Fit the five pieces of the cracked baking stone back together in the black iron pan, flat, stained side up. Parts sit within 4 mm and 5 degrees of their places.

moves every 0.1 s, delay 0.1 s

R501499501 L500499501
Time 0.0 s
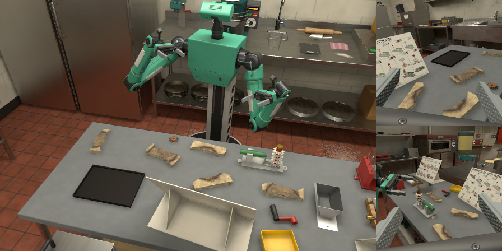C537 R484670626562507422424482438110e407745689 L578706566413507452456530585110e614787630

R500498501 L501498501
R500494501e501496500 L501494501e500495500
R501489502e501490501 L500489501e499489501
R501484502e501485501 L500484501e499484501
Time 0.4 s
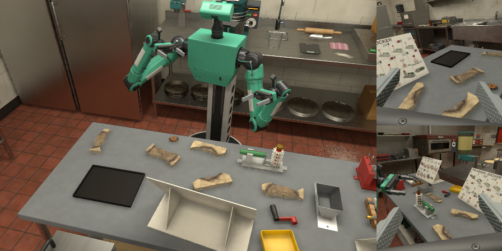C537 R484668626562507422424482438110e407744688 L578705566413507452456530585110e614786629

R500480501e500482500 L501480502e500481499
R500475501e499477497 L501475501e501478496
R501473501e499475496 L501473501e502477494
R501476501e500478498 L500476501e501478497
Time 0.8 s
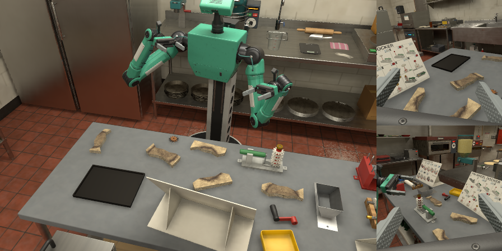C537 R484660626562507422424482438110e407736688 L578697566413507452456530585110e615777628

R501480502e500481501 L500480501e499480500
R500480502e500481501 L500479501e499480500
R500479501e501481500 L501478501e499480499
R501480501e501482500 L501480501e499481501
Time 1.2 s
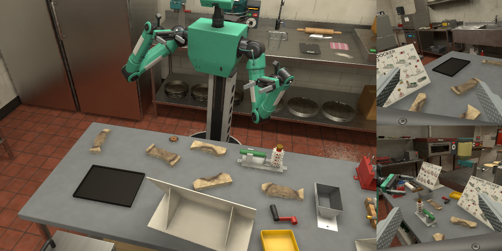C537 R484649626562507422424482438110e407726688 L578685566413507452456530585110e615768628

R501479501e501481500 L500480501e499480501
R501478502e500480500 L500478502e500479500
R500480502e501481501 L501479502e499480501
R500480501e501482501 L501480501e499480501
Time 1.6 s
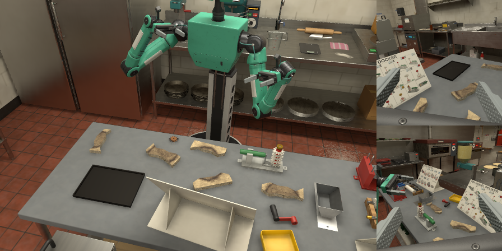C537 R484641626562507422424482438110e407716687 L578678566413507452456530585110e615759628

R501479501e500480500 L500479501e499480500
R501478501e500480500 L500478501e500479499
R501480502e501482501 L501480501e499480500
R500479502e501481500 L501479501e499480500
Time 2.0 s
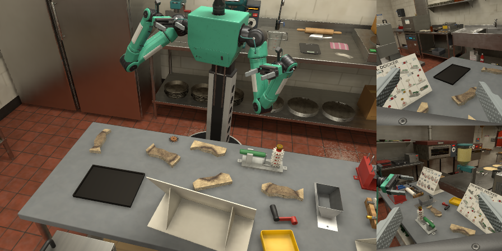C537 R484631626562507422424482438110e407707688 L578667566413507452456530585110e615750628

R500479501e500481500 L500479502e499480500
R501479501e500480500 L500479502e500480500
R501480502e501482500 L501480501e499481501
R501480502e501483501 L501480501e499480501
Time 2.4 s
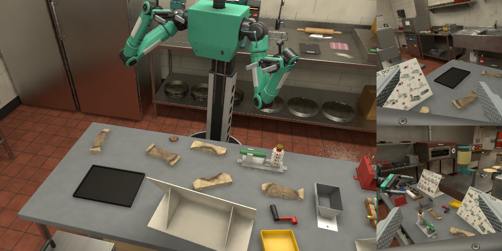C537 R484622626562507422424482438110e407698688 L578658566413507452456530585110e615741628

R501483501e502485504 L501483501e498482504
R500488501e502489504 L500488501e497486506
R500493502e501495502 L500493501e498492503
hold
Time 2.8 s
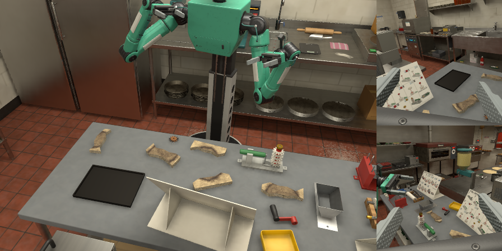C537 R484616626562507422424482438110e407691689 L578652566413507452456530585110e614733630

hold
R493508498501500501500 L501498501
R485520497503501501496
R478530498504501502500
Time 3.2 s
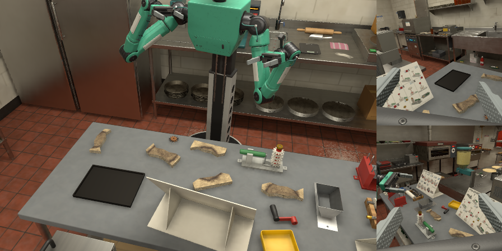C537 R482619625562509422424483438109e407692691 L578652566413507452456530585110e614732630

R473537498505501503497
R472541498506501503500 L500499502
R472542500506502503497
R474543503506502503500e511519540
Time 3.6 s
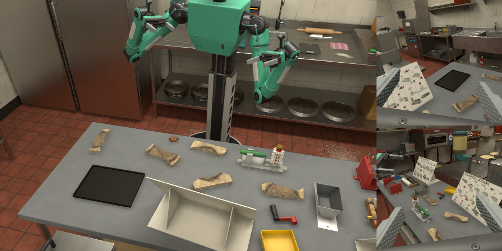C537 R470635624560517422423485438100e409702708 L578652566413507452456530585110e614732630

R475544505507501503500e512517538
R476543508507501503500e512513539
R477544511507502503495e513511540
R479544515507502503500
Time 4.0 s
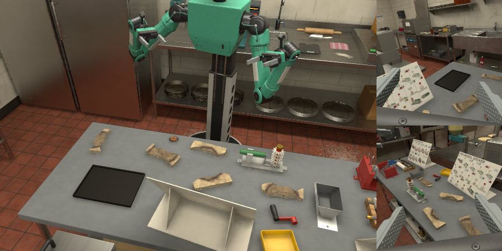C537 R460653625558526423423487438100e414709727 L578652566413507452456530585110e614732630

R481543517507501503497
R482543519507501503500
R483543522506502502497
R485542525506502502500
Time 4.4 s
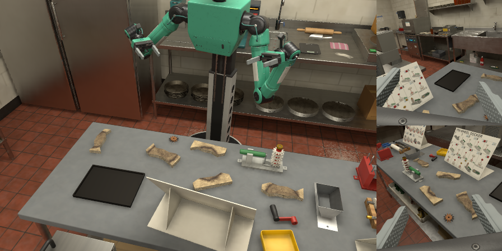C537 R449675634554537425422491439089e422713745 L578652566413507452456530585110e614732630

R487541527507501503500e523504534
R488540528507501503500
R490539530506501502500
R492538532506501502500
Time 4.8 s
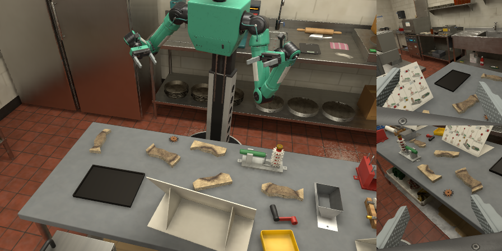C537 R443693646551546427420494440089e433715762 L578652566413507452456530585110e614732630

R492538533506501503497
R493537535506501503500
R495536536506501502500
R496535537506501502500
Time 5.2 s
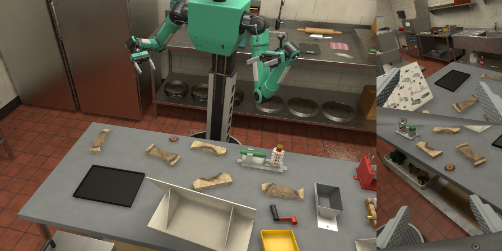C537 R439711661549553431420496441086e446714777 L578652566413507452456530585110e614732630

R497533538506501502500
R498533539505501502500
R499531537505501502500
R500526532505501501500e524493515
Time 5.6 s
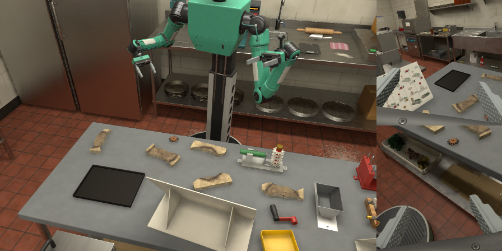C537 R438724675546559434419498442086e460710789 L578652566413507452456530585110e614732630

R499519524503500501500
R500510513
R501502504501500500500
hold
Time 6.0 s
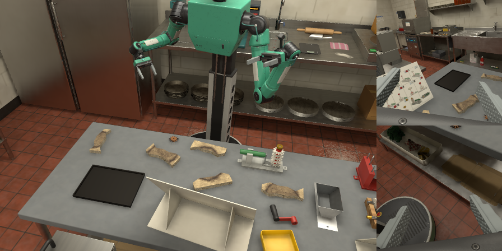C537 R437733685545562436418500442086e468707794 L578652566413507452456530585110e614732630

hold
R500499501
hold
B502502503
R501499501 B508506512
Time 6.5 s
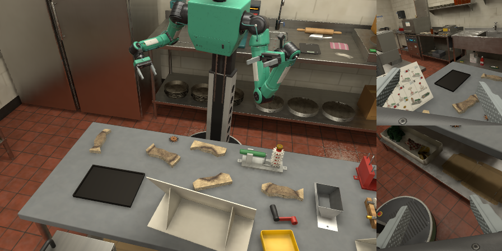C537 R437733685545563437418500442086e468707794 L578652566413507452456530584110e614732630

B516513525
B524520537
B531527549
B536533558
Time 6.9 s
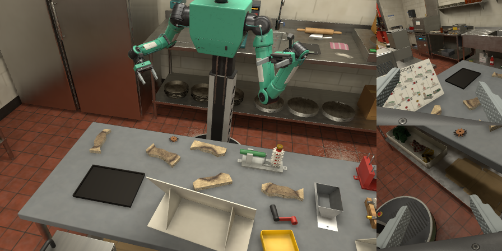C537 R443733666551563441424500435086e465707780 L593652560418507444448530580110e622732626

B540537566
B542539570
B545541573
B545541573
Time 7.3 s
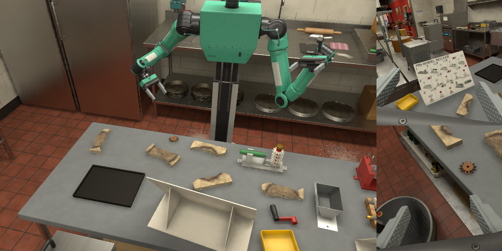C537 R463733620562563453439500421086e460707739 L632652547431508428433530568110e645732619

B543540572
B540536566
B537533559
B531527549
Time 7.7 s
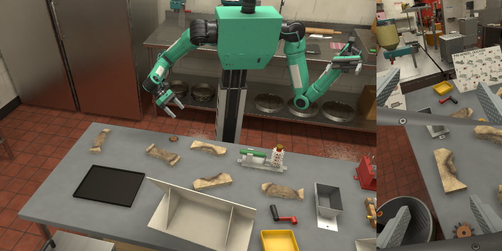C537 R493733579570563467457500410086e465707694 L674652544448507415420530552110e671732617

B524521539
B517515528
B508507513
hold
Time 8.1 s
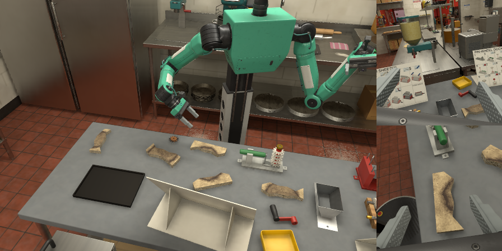C537 R511733562573563475467500406086e472707670 L695652546457507410415529543110e686732619

hold
hold
hold
hold
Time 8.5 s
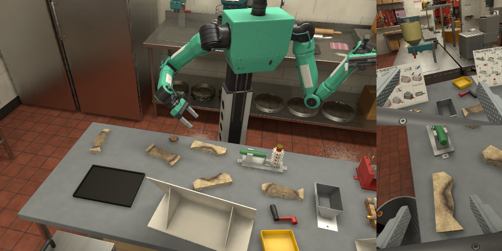C537 R510733562574563474467500406086e472707669 L693652547457507410415530543110e687732619

hold
hold
hold
hold
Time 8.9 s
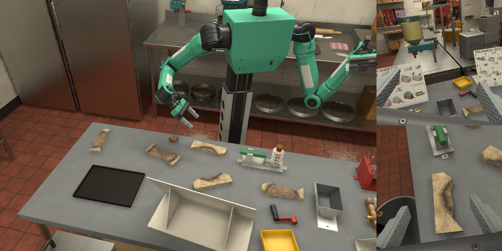C537 R510733562573563474467500406086e472707668 L694652546457507410415530543110e687732619

R501501500
R506507499
R512515498500500500496
R518524496
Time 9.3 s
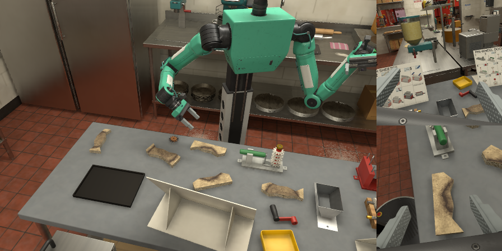C537 R512735561573563474467500406084e472708668 L694652546457507410415530543110e687732619

R522529494
R524532493
R524533493500501501496
R524533494e518516493
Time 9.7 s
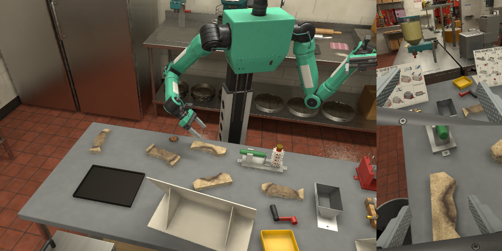C537 R521747558574563474467500406082e477713665 L694652546457507410415530543110e687732619

R523531494e519516493
R519526495499500500500
R513518497
R507509499
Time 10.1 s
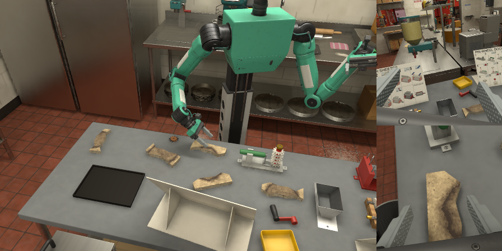C537 R531762555573563474466500406078e485720662 L694652546457507410415530543110e687732619

hold
hold
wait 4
R499499501
hold
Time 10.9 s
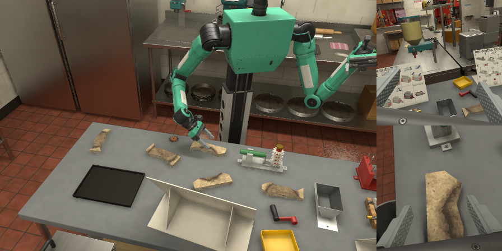C537 R532763555573563473466500406078e486721662 L694652546457507410415530543110e687732619

hold
hold
R504508499500500500497
R507516497500500500496
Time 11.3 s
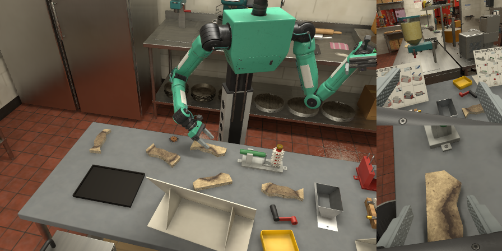C537 R532763555573563473466500406077e486721662 L694652546457507410415530543110e687732619

R506516497
R504514499
R503513500
R502512501
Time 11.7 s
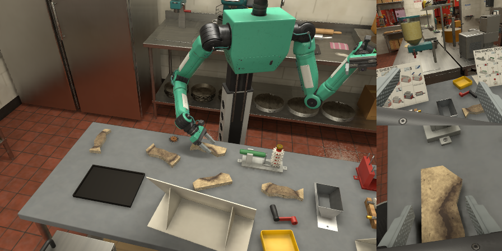C537 R535771553573563474466500406074e488723660 L694652546457507410415530543110e687732619

R501507501
hold
hold
R499499501500500500469
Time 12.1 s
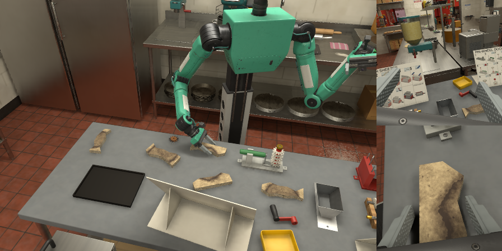C537 R535773553573563473466500406074e489723659 L694652546457507410415530543110e687732619

hold
hold
R500500501
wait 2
R500488501e500500501
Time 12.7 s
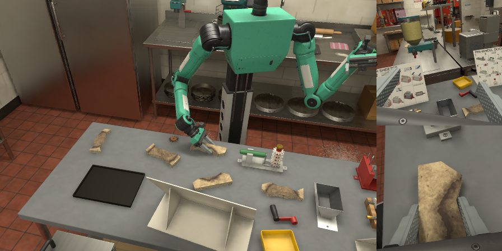C537 R535773553573563474466500406054e489723659 L694652546457507410415530543110e687732619

R499476501e497498502
R497466501500500500500e492494502
R493461503e488492503
R487458503500501500500
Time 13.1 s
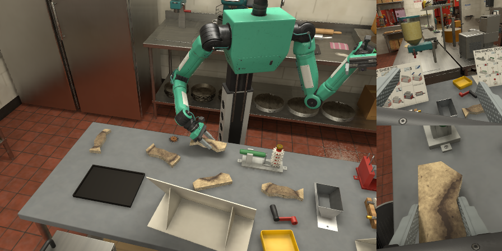C537 R534762553573563474466500406054e487722660 L694652546457507410415530543110e687732619

R481459501500503499500
R471469494500508499500
R462482486499513500500e498497504
R455489483499516500500e502500503
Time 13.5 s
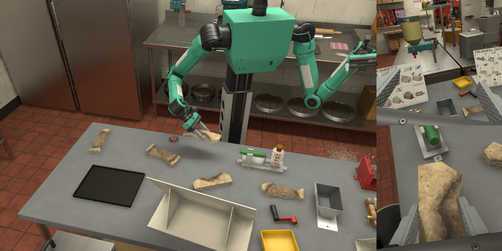C537 R523748552570563468458500409054e481718662 L694652546457507410415530543110e687732619

R453491482500517500500e502500501
R452492481500518500500
R452492481500518500500
R451492482500518500500
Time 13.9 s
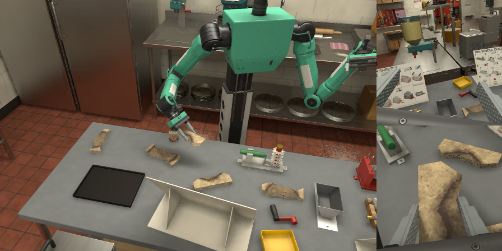C537 R505744544561563452438501421054e482718663 L694652546457507410415530543110e687732619

R451491482499518501500
R452491482499518501500e500505490
R451491482500518500500
R451492482500518500500
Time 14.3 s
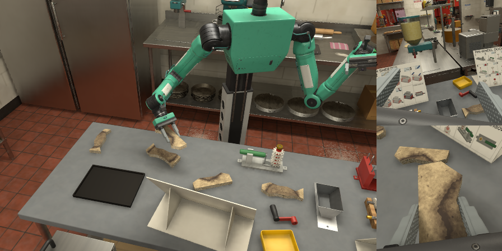C537 R481741535544563436417501444054e481719660 L694652546457507410415530543110e686732619

R451492482499518501500
R451491483499518501500
R451490483500518501500e495505481
R451491483500518500500
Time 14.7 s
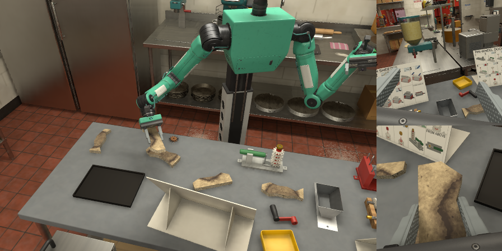C537 R459738527525563426405500468054e478720654 L694652546457507410415530543110e687732619

R451491484500518500500
R451491484500518501500
R451490484499518501500
R451490485499517501500
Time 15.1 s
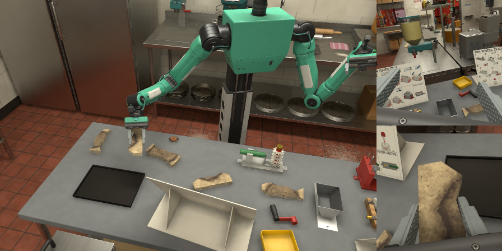C537 R437735519505563423400501495054e474721644 L694652546457507410415530543110e687732619

R453491486500517501500e493501472
R461492488500515501500
R472493491500511500500
R485495496500506500500
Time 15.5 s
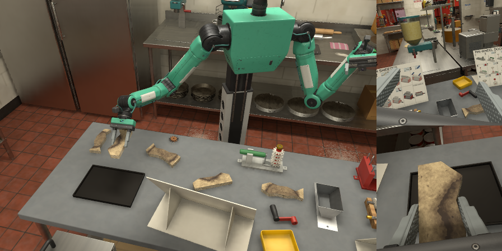C537 R418732512487563424402501518054e471721633 L693652546457508410415530543110e687732619

hold
R501497502
hold
hold
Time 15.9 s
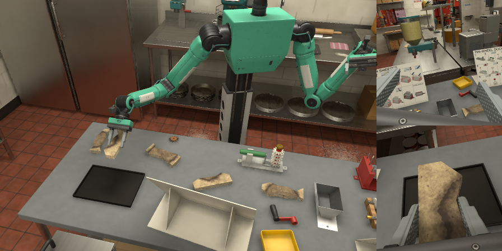C537 R415732512484563424402501521054e470721631 L693652546457507410415530543110e687732619

hold
R502497501
R503497501
hold
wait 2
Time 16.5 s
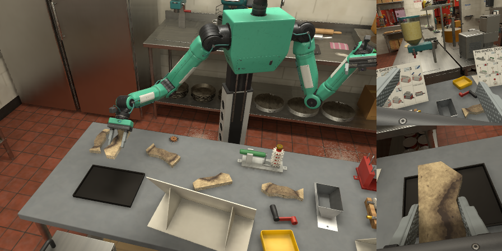C537 R416732511484563424402501521054e470721631 L694652546457507410415530543110e687732619

R504506493
R508515482
R512522473500500501500
R515527467
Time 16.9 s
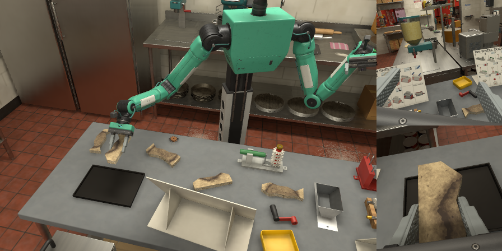C537 R417735507484563424402501521054e471722628 L693652546457507410415530543110e687732619

R516530465
R517530465e513508468
R516529466e514507467
R515528466e513504467
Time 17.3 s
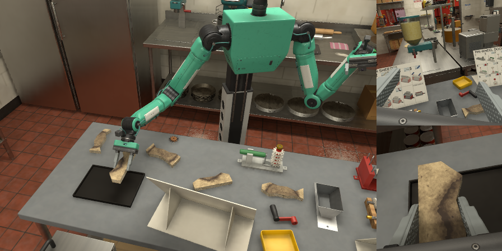C537 R424751489484563424402500521054e476725615 L693652546457508410415530543110e687732619

R513523472e511502472
R511517479e508501478
R506508490500499501500e504500488
hold
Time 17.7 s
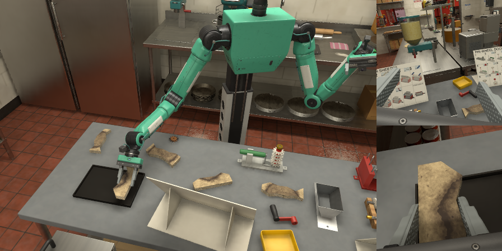C537 R429762477484563424402500521054e480726603 L693652546457508410415530543110e687732619

R501497502
hold
R501498502
R502505505499500499500
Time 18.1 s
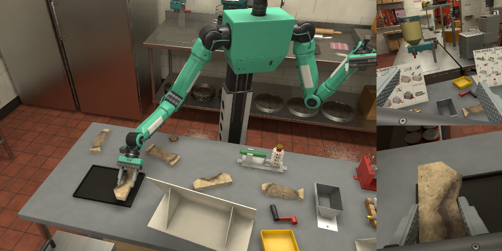C537 R429762477484563424402499520054e480726602 L693652546457507410415530543110e687732619

R502512508
R502514507
R502511504
R501512502
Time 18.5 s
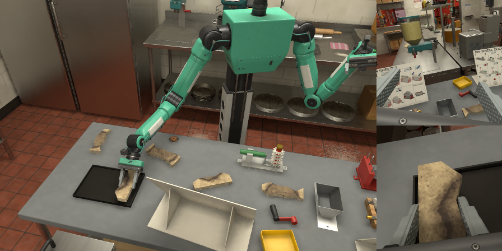C537 R429768479484563424402501520054e481727604 L693652546457507410415530543110e687732619

R501511501500500500510
R501506501500500500506
hold
hold
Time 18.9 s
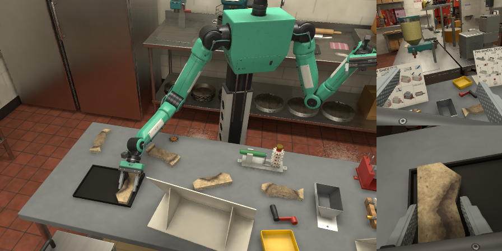C537 R429772479484562423402500520060e481727603 L694652546457507410415530543110e687732619

hold
hold
R501488502
R501475502
R501464504
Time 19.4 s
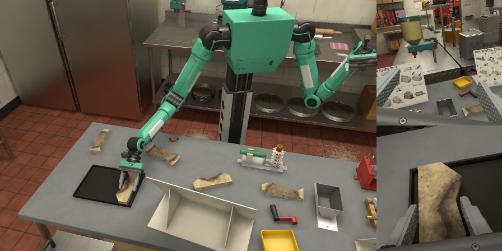C537 R430770479484563424402500520060e481727604 L694652546457507410415530543110e687732619

R502460508e497500508
R507458510500499500500
R515461510500497500504
R529473507500492500500
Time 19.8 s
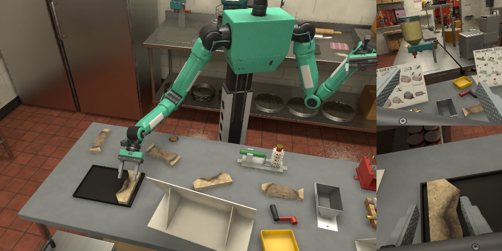C537 R431754482485563424402500520060e480727608 L694652546457507410415530543110e687732619

R543484502499488500503
R551492500499485500500e503503509
R554495499500484500503e504502506
R555495499500484499500e502501504
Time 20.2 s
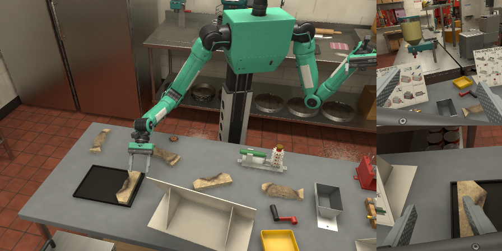C537 R448745484497562422400500504067e480727613 L694652546457507410415530543110e687732619

R555495499499484499503e501501503
R555496499499484499500e501501500
R555495500500484500503e502501498
R555495500500484500500e502500495
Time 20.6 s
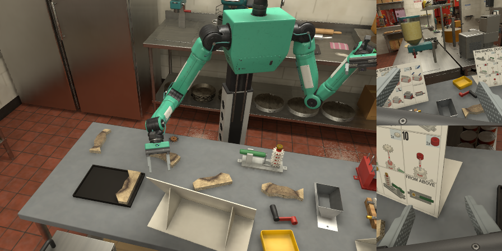C537 R469744483514562423402500483073e481728615 L694652546457507410415530543110e687732619

R555495500499484499503e502500493
R554495500499484499500e502501491
R554495500500483499503e503501488
R554494501500484500500
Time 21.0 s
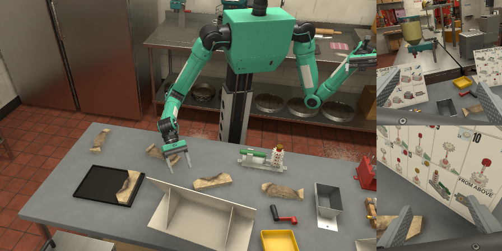C537 R494742483532562428409500459079e482728613 L694652546457507410415530543110e687732619

R554495501499484500503
R553496501500484499500
R553495501500484499500e509502480
R554495502500484499500e513502479
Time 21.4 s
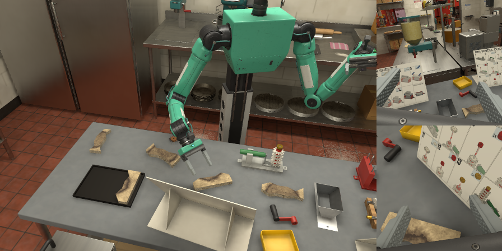C537 R521740483551561439423500436085e483728606 L694652546457507410415530543110e687732619

R554495502500484499503e513501477
R553494502500484499500e514500475
R553495502500484499500e516500474
R553495502499484500500e517500473
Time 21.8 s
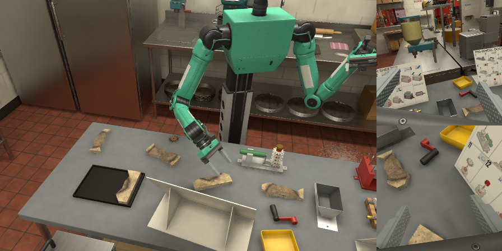C537 R545738483565561454441501419088e489729597 L694652546457507410415530543110e687732619

R552495502499485500500e519499473
R552494502500485499500e522498472
R552495502500484499500e525496471
R550498502500485500500e526496473
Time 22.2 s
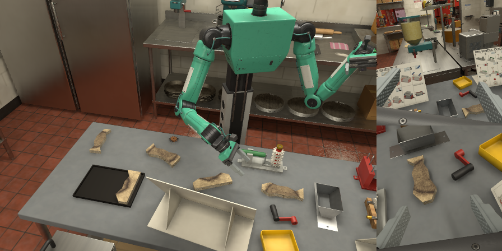C537 R569737484574560470462500407088e498729585 L694652546457507410415530543110e687732619

R547502501500488500497e527497476
R542512499500492499500e527499483
R537522497500496499500e527501489
R533528496500499500500e526501493
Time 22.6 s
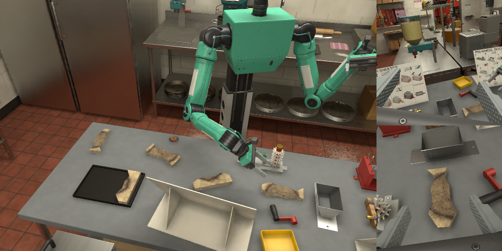C537 R588738483579560483479500402085e509728575 L694652546457507410415530543110e687732619

R532531495500500500496e527501494
R532532495e528500494
R530531494e528499494
R526527495
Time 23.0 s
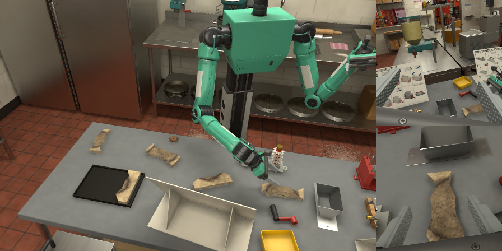C537 R605753481579559486482501402081e521728572 L694652546457507410415530543110e687732619

R520521497
R510510499
hold
R498499501
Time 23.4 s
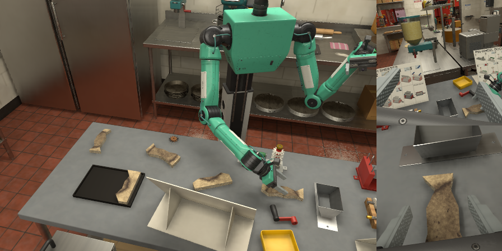C537 R615762479579559486481501402081e529727570 L694652546457507410415530543110e687732619

hold
hold
hold
R498499500
R497499500
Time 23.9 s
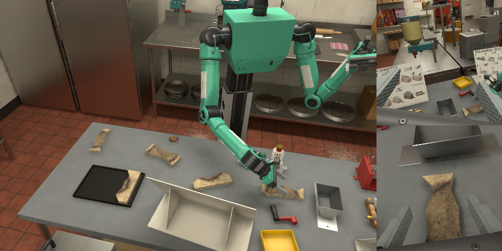C537 R615762479579559485481501402081e529727570 L694652546457507410415530543110e687732619

hold
hold
hold
R507507500499499501496
R513514499499499501494
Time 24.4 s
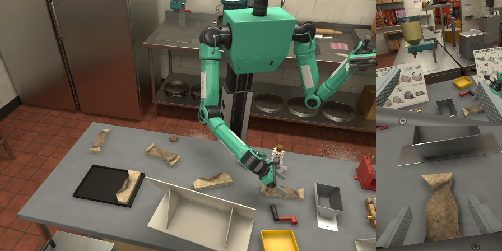C537 R614762478579559485481501402081e529727570 L694652546457507410415530543110e687732619

R512515499
R507514500
R503513500
R501512501
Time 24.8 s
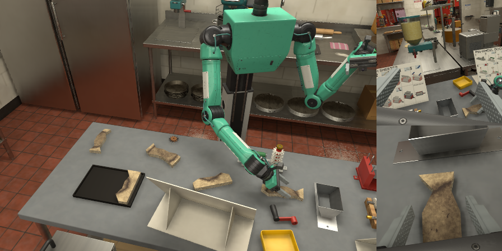C537 R619769478579560486482500402075e533726569 L694652546457507410415530543110e687732619

R500507501
hold
hold
R499499501499499500469
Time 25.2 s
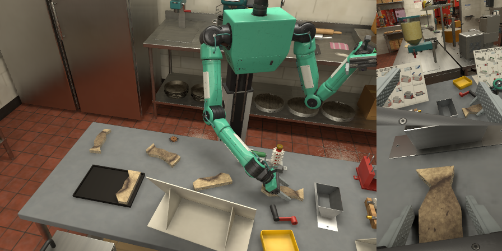C537 R620773478579560486482500402075e535726568 L694652546457507410415530543110e687732619

hold
R499499501500500500500
hold
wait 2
R499486501
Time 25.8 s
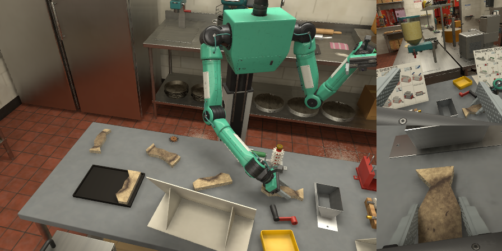C537 R620773478579560486483499402056e535726568 L694652546457507410415530543110e687732619

R499473501e497500500
R495462501e494500499
R490457502e488500499
R482456503500502500500e483500500
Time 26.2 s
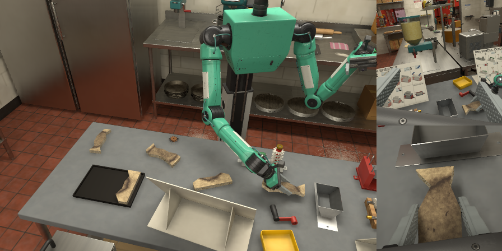C537 R619763478579560486483500402056e532727569 L694652546457507410415530543110e687732619

R474461504500503500500e479502504
R462473506500506499500
R453485508500509499500
R448491508500511499500
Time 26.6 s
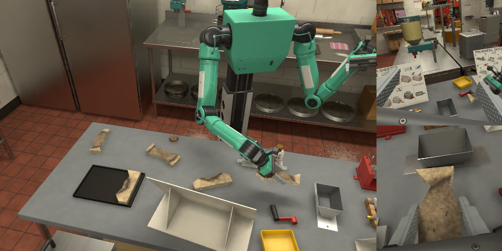C537 R608748480577560481477500403056e522728572 L694652546457507410415530543110e687732619

R447494508500511500500e470507526
R446495509500511500500e473506528
R447495509500511500500
R446495509500511500500
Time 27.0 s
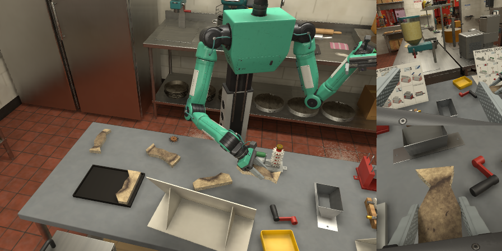C537 R584745483573560468461500408056e508732585 L694652546457507410415530543110e687732619

R446495508500511500500
R446495509500512500500e477500528
R446495509499512500500e480500529
R447495509499511500500e480498527
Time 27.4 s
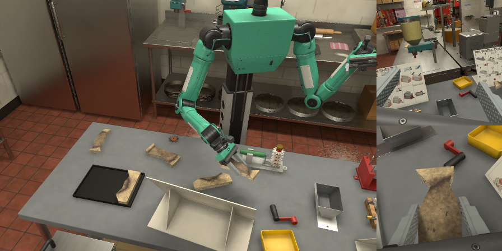C537 R560744487567560456445500417056e495732597 L694652546457507410415530543110e687732619

R446494509500511500500
R446495509500512500500
R446495510500512500500
R446495510500511500500e486495523
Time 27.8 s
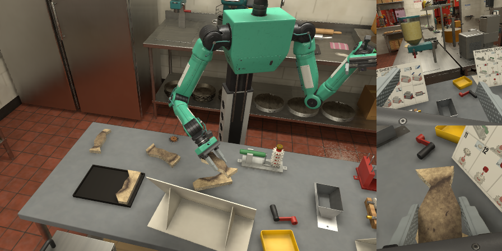C537 R536742490558560444431500428056e486730610 L694652546457507410415530543110e687732619

R447495510500511501500e489495522
R447495509500512501500e489494521
R446495509500512500500e490494520
R446495510500512500500e491494518
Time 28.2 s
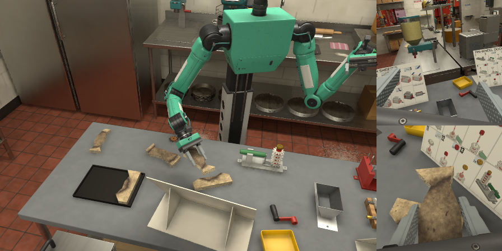C537 R512740494547560435419499441056e480727621 L694652546457507410415530543110e687732619

R446495511500512500500e491494517
R446495511500511500500e492494515
R446495510500511501500e493494512
R446494510500512501500
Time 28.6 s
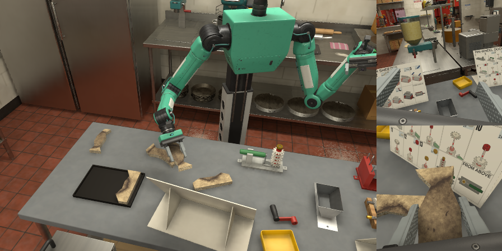C537 R488739499535560428410500456056e476725629 L694652546457507410415530543110e687732619

R446494511500512500500
R446495511500512500500
R446495511500512500500
R446494511500512501500e496496503
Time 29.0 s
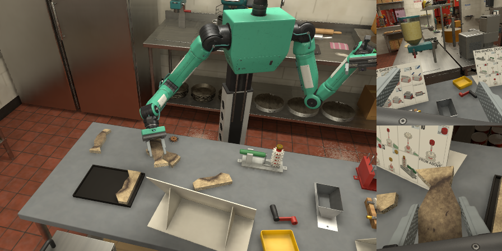C537 R467737502523560423404500471056e473722634 L694652546457507410415530543110e687732619

R446494511500512501500e496497500
R447494511500512500500
R447494511500511500500
R446494512500511501500
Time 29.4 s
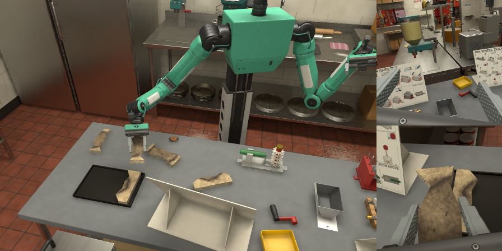C537 R442736506509560420401500489056e470720635 L694652546457507410415530543110e687732619

R448495512500512501500
R457495510500510500500
R468495508500507500500e495497494
R483496505
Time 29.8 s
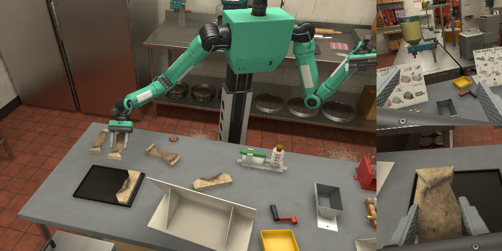C537 R417734511494560420400500507056e466717635 L693652546457507410415530543110e687732619

R496497502
R501497501500501500500
hold
hold
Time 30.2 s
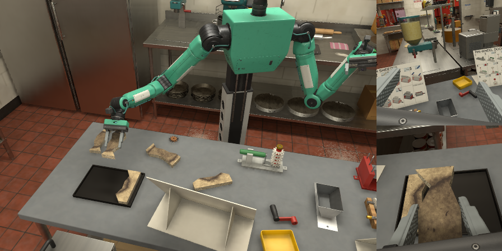C537 R412734512491560420401500511056e466717633 L694652546457507410415530543110e687732619

hold
hold
R502497502
R503497502
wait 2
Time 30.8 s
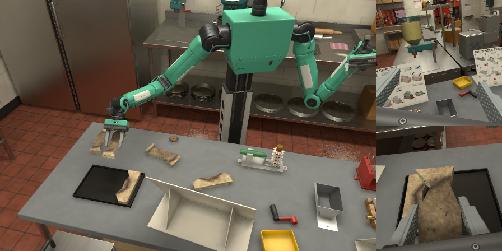C537 R412733512491560420401500511056e466717634 L693652546457507410415530543110e687732619

hold
R501505493
R501513484
R501521476501500501500
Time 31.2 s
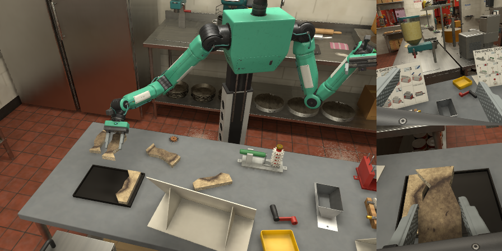C537 R412736510491560420401500511056e466717632 L694652546457507410415530543110e687732619

R500526471
R500529469
R501529469500499500500e505504464
R501529468
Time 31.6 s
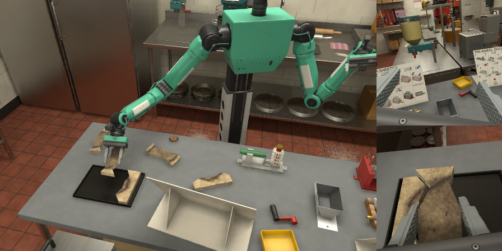C537 R412749496491560421401499510056e466718621 L693652546457508410415530543110e687732619

R501528469
R500522475
R501516482
R501507492
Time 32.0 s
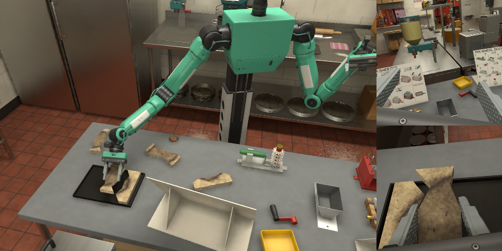C537 R412760484492560421400499510056e468718605 L693652546457508410415530543110e687732619

hold
hold
hold
R501505501499500501500
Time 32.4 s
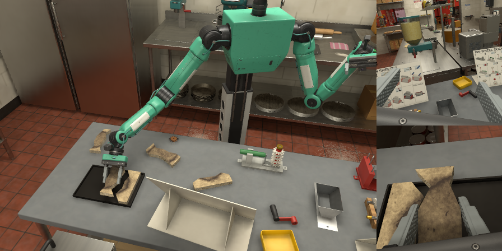C537 R412762481492560421400499510056e469718601 L693652546457507410415530543110e687732619

R500512500
R500513501
R501510501
R502510502
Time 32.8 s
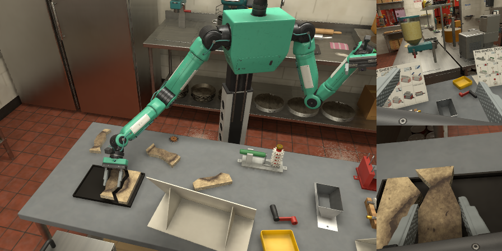C537 R411768481491559420400499510056e470718600 L693652546457508410415530543110e687732619

R501510502500501500510
R501505501500501500506
R501501502500500500500
hold
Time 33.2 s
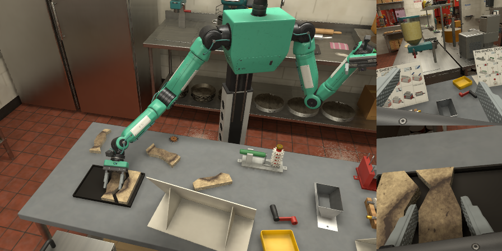C537 R412771481491559420401499511062e471719598 L694652546457507410415530543110e687732619

R501499502500500499500
R501494505499504494500
R501489509498509488500e504505508
R502489514498511486500e506507512
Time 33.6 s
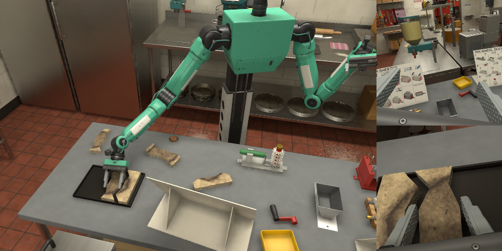C537 R412770482491559420401505515062e471719599 L693652546457508410415530543110e687732619

R504491517499510487500e506507515
R507494511499506492500e505506511
R509497502
R510499498
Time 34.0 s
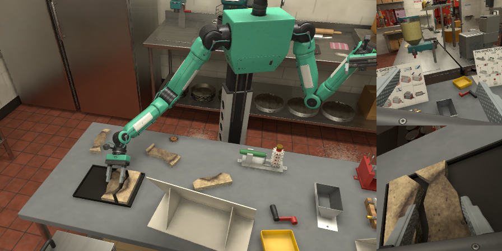C537 R414767487491559420406521527062e473722605 L694652546457507410415530543110e687732619

R511499498
R511499499
R511499499
R511499499
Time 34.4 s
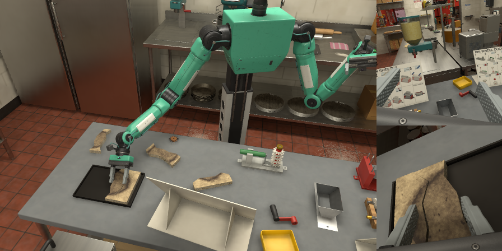C537 R418767486491559420406521526062e475724606 L694652546457507410415530543110e687732619

R510499499
R507499499
hold
hold
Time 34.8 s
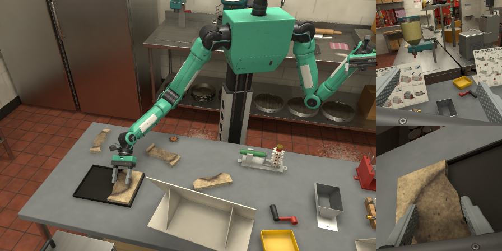C537 R421768485490559420406521527062e477725607 L694652546457507410415530543110e687732619

hold
R501487501
R500474502500499501500
R500465504500497504500
R501465507501494507500e490495511
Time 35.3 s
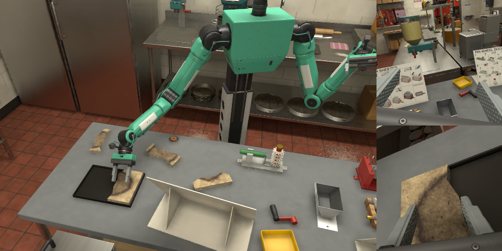C537 R421762485491559420406520526062e475724609 L694652546457508410415530543110e687732619

R501464510502491510500e488493513
R504463510501489512503
R515471509501487510500
R527480508501485507504
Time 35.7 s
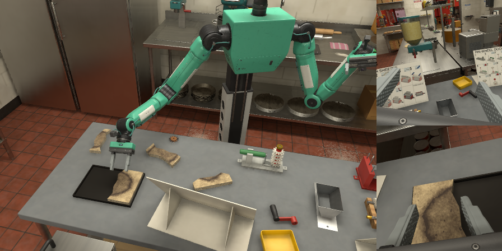C537 R422747489492559420401505514065e470721615 L694652546457507410415530543110e687732619

R537488507500483503500
R544493506500482500505
R546494506500482500500e498498508
R547494506500481500504e499499506
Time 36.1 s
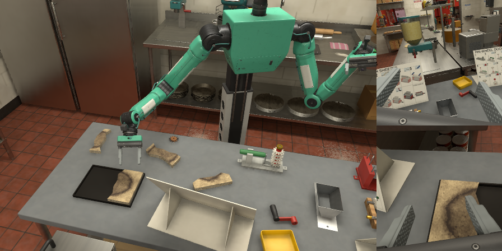C537 R437741492508560420401499489074e466718622 L694652546457507410415530543110e687732619

R547495507500481499500e498498504
R546494507500481499504e497498502
R546494507501481500500e497498499
R546495507501481500505
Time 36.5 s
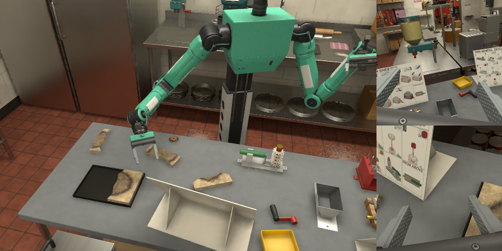C537 R457739495530560426408499462082e466718625 L694652546457507410415530543110e687732619

R546495508500481499500
R546495508500482499503
R546495508501482500500
R546494508501481500500e499499488
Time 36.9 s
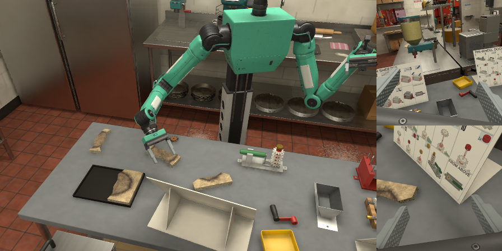C537 R478737498549561438422499438090e464717624 L694652546457507410415530543110e687732619

R545494508500481499500
R545494509500481499500
R544494509500482500500
R543495509500482500500
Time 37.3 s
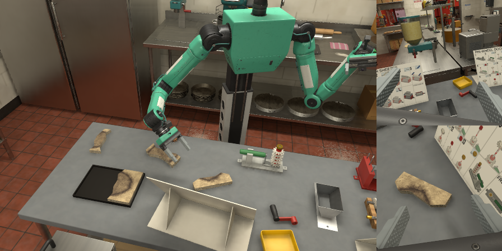C537 R498735501565561455443499418090e464716618 L694652546457507410415530543110e687732619

R536495508500485500500e503501483
R526496506501489500500e504502486
R515497504501494500500
R504498502500498500500
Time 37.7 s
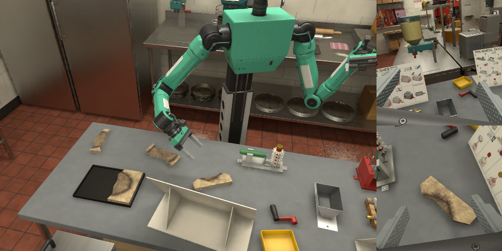C537 R514734504573562471463500407090e464716612 L694652546457507410415530543110e687732619

hold
hold
hold
hold
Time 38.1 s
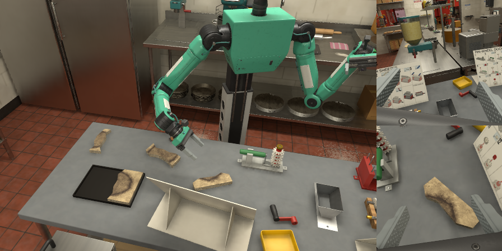C537 R515733505574562472465500406090e464716611 L694652546457507410415530543110e687732619

hold
R500500501
hold
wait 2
B498498500
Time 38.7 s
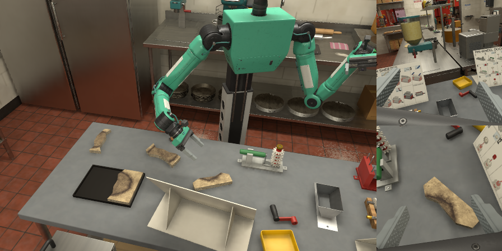C537 R514734504574562472464500407090e464716611 L694652546457507410415530543110e687732619

B493493500
B485485499
B477477499
B471470499
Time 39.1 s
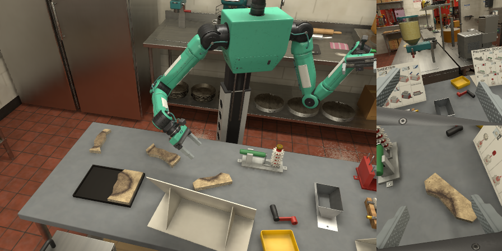C537 R510734508573562472464500407090e460716614 L690653549457507410415529543110e683732622

B465464499
B461460498
B457456498
B455454498
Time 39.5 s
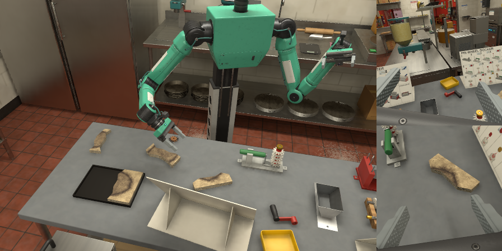C537 R489734522573562471464500407090e442716627 L669652562456507410415530544110e665732633

B455454498
B456455498
B458457498
B462461498
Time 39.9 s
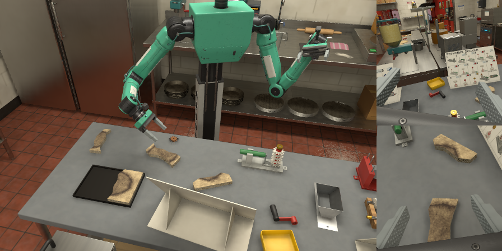C537 R465734539573561471463500407090e419716644 L644652578456507410415530544110e641732649

B466466498
B472472499
R503499500 B479479499
B487486499
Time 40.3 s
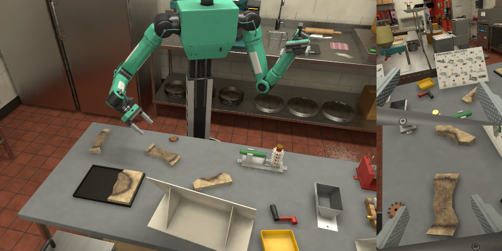C537 R448734551573561471463500407090e401716657 L628652589456507411416530544110e623732661

B494494500
hold
hold
hold
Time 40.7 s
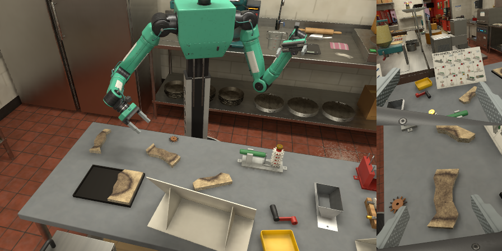C537 R445734552573562471463500407090e397716660 L625652591456507411415530544110e619732664

hold
hold
hold
hold
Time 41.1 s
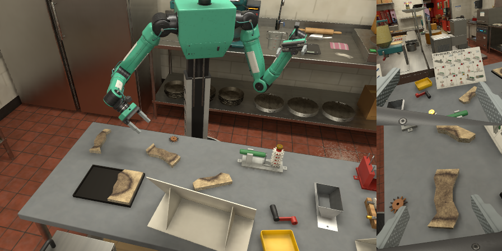C537 R445734553573562471463500407090e397716660 L625652591456507411416530544110e619732664

hold
hold
R507509499
R514521496500500500495
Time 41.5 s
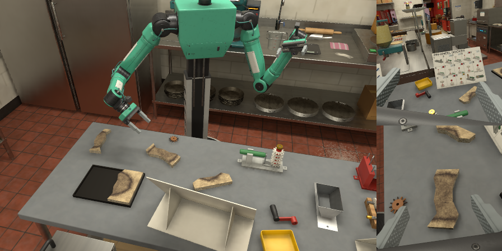C537 R445734552573562471463500407090e397716660 L625652591456507411416530545110e619732664

R520531493
R525538490500499500497
R526540490e524516489
R526539491e525516490
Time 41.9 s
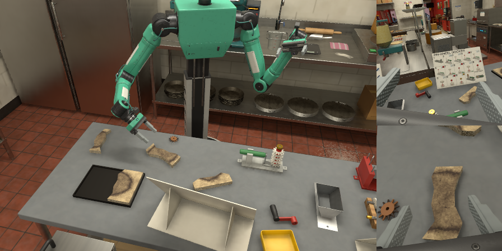C537 R455750548574561472464500407082e403721657 L625652591456507411416530544110e619732664

R522533493e521512491
R516525495e516508493
R508513498
hold
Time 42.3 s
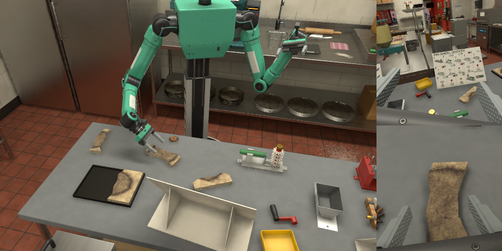C537 R464763545574561472464500407082e412726653 L625652591456507411416530545110e619732664

hold
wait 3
R499498501
hold
hold
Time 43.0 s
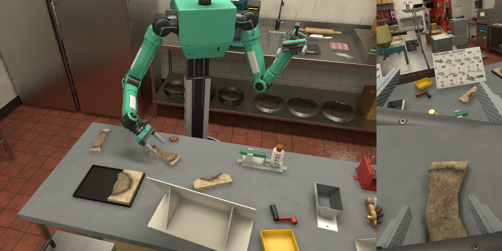C537 R464763545573562471464500407082e413726653 L625652591456507411416530544110e619732664

hold
R504508499500500501497
R507516498500500501496
R507516498
R504514499
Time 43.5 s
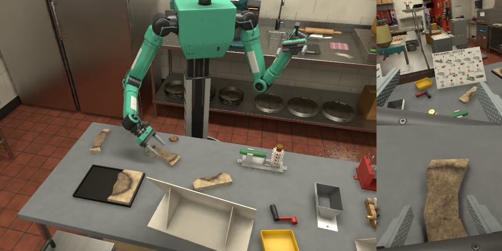C537 R465767544573562472464500407078e414727652 L625652591456507411416530544110e619732664

R502513500
R502512501
R501507501
hold
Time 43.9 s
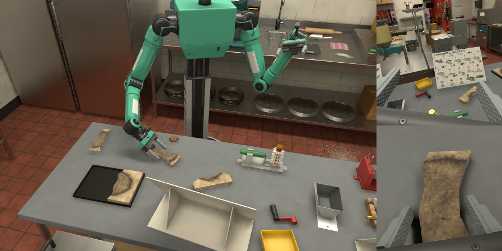C537 R466773544573562472464500407078e417728652 L625652591456507411416530545110e619732664

hold
R500500501500500500468
hold
hold
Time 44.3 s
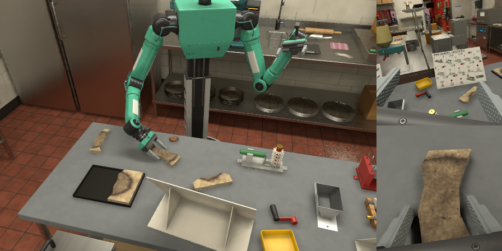C537 R466773544573562471463500407068e417728652 L625652591456507411416530544110e619732664

hold
hold
hold
R501489500e500500499
R500476500e495498500
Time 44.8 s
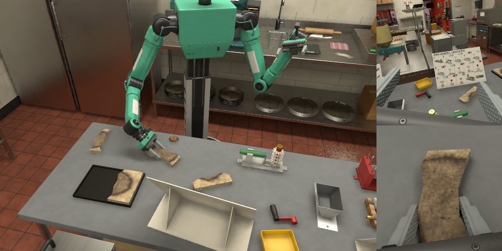C537 R466773544573562472463500407057e417728652 L625652591456507411416530544110e619732664

R497463501e489494500
R492457504e486492502
R488455503499501500500
R485457502499503500500
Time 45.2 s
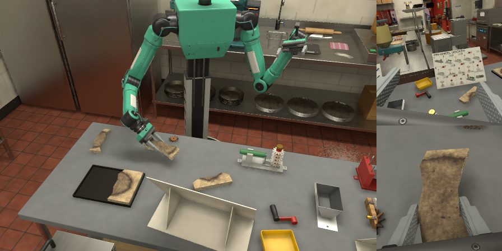C537 R464758544572563471463500407057e412726652 L625652591456507411416530545110e619732664

R480469494499508499500
R475481487499514499500
R474488484500517499500e501501504
R473489483500517500500e503502503
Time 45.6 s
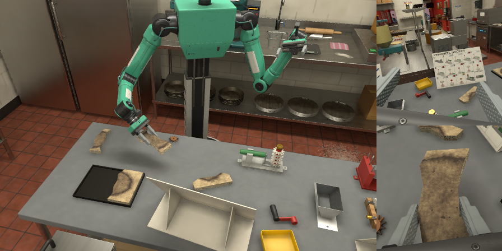C537 R454746540567563460449500414057e407723654 L625652591456507411416530545110e619732664

R473489483499517500500
R473489483499518500500
R473489484499518500500
R472489484499518500500
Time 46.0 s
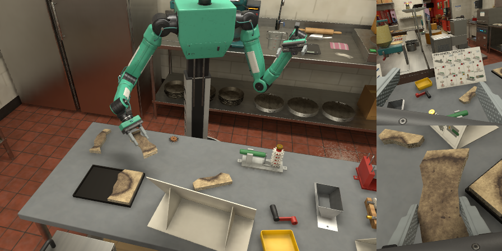C537 R442743532553563444427500431057e407723655 L625652591456507411416530545110e619732664

R472489484499518500500
R472489484499518500500e508505494
R472489484499517500500
R472489485499517500500
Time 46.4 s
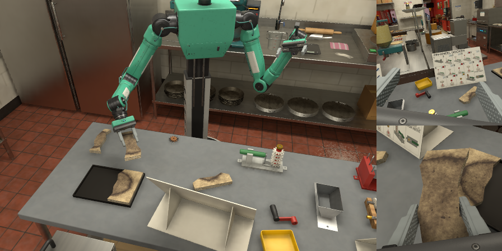C537 R429739524536563431411500454057e409724654 L625652591456507411416530544110e619732664

R472489485499518500500
R472489485499518500500
R472488485499518500500
R473489486499517500500
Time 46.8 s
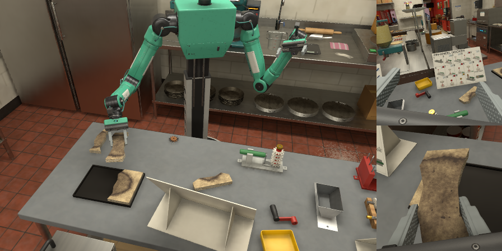C537 R416735517516562424402500480057e412725650 L625652591456507411416530544110e619732664

R478491489499514501500e513503484
R483492492499511501500
R491494497
R498496500
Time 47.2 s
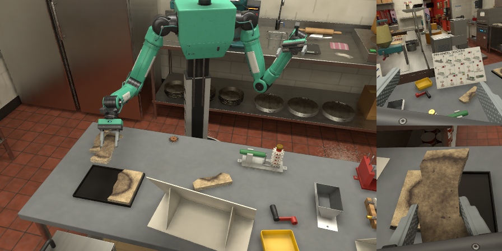C537 R407732512500562422400500499057e417726644 L625652591456508411416530545110e619732664

hold
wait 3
R501498502499501500500
R502497502
hold
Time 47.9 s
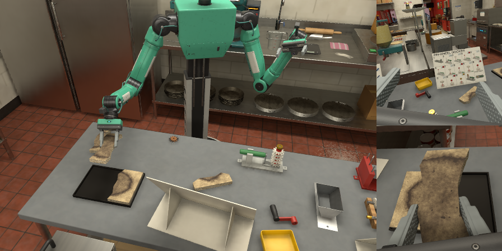C537 R407732512500562422400500500057e417726643 L625652591456507411416530545110e619732664

hold
R500498501
hold
R500502500
R498511497
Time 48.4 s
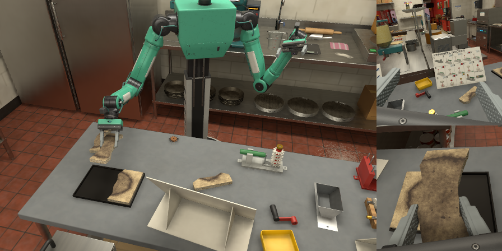C537 R407732512500562422400500500057e418727643 L625652591456507411416530545110e619732664

R496522494
R494531491499501500500
R494535490
R494537490500501500500
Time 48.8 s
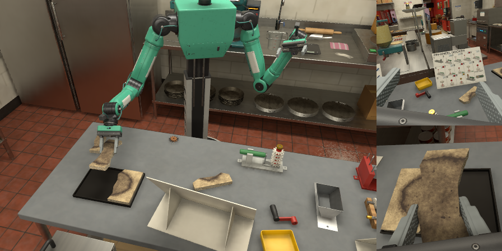C537 R405742508500562421400500500057e419727642 L625652591456507411416530545110e619732664

R495532491
R496524493499501500500
R497515496e507500492
R499505500e505501495
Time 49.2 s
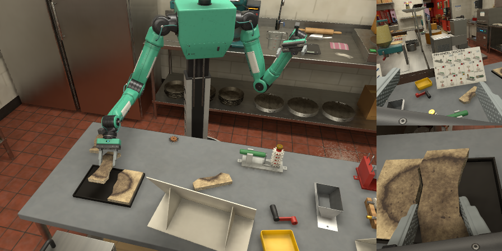C537 R403757503499562422400500502057e421727639 L625652591456508411416530545110e619732664

hold
R501497502
hold
hold
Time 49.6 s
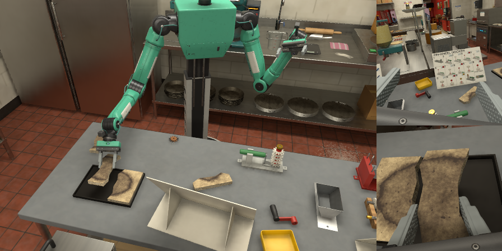C537 R403759503499562421400500502057e422727638 L625652591456507411416530545110e619732664

R500502492
R500507482
R500509479500501500500
R500510481
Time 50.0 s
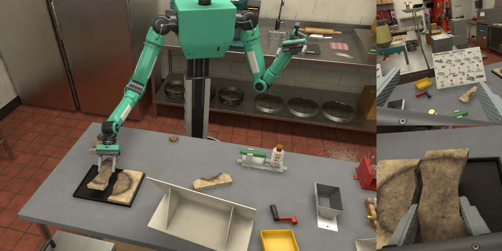C537 R402762497498562422400500502057e423726633 L625652591456507411416530544110e619732664

R501511489
R501512498
R500512502
R500513502500500500510
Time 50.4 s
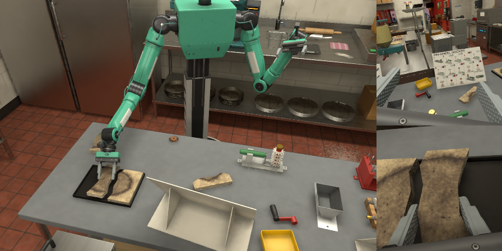C537 R402769493498562422400500503057e425723626 L625652591456507411416530545110e619732664

R501507501500500500506
hold
R501500502
R501499501500501499500
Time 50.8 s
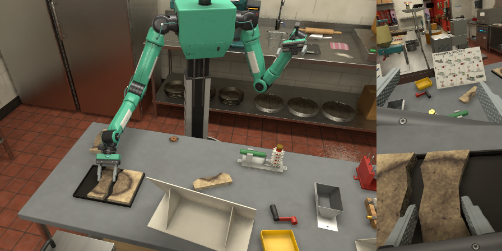C537 R402771493498562422400500503063e425723626 L625652591456507411416530544110e619732664

R500495498500505494500
R499490494499509489500
R498489491499511486500
R499491491500510487500
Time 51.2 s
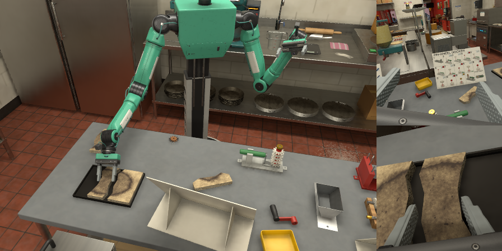C537 R402770491498562421401510510063e427723624 L625652591456507411416530544110e619732664

R503494493500506492500
R507498497
R510499499
R510498499
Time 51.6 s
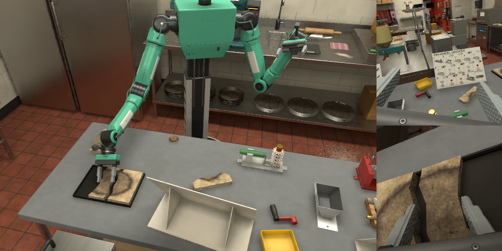C537 R403768488498562422404522520063e430722620 L625652591456507411416530545110e619732664

R510498499
R509498499
R507499500
hold
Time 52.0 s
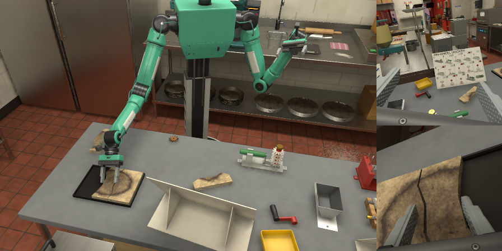C537 R407767487498562422404522520063e432723620 L625652591456507411416530545110e619732664

hold
hold
R499487501e503500499 L500507501502504500500
R499475502500500501500 L499515501504509499495
R499468504500497504500 L499522502505513499500
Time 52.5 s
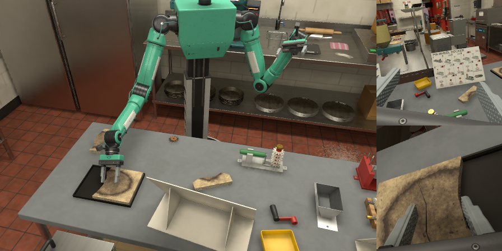C537 R408766487498562422404522519063e433723620 L625653591453509412417529547110e620732665

R500466506500494507500 L499527503506515499497
R500465509500491510500 L498529503506517498500
R502465512500489511500 L498529502507517497497e522494520
R505466517500489510500 L499528502507517497500e529491525
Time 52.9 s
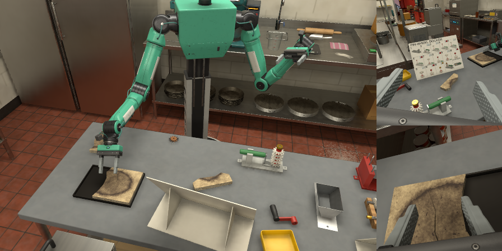C537 R408751489498562422401512511063e429724624 L624665591435517426430526567102e623732670

R509467524499490507500 L500529503506517497497e531488524
R514469532499492504500 L500529503506517496500e529487519
R517471538499494501500 L500528503506517496497e532482518
R519472540499494500500 L500528503506517496500e536478518
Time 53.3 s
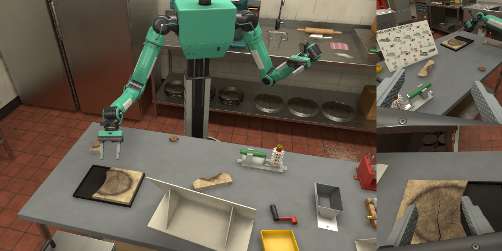C537 R412737500502562421400500497063e421725633 L624678592419527447451521585096e635728680

R519473540499494499500 L500529503505516495497e532479511
R518473541499494499500 L500528502505516494500e530477505
R518473541499494499500 L500528502505517494496e533472503
R518472541499494499500 L501528503504517494500e533469500
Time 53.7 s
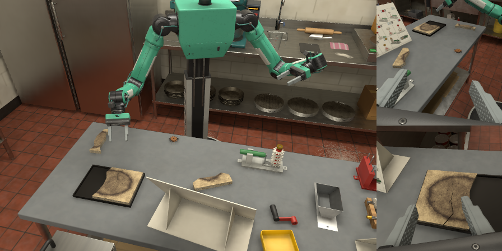C537 R420725518510560421401500488063e417727647 L624692593411536472476516596090e650718686

R519472541499494499500 L502528503503516494500e530470495
R519472541499495500500 L502529502503516494500e527470490
R518473541499495500500 L501529502503517493500e523471485
R518473541499494499500 L502528503503517493500e518475481
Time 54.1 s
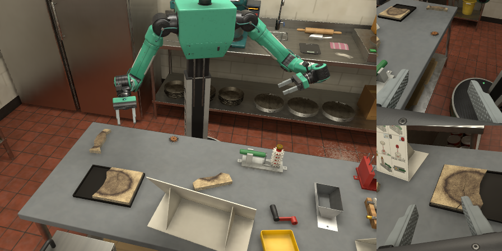C537 R429713536516559421402499480063e414728659 L625705594411545498503511599086e663705684

R517474540499494499500 L502528502502516493497e513479479
R514478534499495499500 L502528502501516493497e510482477
R510484526 L503528502501516492500e507484476
R505491514500498499500 L503529502501516492500e504487475
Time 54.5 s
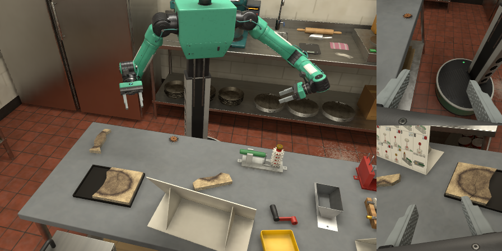C537 R436702553523558422404499472063e411727669 L626718595418553522530506595083e670695676

L503528501500516493500e502488475
R499499500 L502524501500514494500e500490479
L501516501499510495500e500493484
L501508502499505497500e500496491
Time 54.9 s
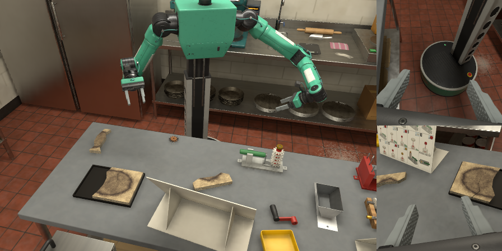C537 R438700556524558422405500470063e411726671 L628731595432561541552501585083e671689666

L501502502
L500499501500500499500
L499499501
hold
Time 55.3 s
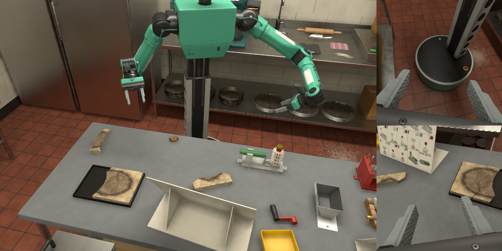C537 R438700556525558422405500470063e411726671 L628733595435563543556500583083e671688664

hold
R499500501
R498500501 L499498502
hold
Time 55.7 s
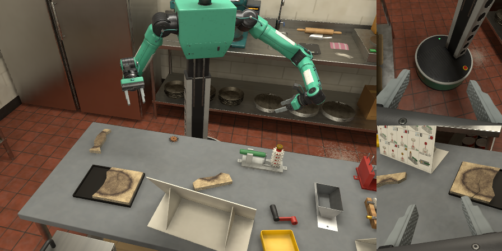C537 R438700556525558422405500470063e411726671 L628733595436563544556500583083e671688664

L499499501
hold
hold
B500499498
B502496493
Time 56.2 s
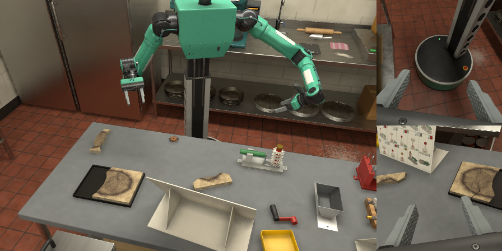C537 R437700556525558422405500470063e411726671 L628733595436563544556500583083e671688664

B505491485
B507485476
B509480468
B511475460
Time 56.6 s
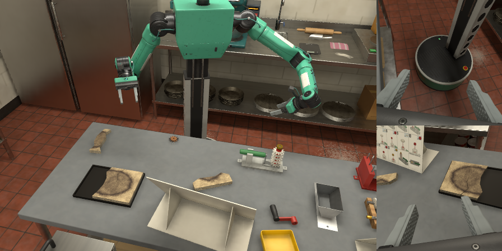C537 R426700558520558421403500476063e406726673 L618733586438563547561500580083e666688655

B513471453
B515467446
B516464440
B518460435
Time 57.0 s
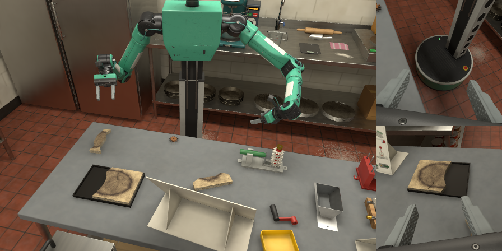C537 R393700567508558419400500491063e392726683 L587733565446563556572500569083e647688627

B519456429
B519454426
B520452423
B521451421
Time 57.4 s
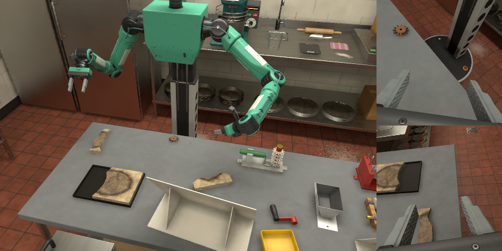C537 R349700588489558419401500513063e375726701 L538733543460563567586500552083e611688592

B521451420
B520451420
B520450420
B520451422
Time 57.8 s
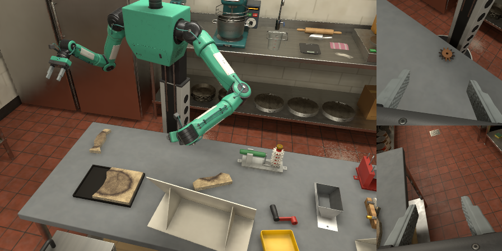C537 R307700622470558424407500537063e360726725 L479733532478563575596500529083e563688562

R499500503 B520454426
B519456428
B518459432
B516463439
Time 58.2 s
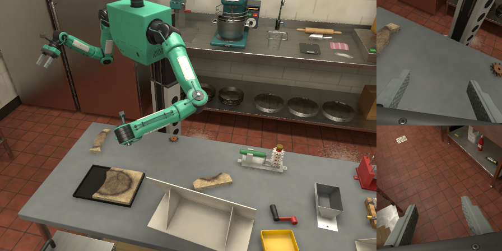C537 R279700658455558432416500555063e351726752 L430733535493563578600500509083e510688545

B515465444
B513470451
B512474458
B510479465
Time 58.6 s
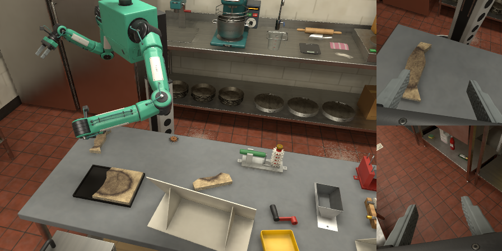C537 R260700696443558441428500570063e350726772 L385733547508563577599500490083e470688541

B507484474
B505489481
B503495491
hold
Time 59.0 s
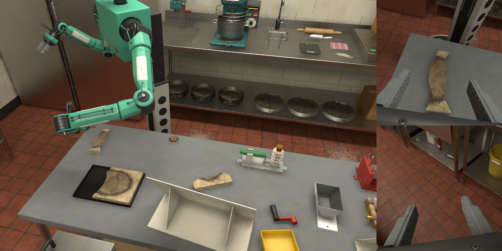C537 R255700712439558446434500575063e350726782 L369733553514563576598500482083e450688541

hold
hold
hold
hold
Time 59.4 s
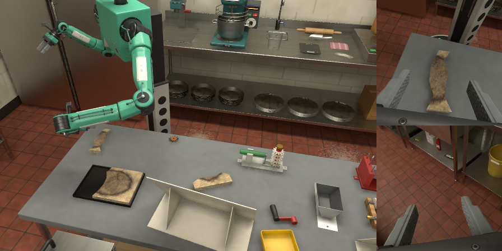C537 R256700711439558446434500575063e350726782 L369733553514563577598500483083e449688541

hold
hold
hold
L503510505e500496498
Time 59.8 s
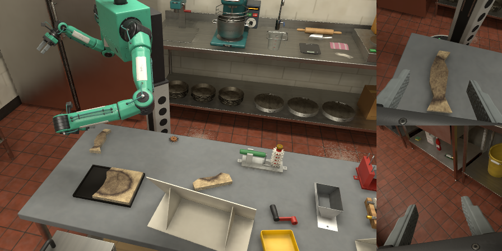C537 R256700711439558446434500575063e350726782 L369733553514563577598500483083e449688541

L505523510500500500495e502498499
L506533514e502507504
L507541518500500500493
L508545519
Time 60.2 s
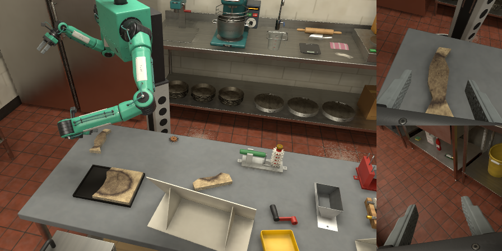C537 R256700711439558446434500575063e350726782 L371744557514563577598500482075e450689542

L508544518
L507536515499501501500
L506526511
L503514507
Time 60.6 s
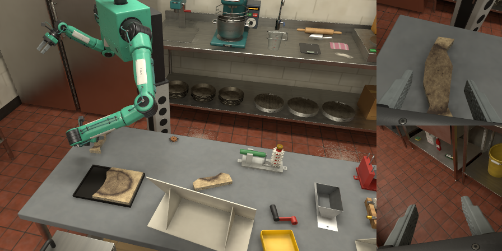C537 R256700711439558446434500575063e350726782 L374762564515563576598500481075e451696546

hold
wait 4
L501499500
hold
L500499500
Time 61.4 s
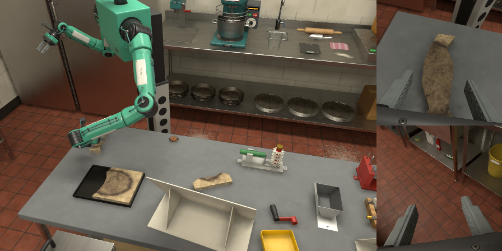C537 R256700711439558446434500575063e350726782 L374765565514563576598500481075e451697547

hold
hold
L502507505500500500497
L502515510500500500496
L502516509
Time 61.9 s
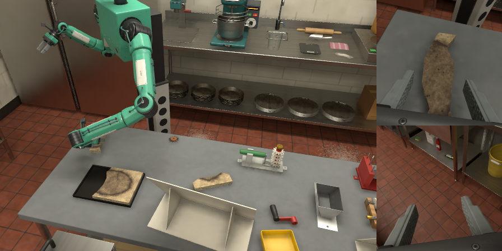C537 R256700711439558446434500575063e350726782 L375767566515563576598500481071e450698548

L502514506
L501513504500500500500
L501512503
L501507502
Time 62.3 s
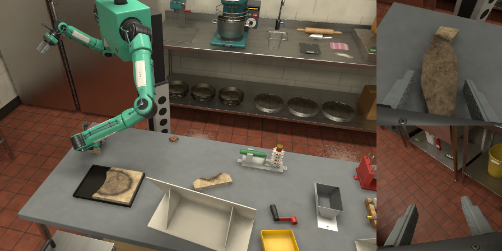C537 R256700711439558446434500575063e350726782 L375774569515563576598500481071e449701550

hold
hold
L501499500500500500469
hold
hold
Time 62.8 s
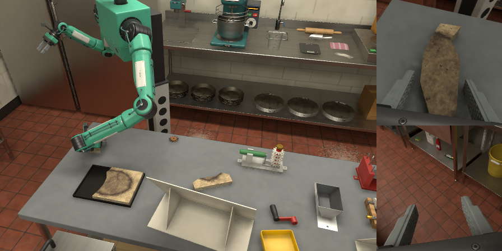C537 R256700711439558446434500575063e350726782 L375775569515563576598500481068e449702550

L500499501
hold
hold
L500487501
L500474500
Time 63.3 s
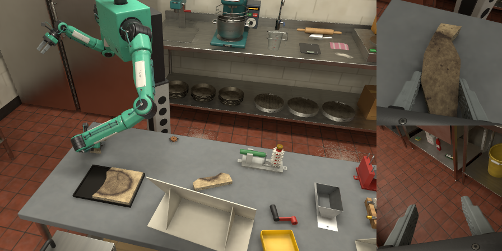C537 R256700711439558446434500575063e350726782 L375775569515563576598500481051e449702550

L501464496
L501458493
L503457490501502500500
L508463490501505500500
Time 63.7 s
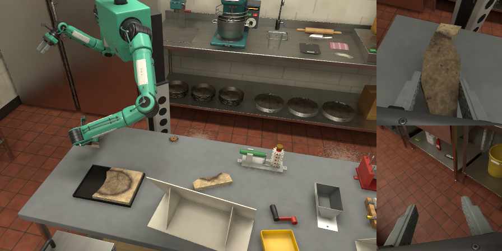C537 R256700711439558446434500575063e350726782 L375761567514563576598500481051e453696547

L518473492500510500500
L528484495500514500500e507485493
L534492497501516499500
L535494496500518499500
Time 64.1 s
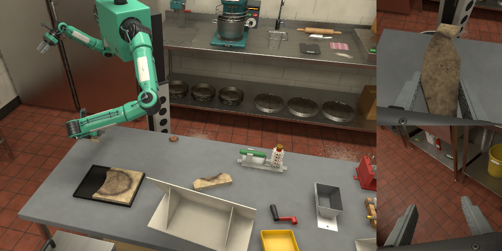C537 R255700711439558446434500575063e350726782 L382749563525563573595500467051e456689543

L535495494500518500500e507488495
L534495493500518500500e506482492
L533495491500518500500e505480492
L532495490500519500500e504481493
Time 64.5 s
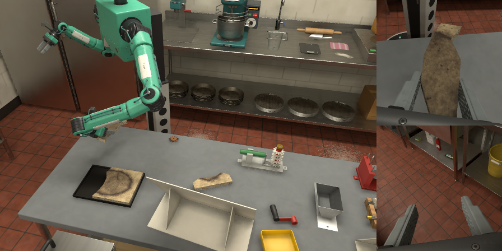C537 R256700711439558446434500575063e350726782 L397747560544563564582500443051e460682541

L530495489500518500500e504485495
L529495488500518499500e505487496
L528495486500518499500e504484495
L526495485500518500500e504485496
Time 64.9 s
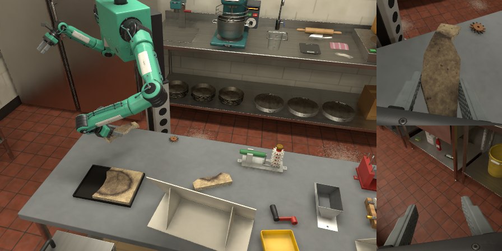C537 R256700711439558446434500575063e350726782 L411746555560563549563500422051e463674538

L524494484500518500500
L523494484500518499500
L521495483500518499500
L519495482500518500500
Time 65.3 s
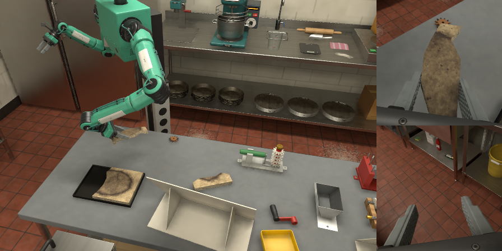C537 R256700711439558446434500575063e350726782 L422744547572563530539500408051e466668537

L517494481499518500500
L515494481499518500500
L514495481500518500500
L512495482500518499500
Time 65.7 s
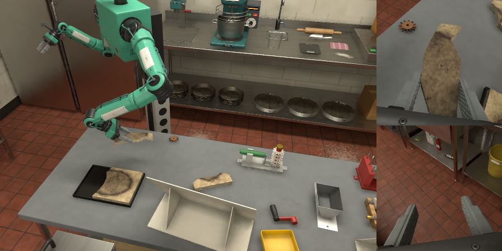C537 R256700711439558446434500575063e350726782 L430742538577563508511500401051e470664537

L510494481499518499500
L508495481499517500500
L506495481500518500500
L504494482500518500500
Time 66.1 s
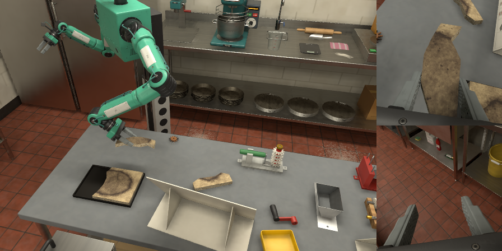C537 R256700711439558446434500575063e349726782 L434741529576563487483500401051e474660538

L502494483499518500500
L501494483499518500500
L499494484500518500500
L498494485499517500500
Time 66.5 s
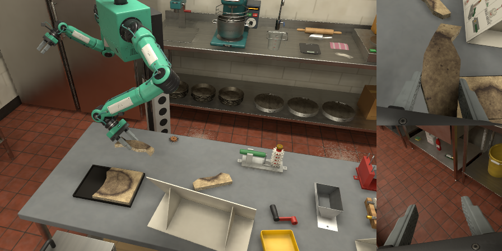C537 R256700711439558446434500575063e349726782 L435739521569563466456500410051e477656538

L496494486499518500500
L495494487500518499500
L494494489500518500500
L492494490499518500500
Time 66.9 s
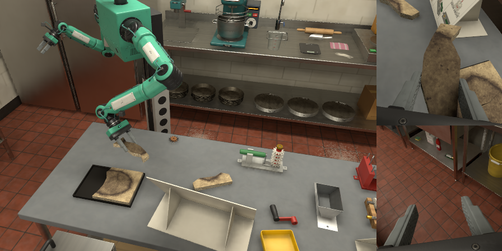C537 R256700711439558446434500575063e349726782 L434737514558563448433500426051e480652540

L491494491499518500500
L489494492499518500500
L489494494499518500500
L488494496500518500500
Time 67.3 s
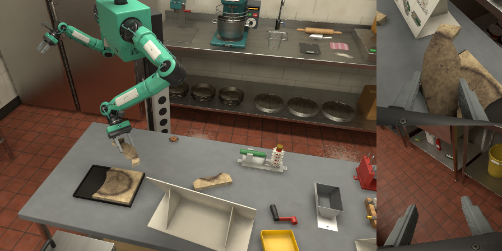C537 R256700711439558446434500575063e349726782 L430736509541563434415500448051e484648541

L487494497500517500500
L486494499499518500500
L486494501499518500500
L485494503499518500500
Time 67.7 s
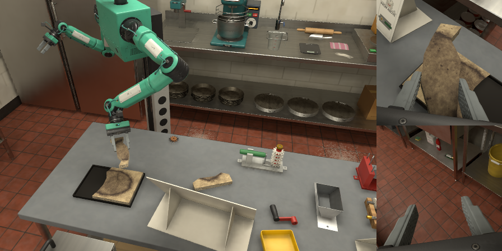C537 R256700711439558446434500575063e349726782 L424734507523563426405500470051e487644542

L485494505499518501500
L485494506500518501500
L485494509500518500500
L486494509499517500500
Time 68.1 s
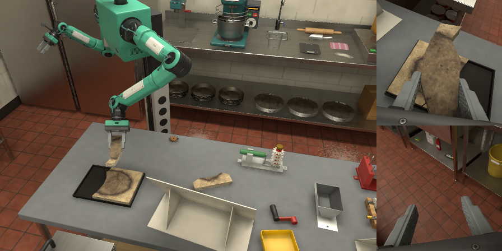C537 R256700711439558446434500575063e349726782 L417733508499563423400500501051e490640544

L488495509499514500500
L491496507500511500500
L496497504500506500500
hold
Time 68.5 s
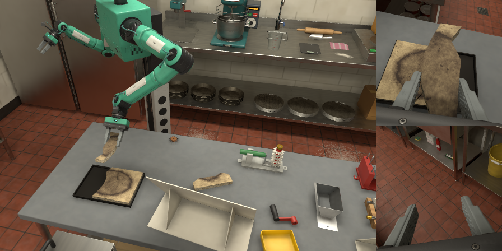C537 R256700711439558446434500575063e349726782 L411731511482563425403500524051e492636545

L500498502
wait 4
L501498502
hold
hold
L494506497
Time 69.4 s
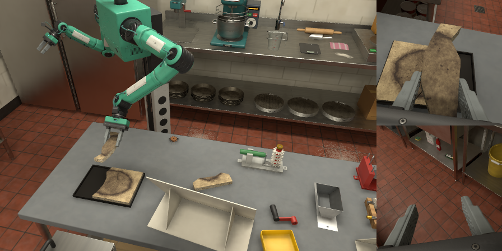C537 R256700711439558446434500575063e349726782 L411731511481563425403500525051e492636545

L487515491499500501500
L480523485
L476529482
L474532481
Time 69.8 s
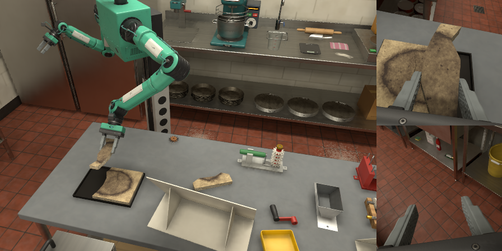C537 R256700711439558446434500575063e349726782 L404740506480563425403500525051e487644543

L474531481
L474530481
L475529482e473531495
L480524485e476524496
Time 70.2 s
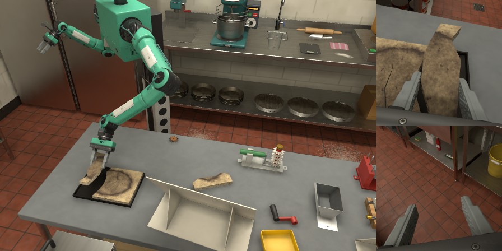C537 R256700711439558446434500575063e349726782 L392755497480563425403500525051e477660539

L484517489
L493508495
L498500500
hold
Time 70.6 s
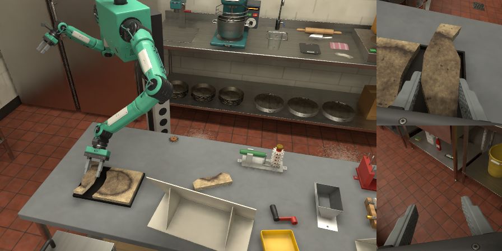C537 R255700711439558446434500575063e350726782 L386762492480563425403500525051e469668538

hold
L503505508499501500500
L505513515
L504515513
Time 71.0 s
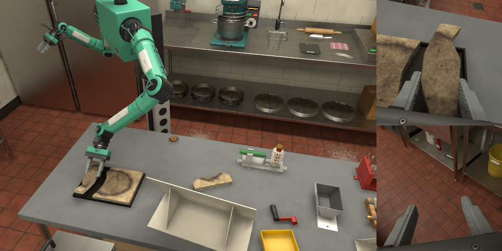C537 R256700711439558446434500575063e350726782 L387765495480563425403500526051e469669538

L502514507
L501514503
L500514502499500500510
L501508501500500500506
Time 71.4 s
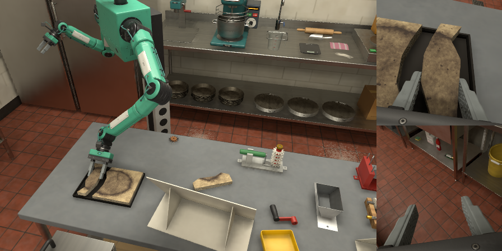C537 R256700711439558446434500575063e349726782 L388772497479562425404500526053e467673539

hold
L499496499498503496500
L498492497497507492500
L497492494497509490500
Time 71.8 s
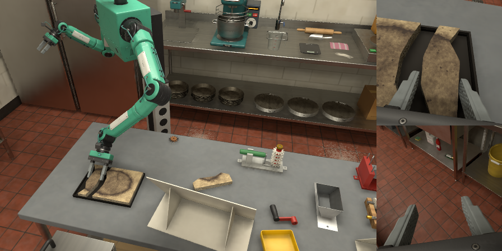C537 R256700711439558446434500575063e349726782 L387772496479562424405505529057e466675539

L497493493497509490500
L497493492498508490500
L498493491498507491500
L502495494498505495500
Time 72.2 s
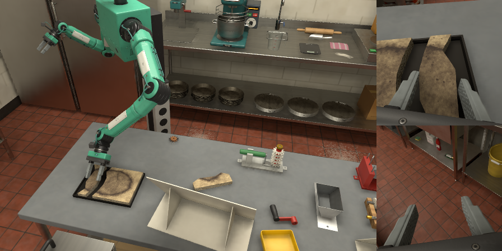C537 R256700711439558446434500575063e349726782 L386769493479562425411520541057e466672538

L507498498
L510499499
L510499499
L510499499
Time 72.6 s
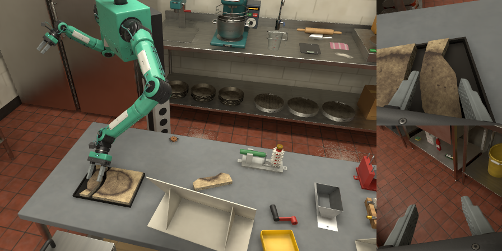C537 R256700711439558446434500575063e350726782 L388769491478562425413523544058e467671538

L510499499
L510499499
L509499499
L506499499
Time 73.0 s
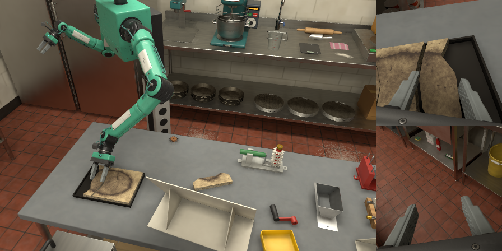C537 R256700711439558446434500575063e350726782 L392769490479562425413523544057e469669538

hold
hold
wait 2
L500487501
L500475501500499500500
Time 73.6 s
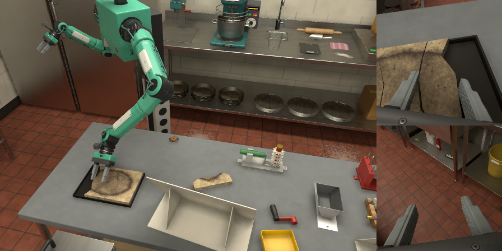C537 R256700711439558446434500575063e349726782 L393769490479562425413523544057e470668538

L500470504501497503500
L501469507502495506500
L503467508502492510500
L504467509503489512500
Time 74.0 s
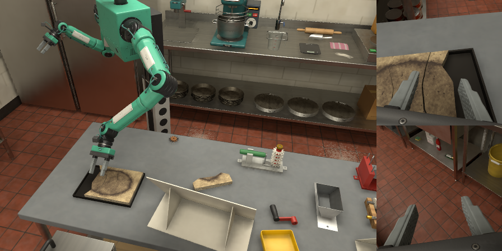C537 R256700711439558446434500575063e349726782 L393757491479562425410518540057e475661538

L509472508503488511500
L515477505502487509504
L524486502501485505500
L532492498500483502503
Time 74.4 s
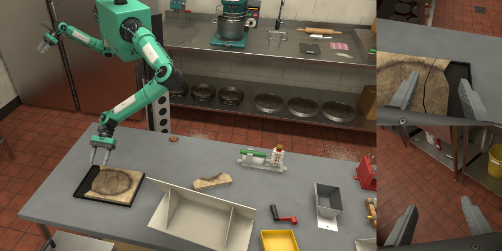C537 R256700711439558446434500575063e349726782 L396746494482562424403503526057e480654540

L535496497499482500500
L536497497499482500503
L536497498500482500500
L536496498500482499503
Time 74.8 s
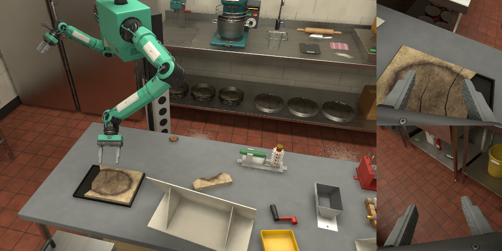C537 R256700711439558446434500575063e349726782 L412743493503561421400499496067e483650541

L536496498500482499500
L536497498500482500503
L536497498500482500500
L535496499500482499503
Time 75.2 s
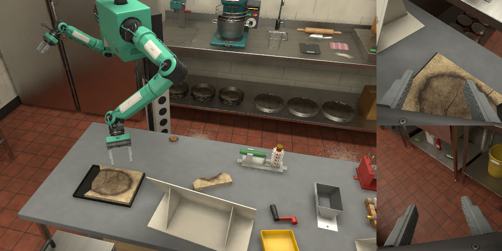C537 R256700711439558446434500575063e349726782 L428742491524562425405499469073e485647541

L535496500500482499500
L535496499499482500503
L535496499499482500500
L535497500500482499503
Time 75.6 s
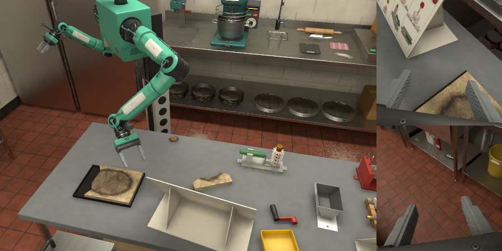C537 R256700711439558446434500575063e349726782 L444740491544561434417500444079e487644542

L536497500500482499500
L535496500500482500503
L534496501500482500500
L534496501500482499500
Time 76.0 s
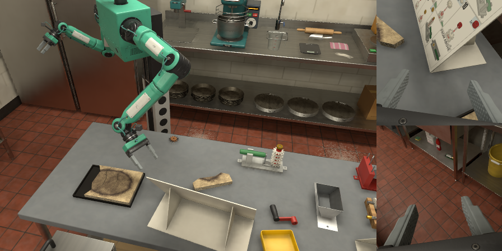C537 R256700711439558446434500575063e349726782 L458739490559560447433500426085e489641543

L534496501500482499500
L533496500500483500500
L534496501500482500500
L534496501500482499500
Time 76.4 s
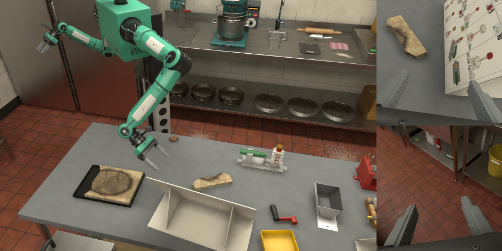C537 R256700711439558446434500575063e349726782 L475738490573560467459500409085e490639544

L533496501500482499500
L532497501500483500500
L532497502500483500500
L533496502500482500500
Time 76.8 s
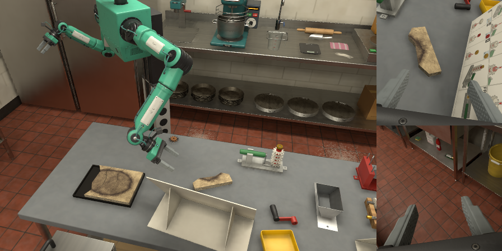C537 R256700711439558446434500575063e349726782 L489737490580559488486500401085e490638544

L532498502500483500500
L532501502500484500500
L531510504500489500500
L530520505500494500497
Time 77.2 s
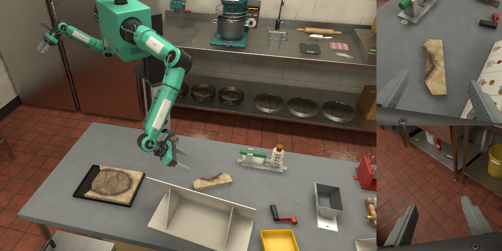C537 R256700711439558446434500575063e349726782 L504737490580559510512500401085e490639544

L530528506500497500500
L531532507
L530534508
L530533508500500500497
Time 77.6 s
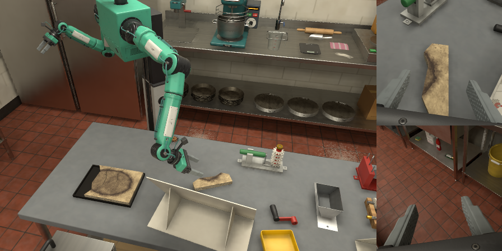C537 R256700711439558446434500575063e349726782 L516747492579559515518500402082e488645543

L526528506
L520521505
L510511504e494508498
hold
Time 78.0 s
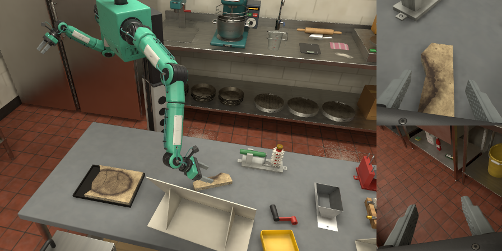C537 R256700711439558446434500575063e349726782 L529761494579559515518501402079e485655542

hold
hold
L510506501499500500497
L517514500
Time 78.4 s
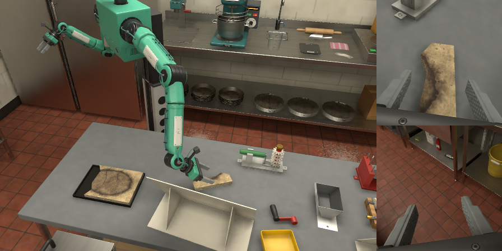C537 R256700711439558446434500575063e349726782 L529762495579559515518500402079e484655542

L515517501
L509516501500500501497
L504515502
L502513502
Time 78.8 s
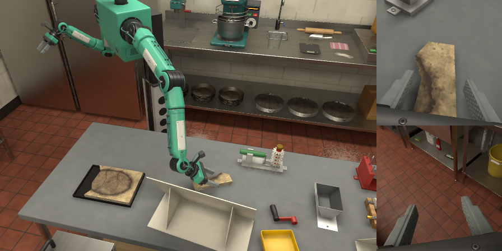C537 R256700711439558446434500575063e349726782 L535770494579560515518500402073e482663542

L501508502
hold
L501499501
L501499501500500500470
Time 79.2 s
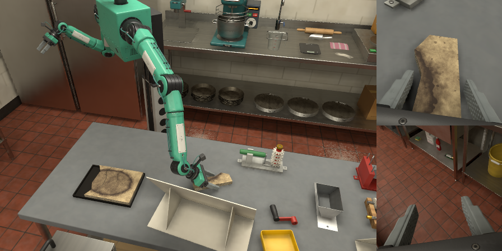C537 R256700711439558446434500575063e349726782 L536773494579560515518500402073e480667543

hold
hold
hold
hold
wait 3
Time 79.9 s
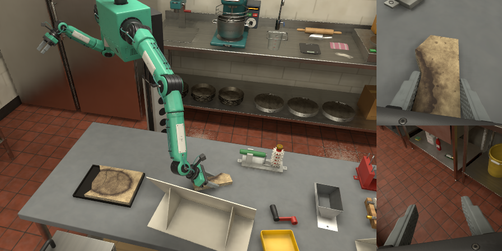C537 R256700711439558446434500575063e349726782 L536773494579560515518500402054e480667543

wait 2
L500486501
L499473501
L497461500
L491455500499501500500
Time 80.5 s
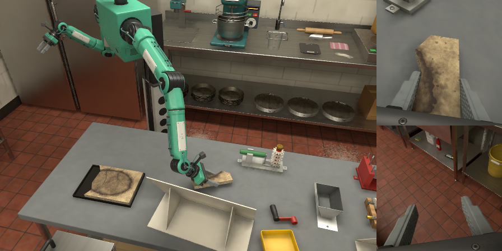C537 R256700711439558446434500575063e349726782 L536770494579560514518500402054e483661542

L485454499499503500500
L479460500500505500500
L473473502500510499500
L468484504500515499500
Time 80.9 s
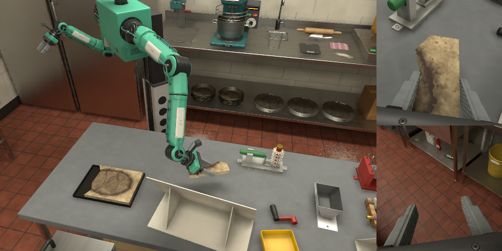C537 R256700711439558446434500575063e349726782 L529751494579560510513499401054e489643544

L463490505500517500500
L463492507500517500500
L462494507500518500500
L462494507500519500500
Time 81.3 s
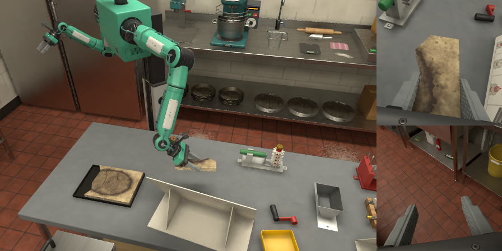C537 R256700711439558446434500575063e349726782 L514746496580560490488500401054e492635546

L462493507500519500500
L463493507499518500500
L462494506499518500500
L461494507500518500500
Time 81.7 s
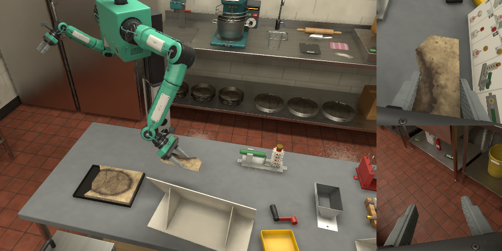C537 R256700711439558446434500575063e349726782 L496744498573560468460500408054e493632547

L461494507500518500500
L461493507500519500500
L461493508500519500500
L460493508500518500500
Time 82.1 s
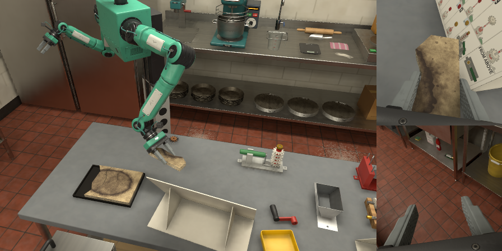C537 R256700711439558446434500575063e349726782 L479743500561560448435500424054e493632547

L460494508500518500500
L460494508499519500500
L460494508499519500500
L460493509500518500500
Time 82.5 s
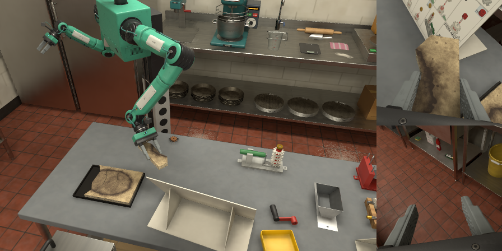C537 R256700711439558446434500575063e349726782 L461740503544560433416500445054e492633546

L460493509500518500500
L460493509500519501500
L460493509500519501500
L459493510499519500500
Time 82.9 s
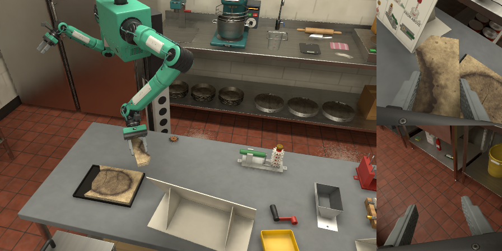C537 R256700711439558446434500575063e349726782 L442738506523560423404500471054e491636545

L459494510499518500500
L460494510500518500500
L459493510500519500500
L460493510499518501500
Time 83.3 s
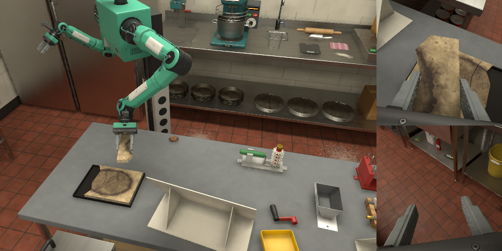C537 R256700711439558446434500575063e349726782 L424737510500560420400500500054e490639544

L468494509499515501500
L476495508500512500500
L487496505500507500500
L496497503
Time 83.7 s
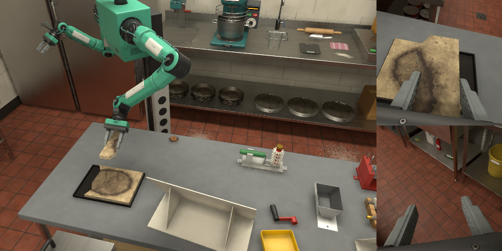C537 R256700711439558446434500575063e349726782 L409735513481560422403500523054e489641543

hold
hold
L492506495
L482515489500499500500
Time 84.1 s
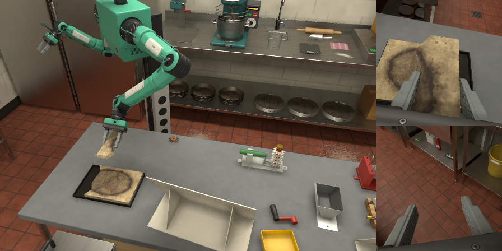C537 R256700711439558446434500575063e349726782 L408735513480560422403500525054e489641543

L473522484
L467526480e474539492
L464528479e470538492
L464528479e468537494
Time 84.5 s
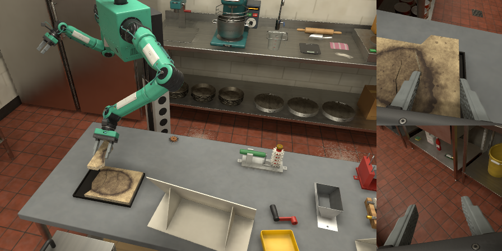C537 R256700711439558446434500575063e349726782 L394747505480560422403500524054e481656540

L465528480500500500500e468535496
L466527481
L471522484
L478516488500499500500
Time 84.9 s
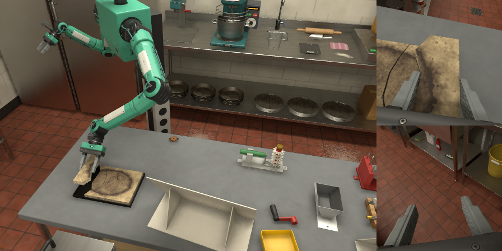C537 R256700711439558446434500575063e350726782 L379760495481560422403500524054e467671538

L489507494
L497500499
hold
L501497502
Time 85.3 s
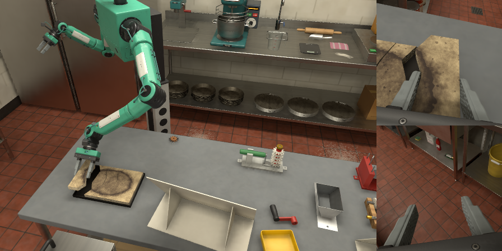C537 R256700711439558446434500575063e350726782 L374764492481560422403500524054e461677539

hold
L501499501500500503500
L501500500501501507500
L502500500501501508500
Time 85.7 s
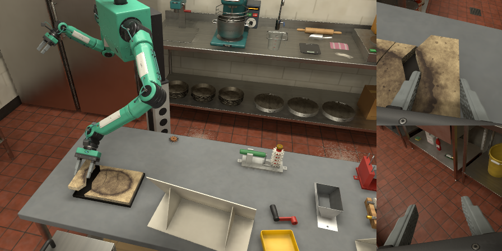C537 R255700711439558446434500575063e350726782 L374764492479560423403497524054e461677539

L502500501501500508500
L501500501502500509500
L501501500502500508500
L501505500500500505500
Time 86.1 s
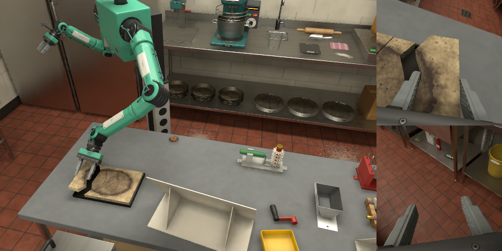C537 R256700711439558446434500575063e350726782 L375765492471559424404483524054e464676539

L501509501
L501511502
L500512502500500500510
L501506501500500500506
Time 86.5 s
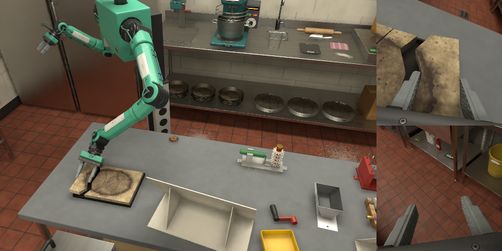C537 R256700711439558446434500575063e350726782 L375770492469558424405481524054e464679540

hold
L501500502
L500500501500501499500
L500496500498503493500
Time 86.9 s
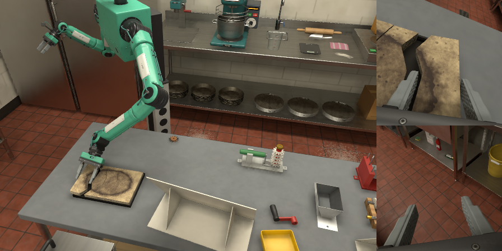C537 R256700711439558446434500575063e350726782 L375772492469558424405481524060e463680541

L500493500496505487500
L499492501496506484500
L499493502496506483500
L500493502495506483500
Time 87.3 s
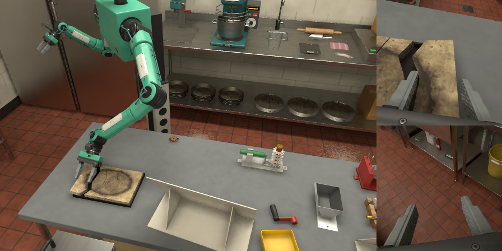C537 R256700711439558446434500575063e350726782 L374769491475559424405501532060e461679539

L501494502496506485500
L504496501498504491500
L508499499
L510500499
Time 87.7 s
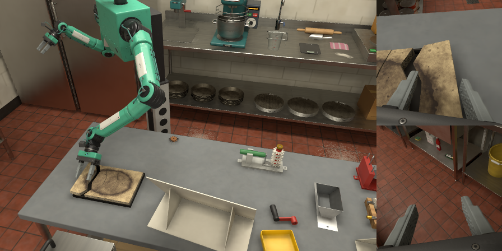C537 R255700711439558446434500575063e350726782 L375768492480560422410520538060e459678538

L510500499
L510500498
L510500498
hold
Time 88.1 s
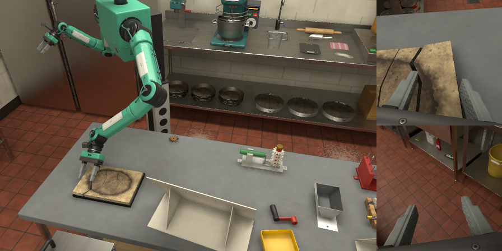C537 R256700711439558446434500575063e350726782 L379768491480560422410520538060e462676538

L502499501
hold
hold
L500488501
L501476503500500500506
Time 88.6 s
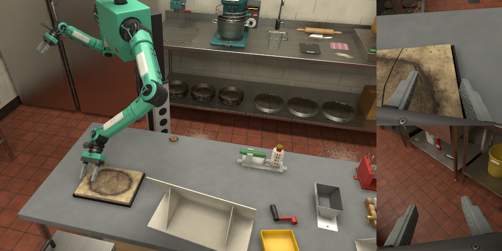C537 R255700711439558446434500575063e350726782 L380768491480560422410520538060e463676539

L505469508500499501500
L510468515500498503516
L516467523501497505500
L521467529501496506512
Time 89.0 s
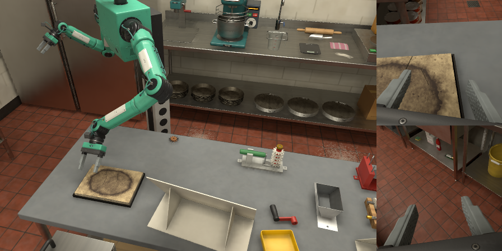C537 R256700711439558446434500575063e350726782 L383755495480560422408517536079e468668538

L523466531501495506500
L522467531501495506512
L522467531501495506500
L521468530501495506507
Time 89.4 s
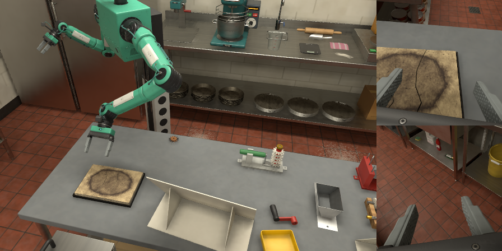C537 R256700711439558446434500575063e350726782 L393740509480559422405507530103e479657539

L518473525501496505500
L514479519501497504500
L508489510
L503496503
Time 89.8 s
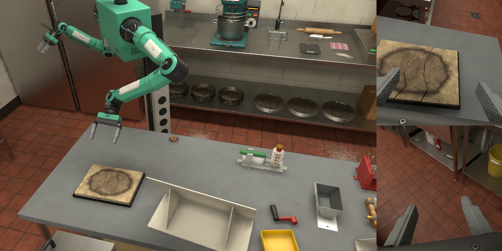C537 R256700711439558446434500575063e349726782 L400729519480559422403500525110e486646542

hold
hold
L500499501
hold
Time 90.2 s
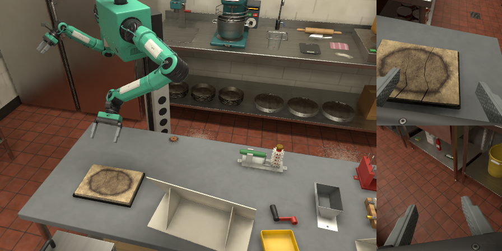C537 R256700711439558446434500575063e349726782 L400729519480559422403500525110e486646542

hold
hold
hold
hold
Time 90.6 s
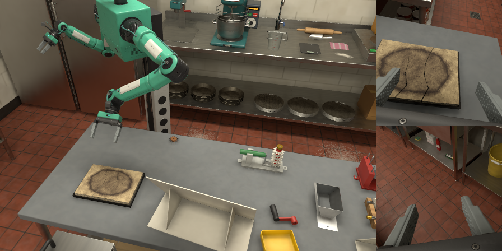C537 R256700711439558446434500575063e349726782 L400729519480559422403500525110e486646542

hold
hold
hold
hold
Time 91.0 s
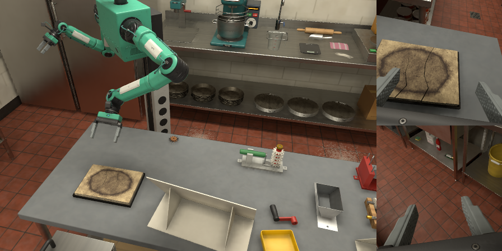C537 R256700711439558446434500575063e349726782 L400729519480559422403500525110e486646542

done
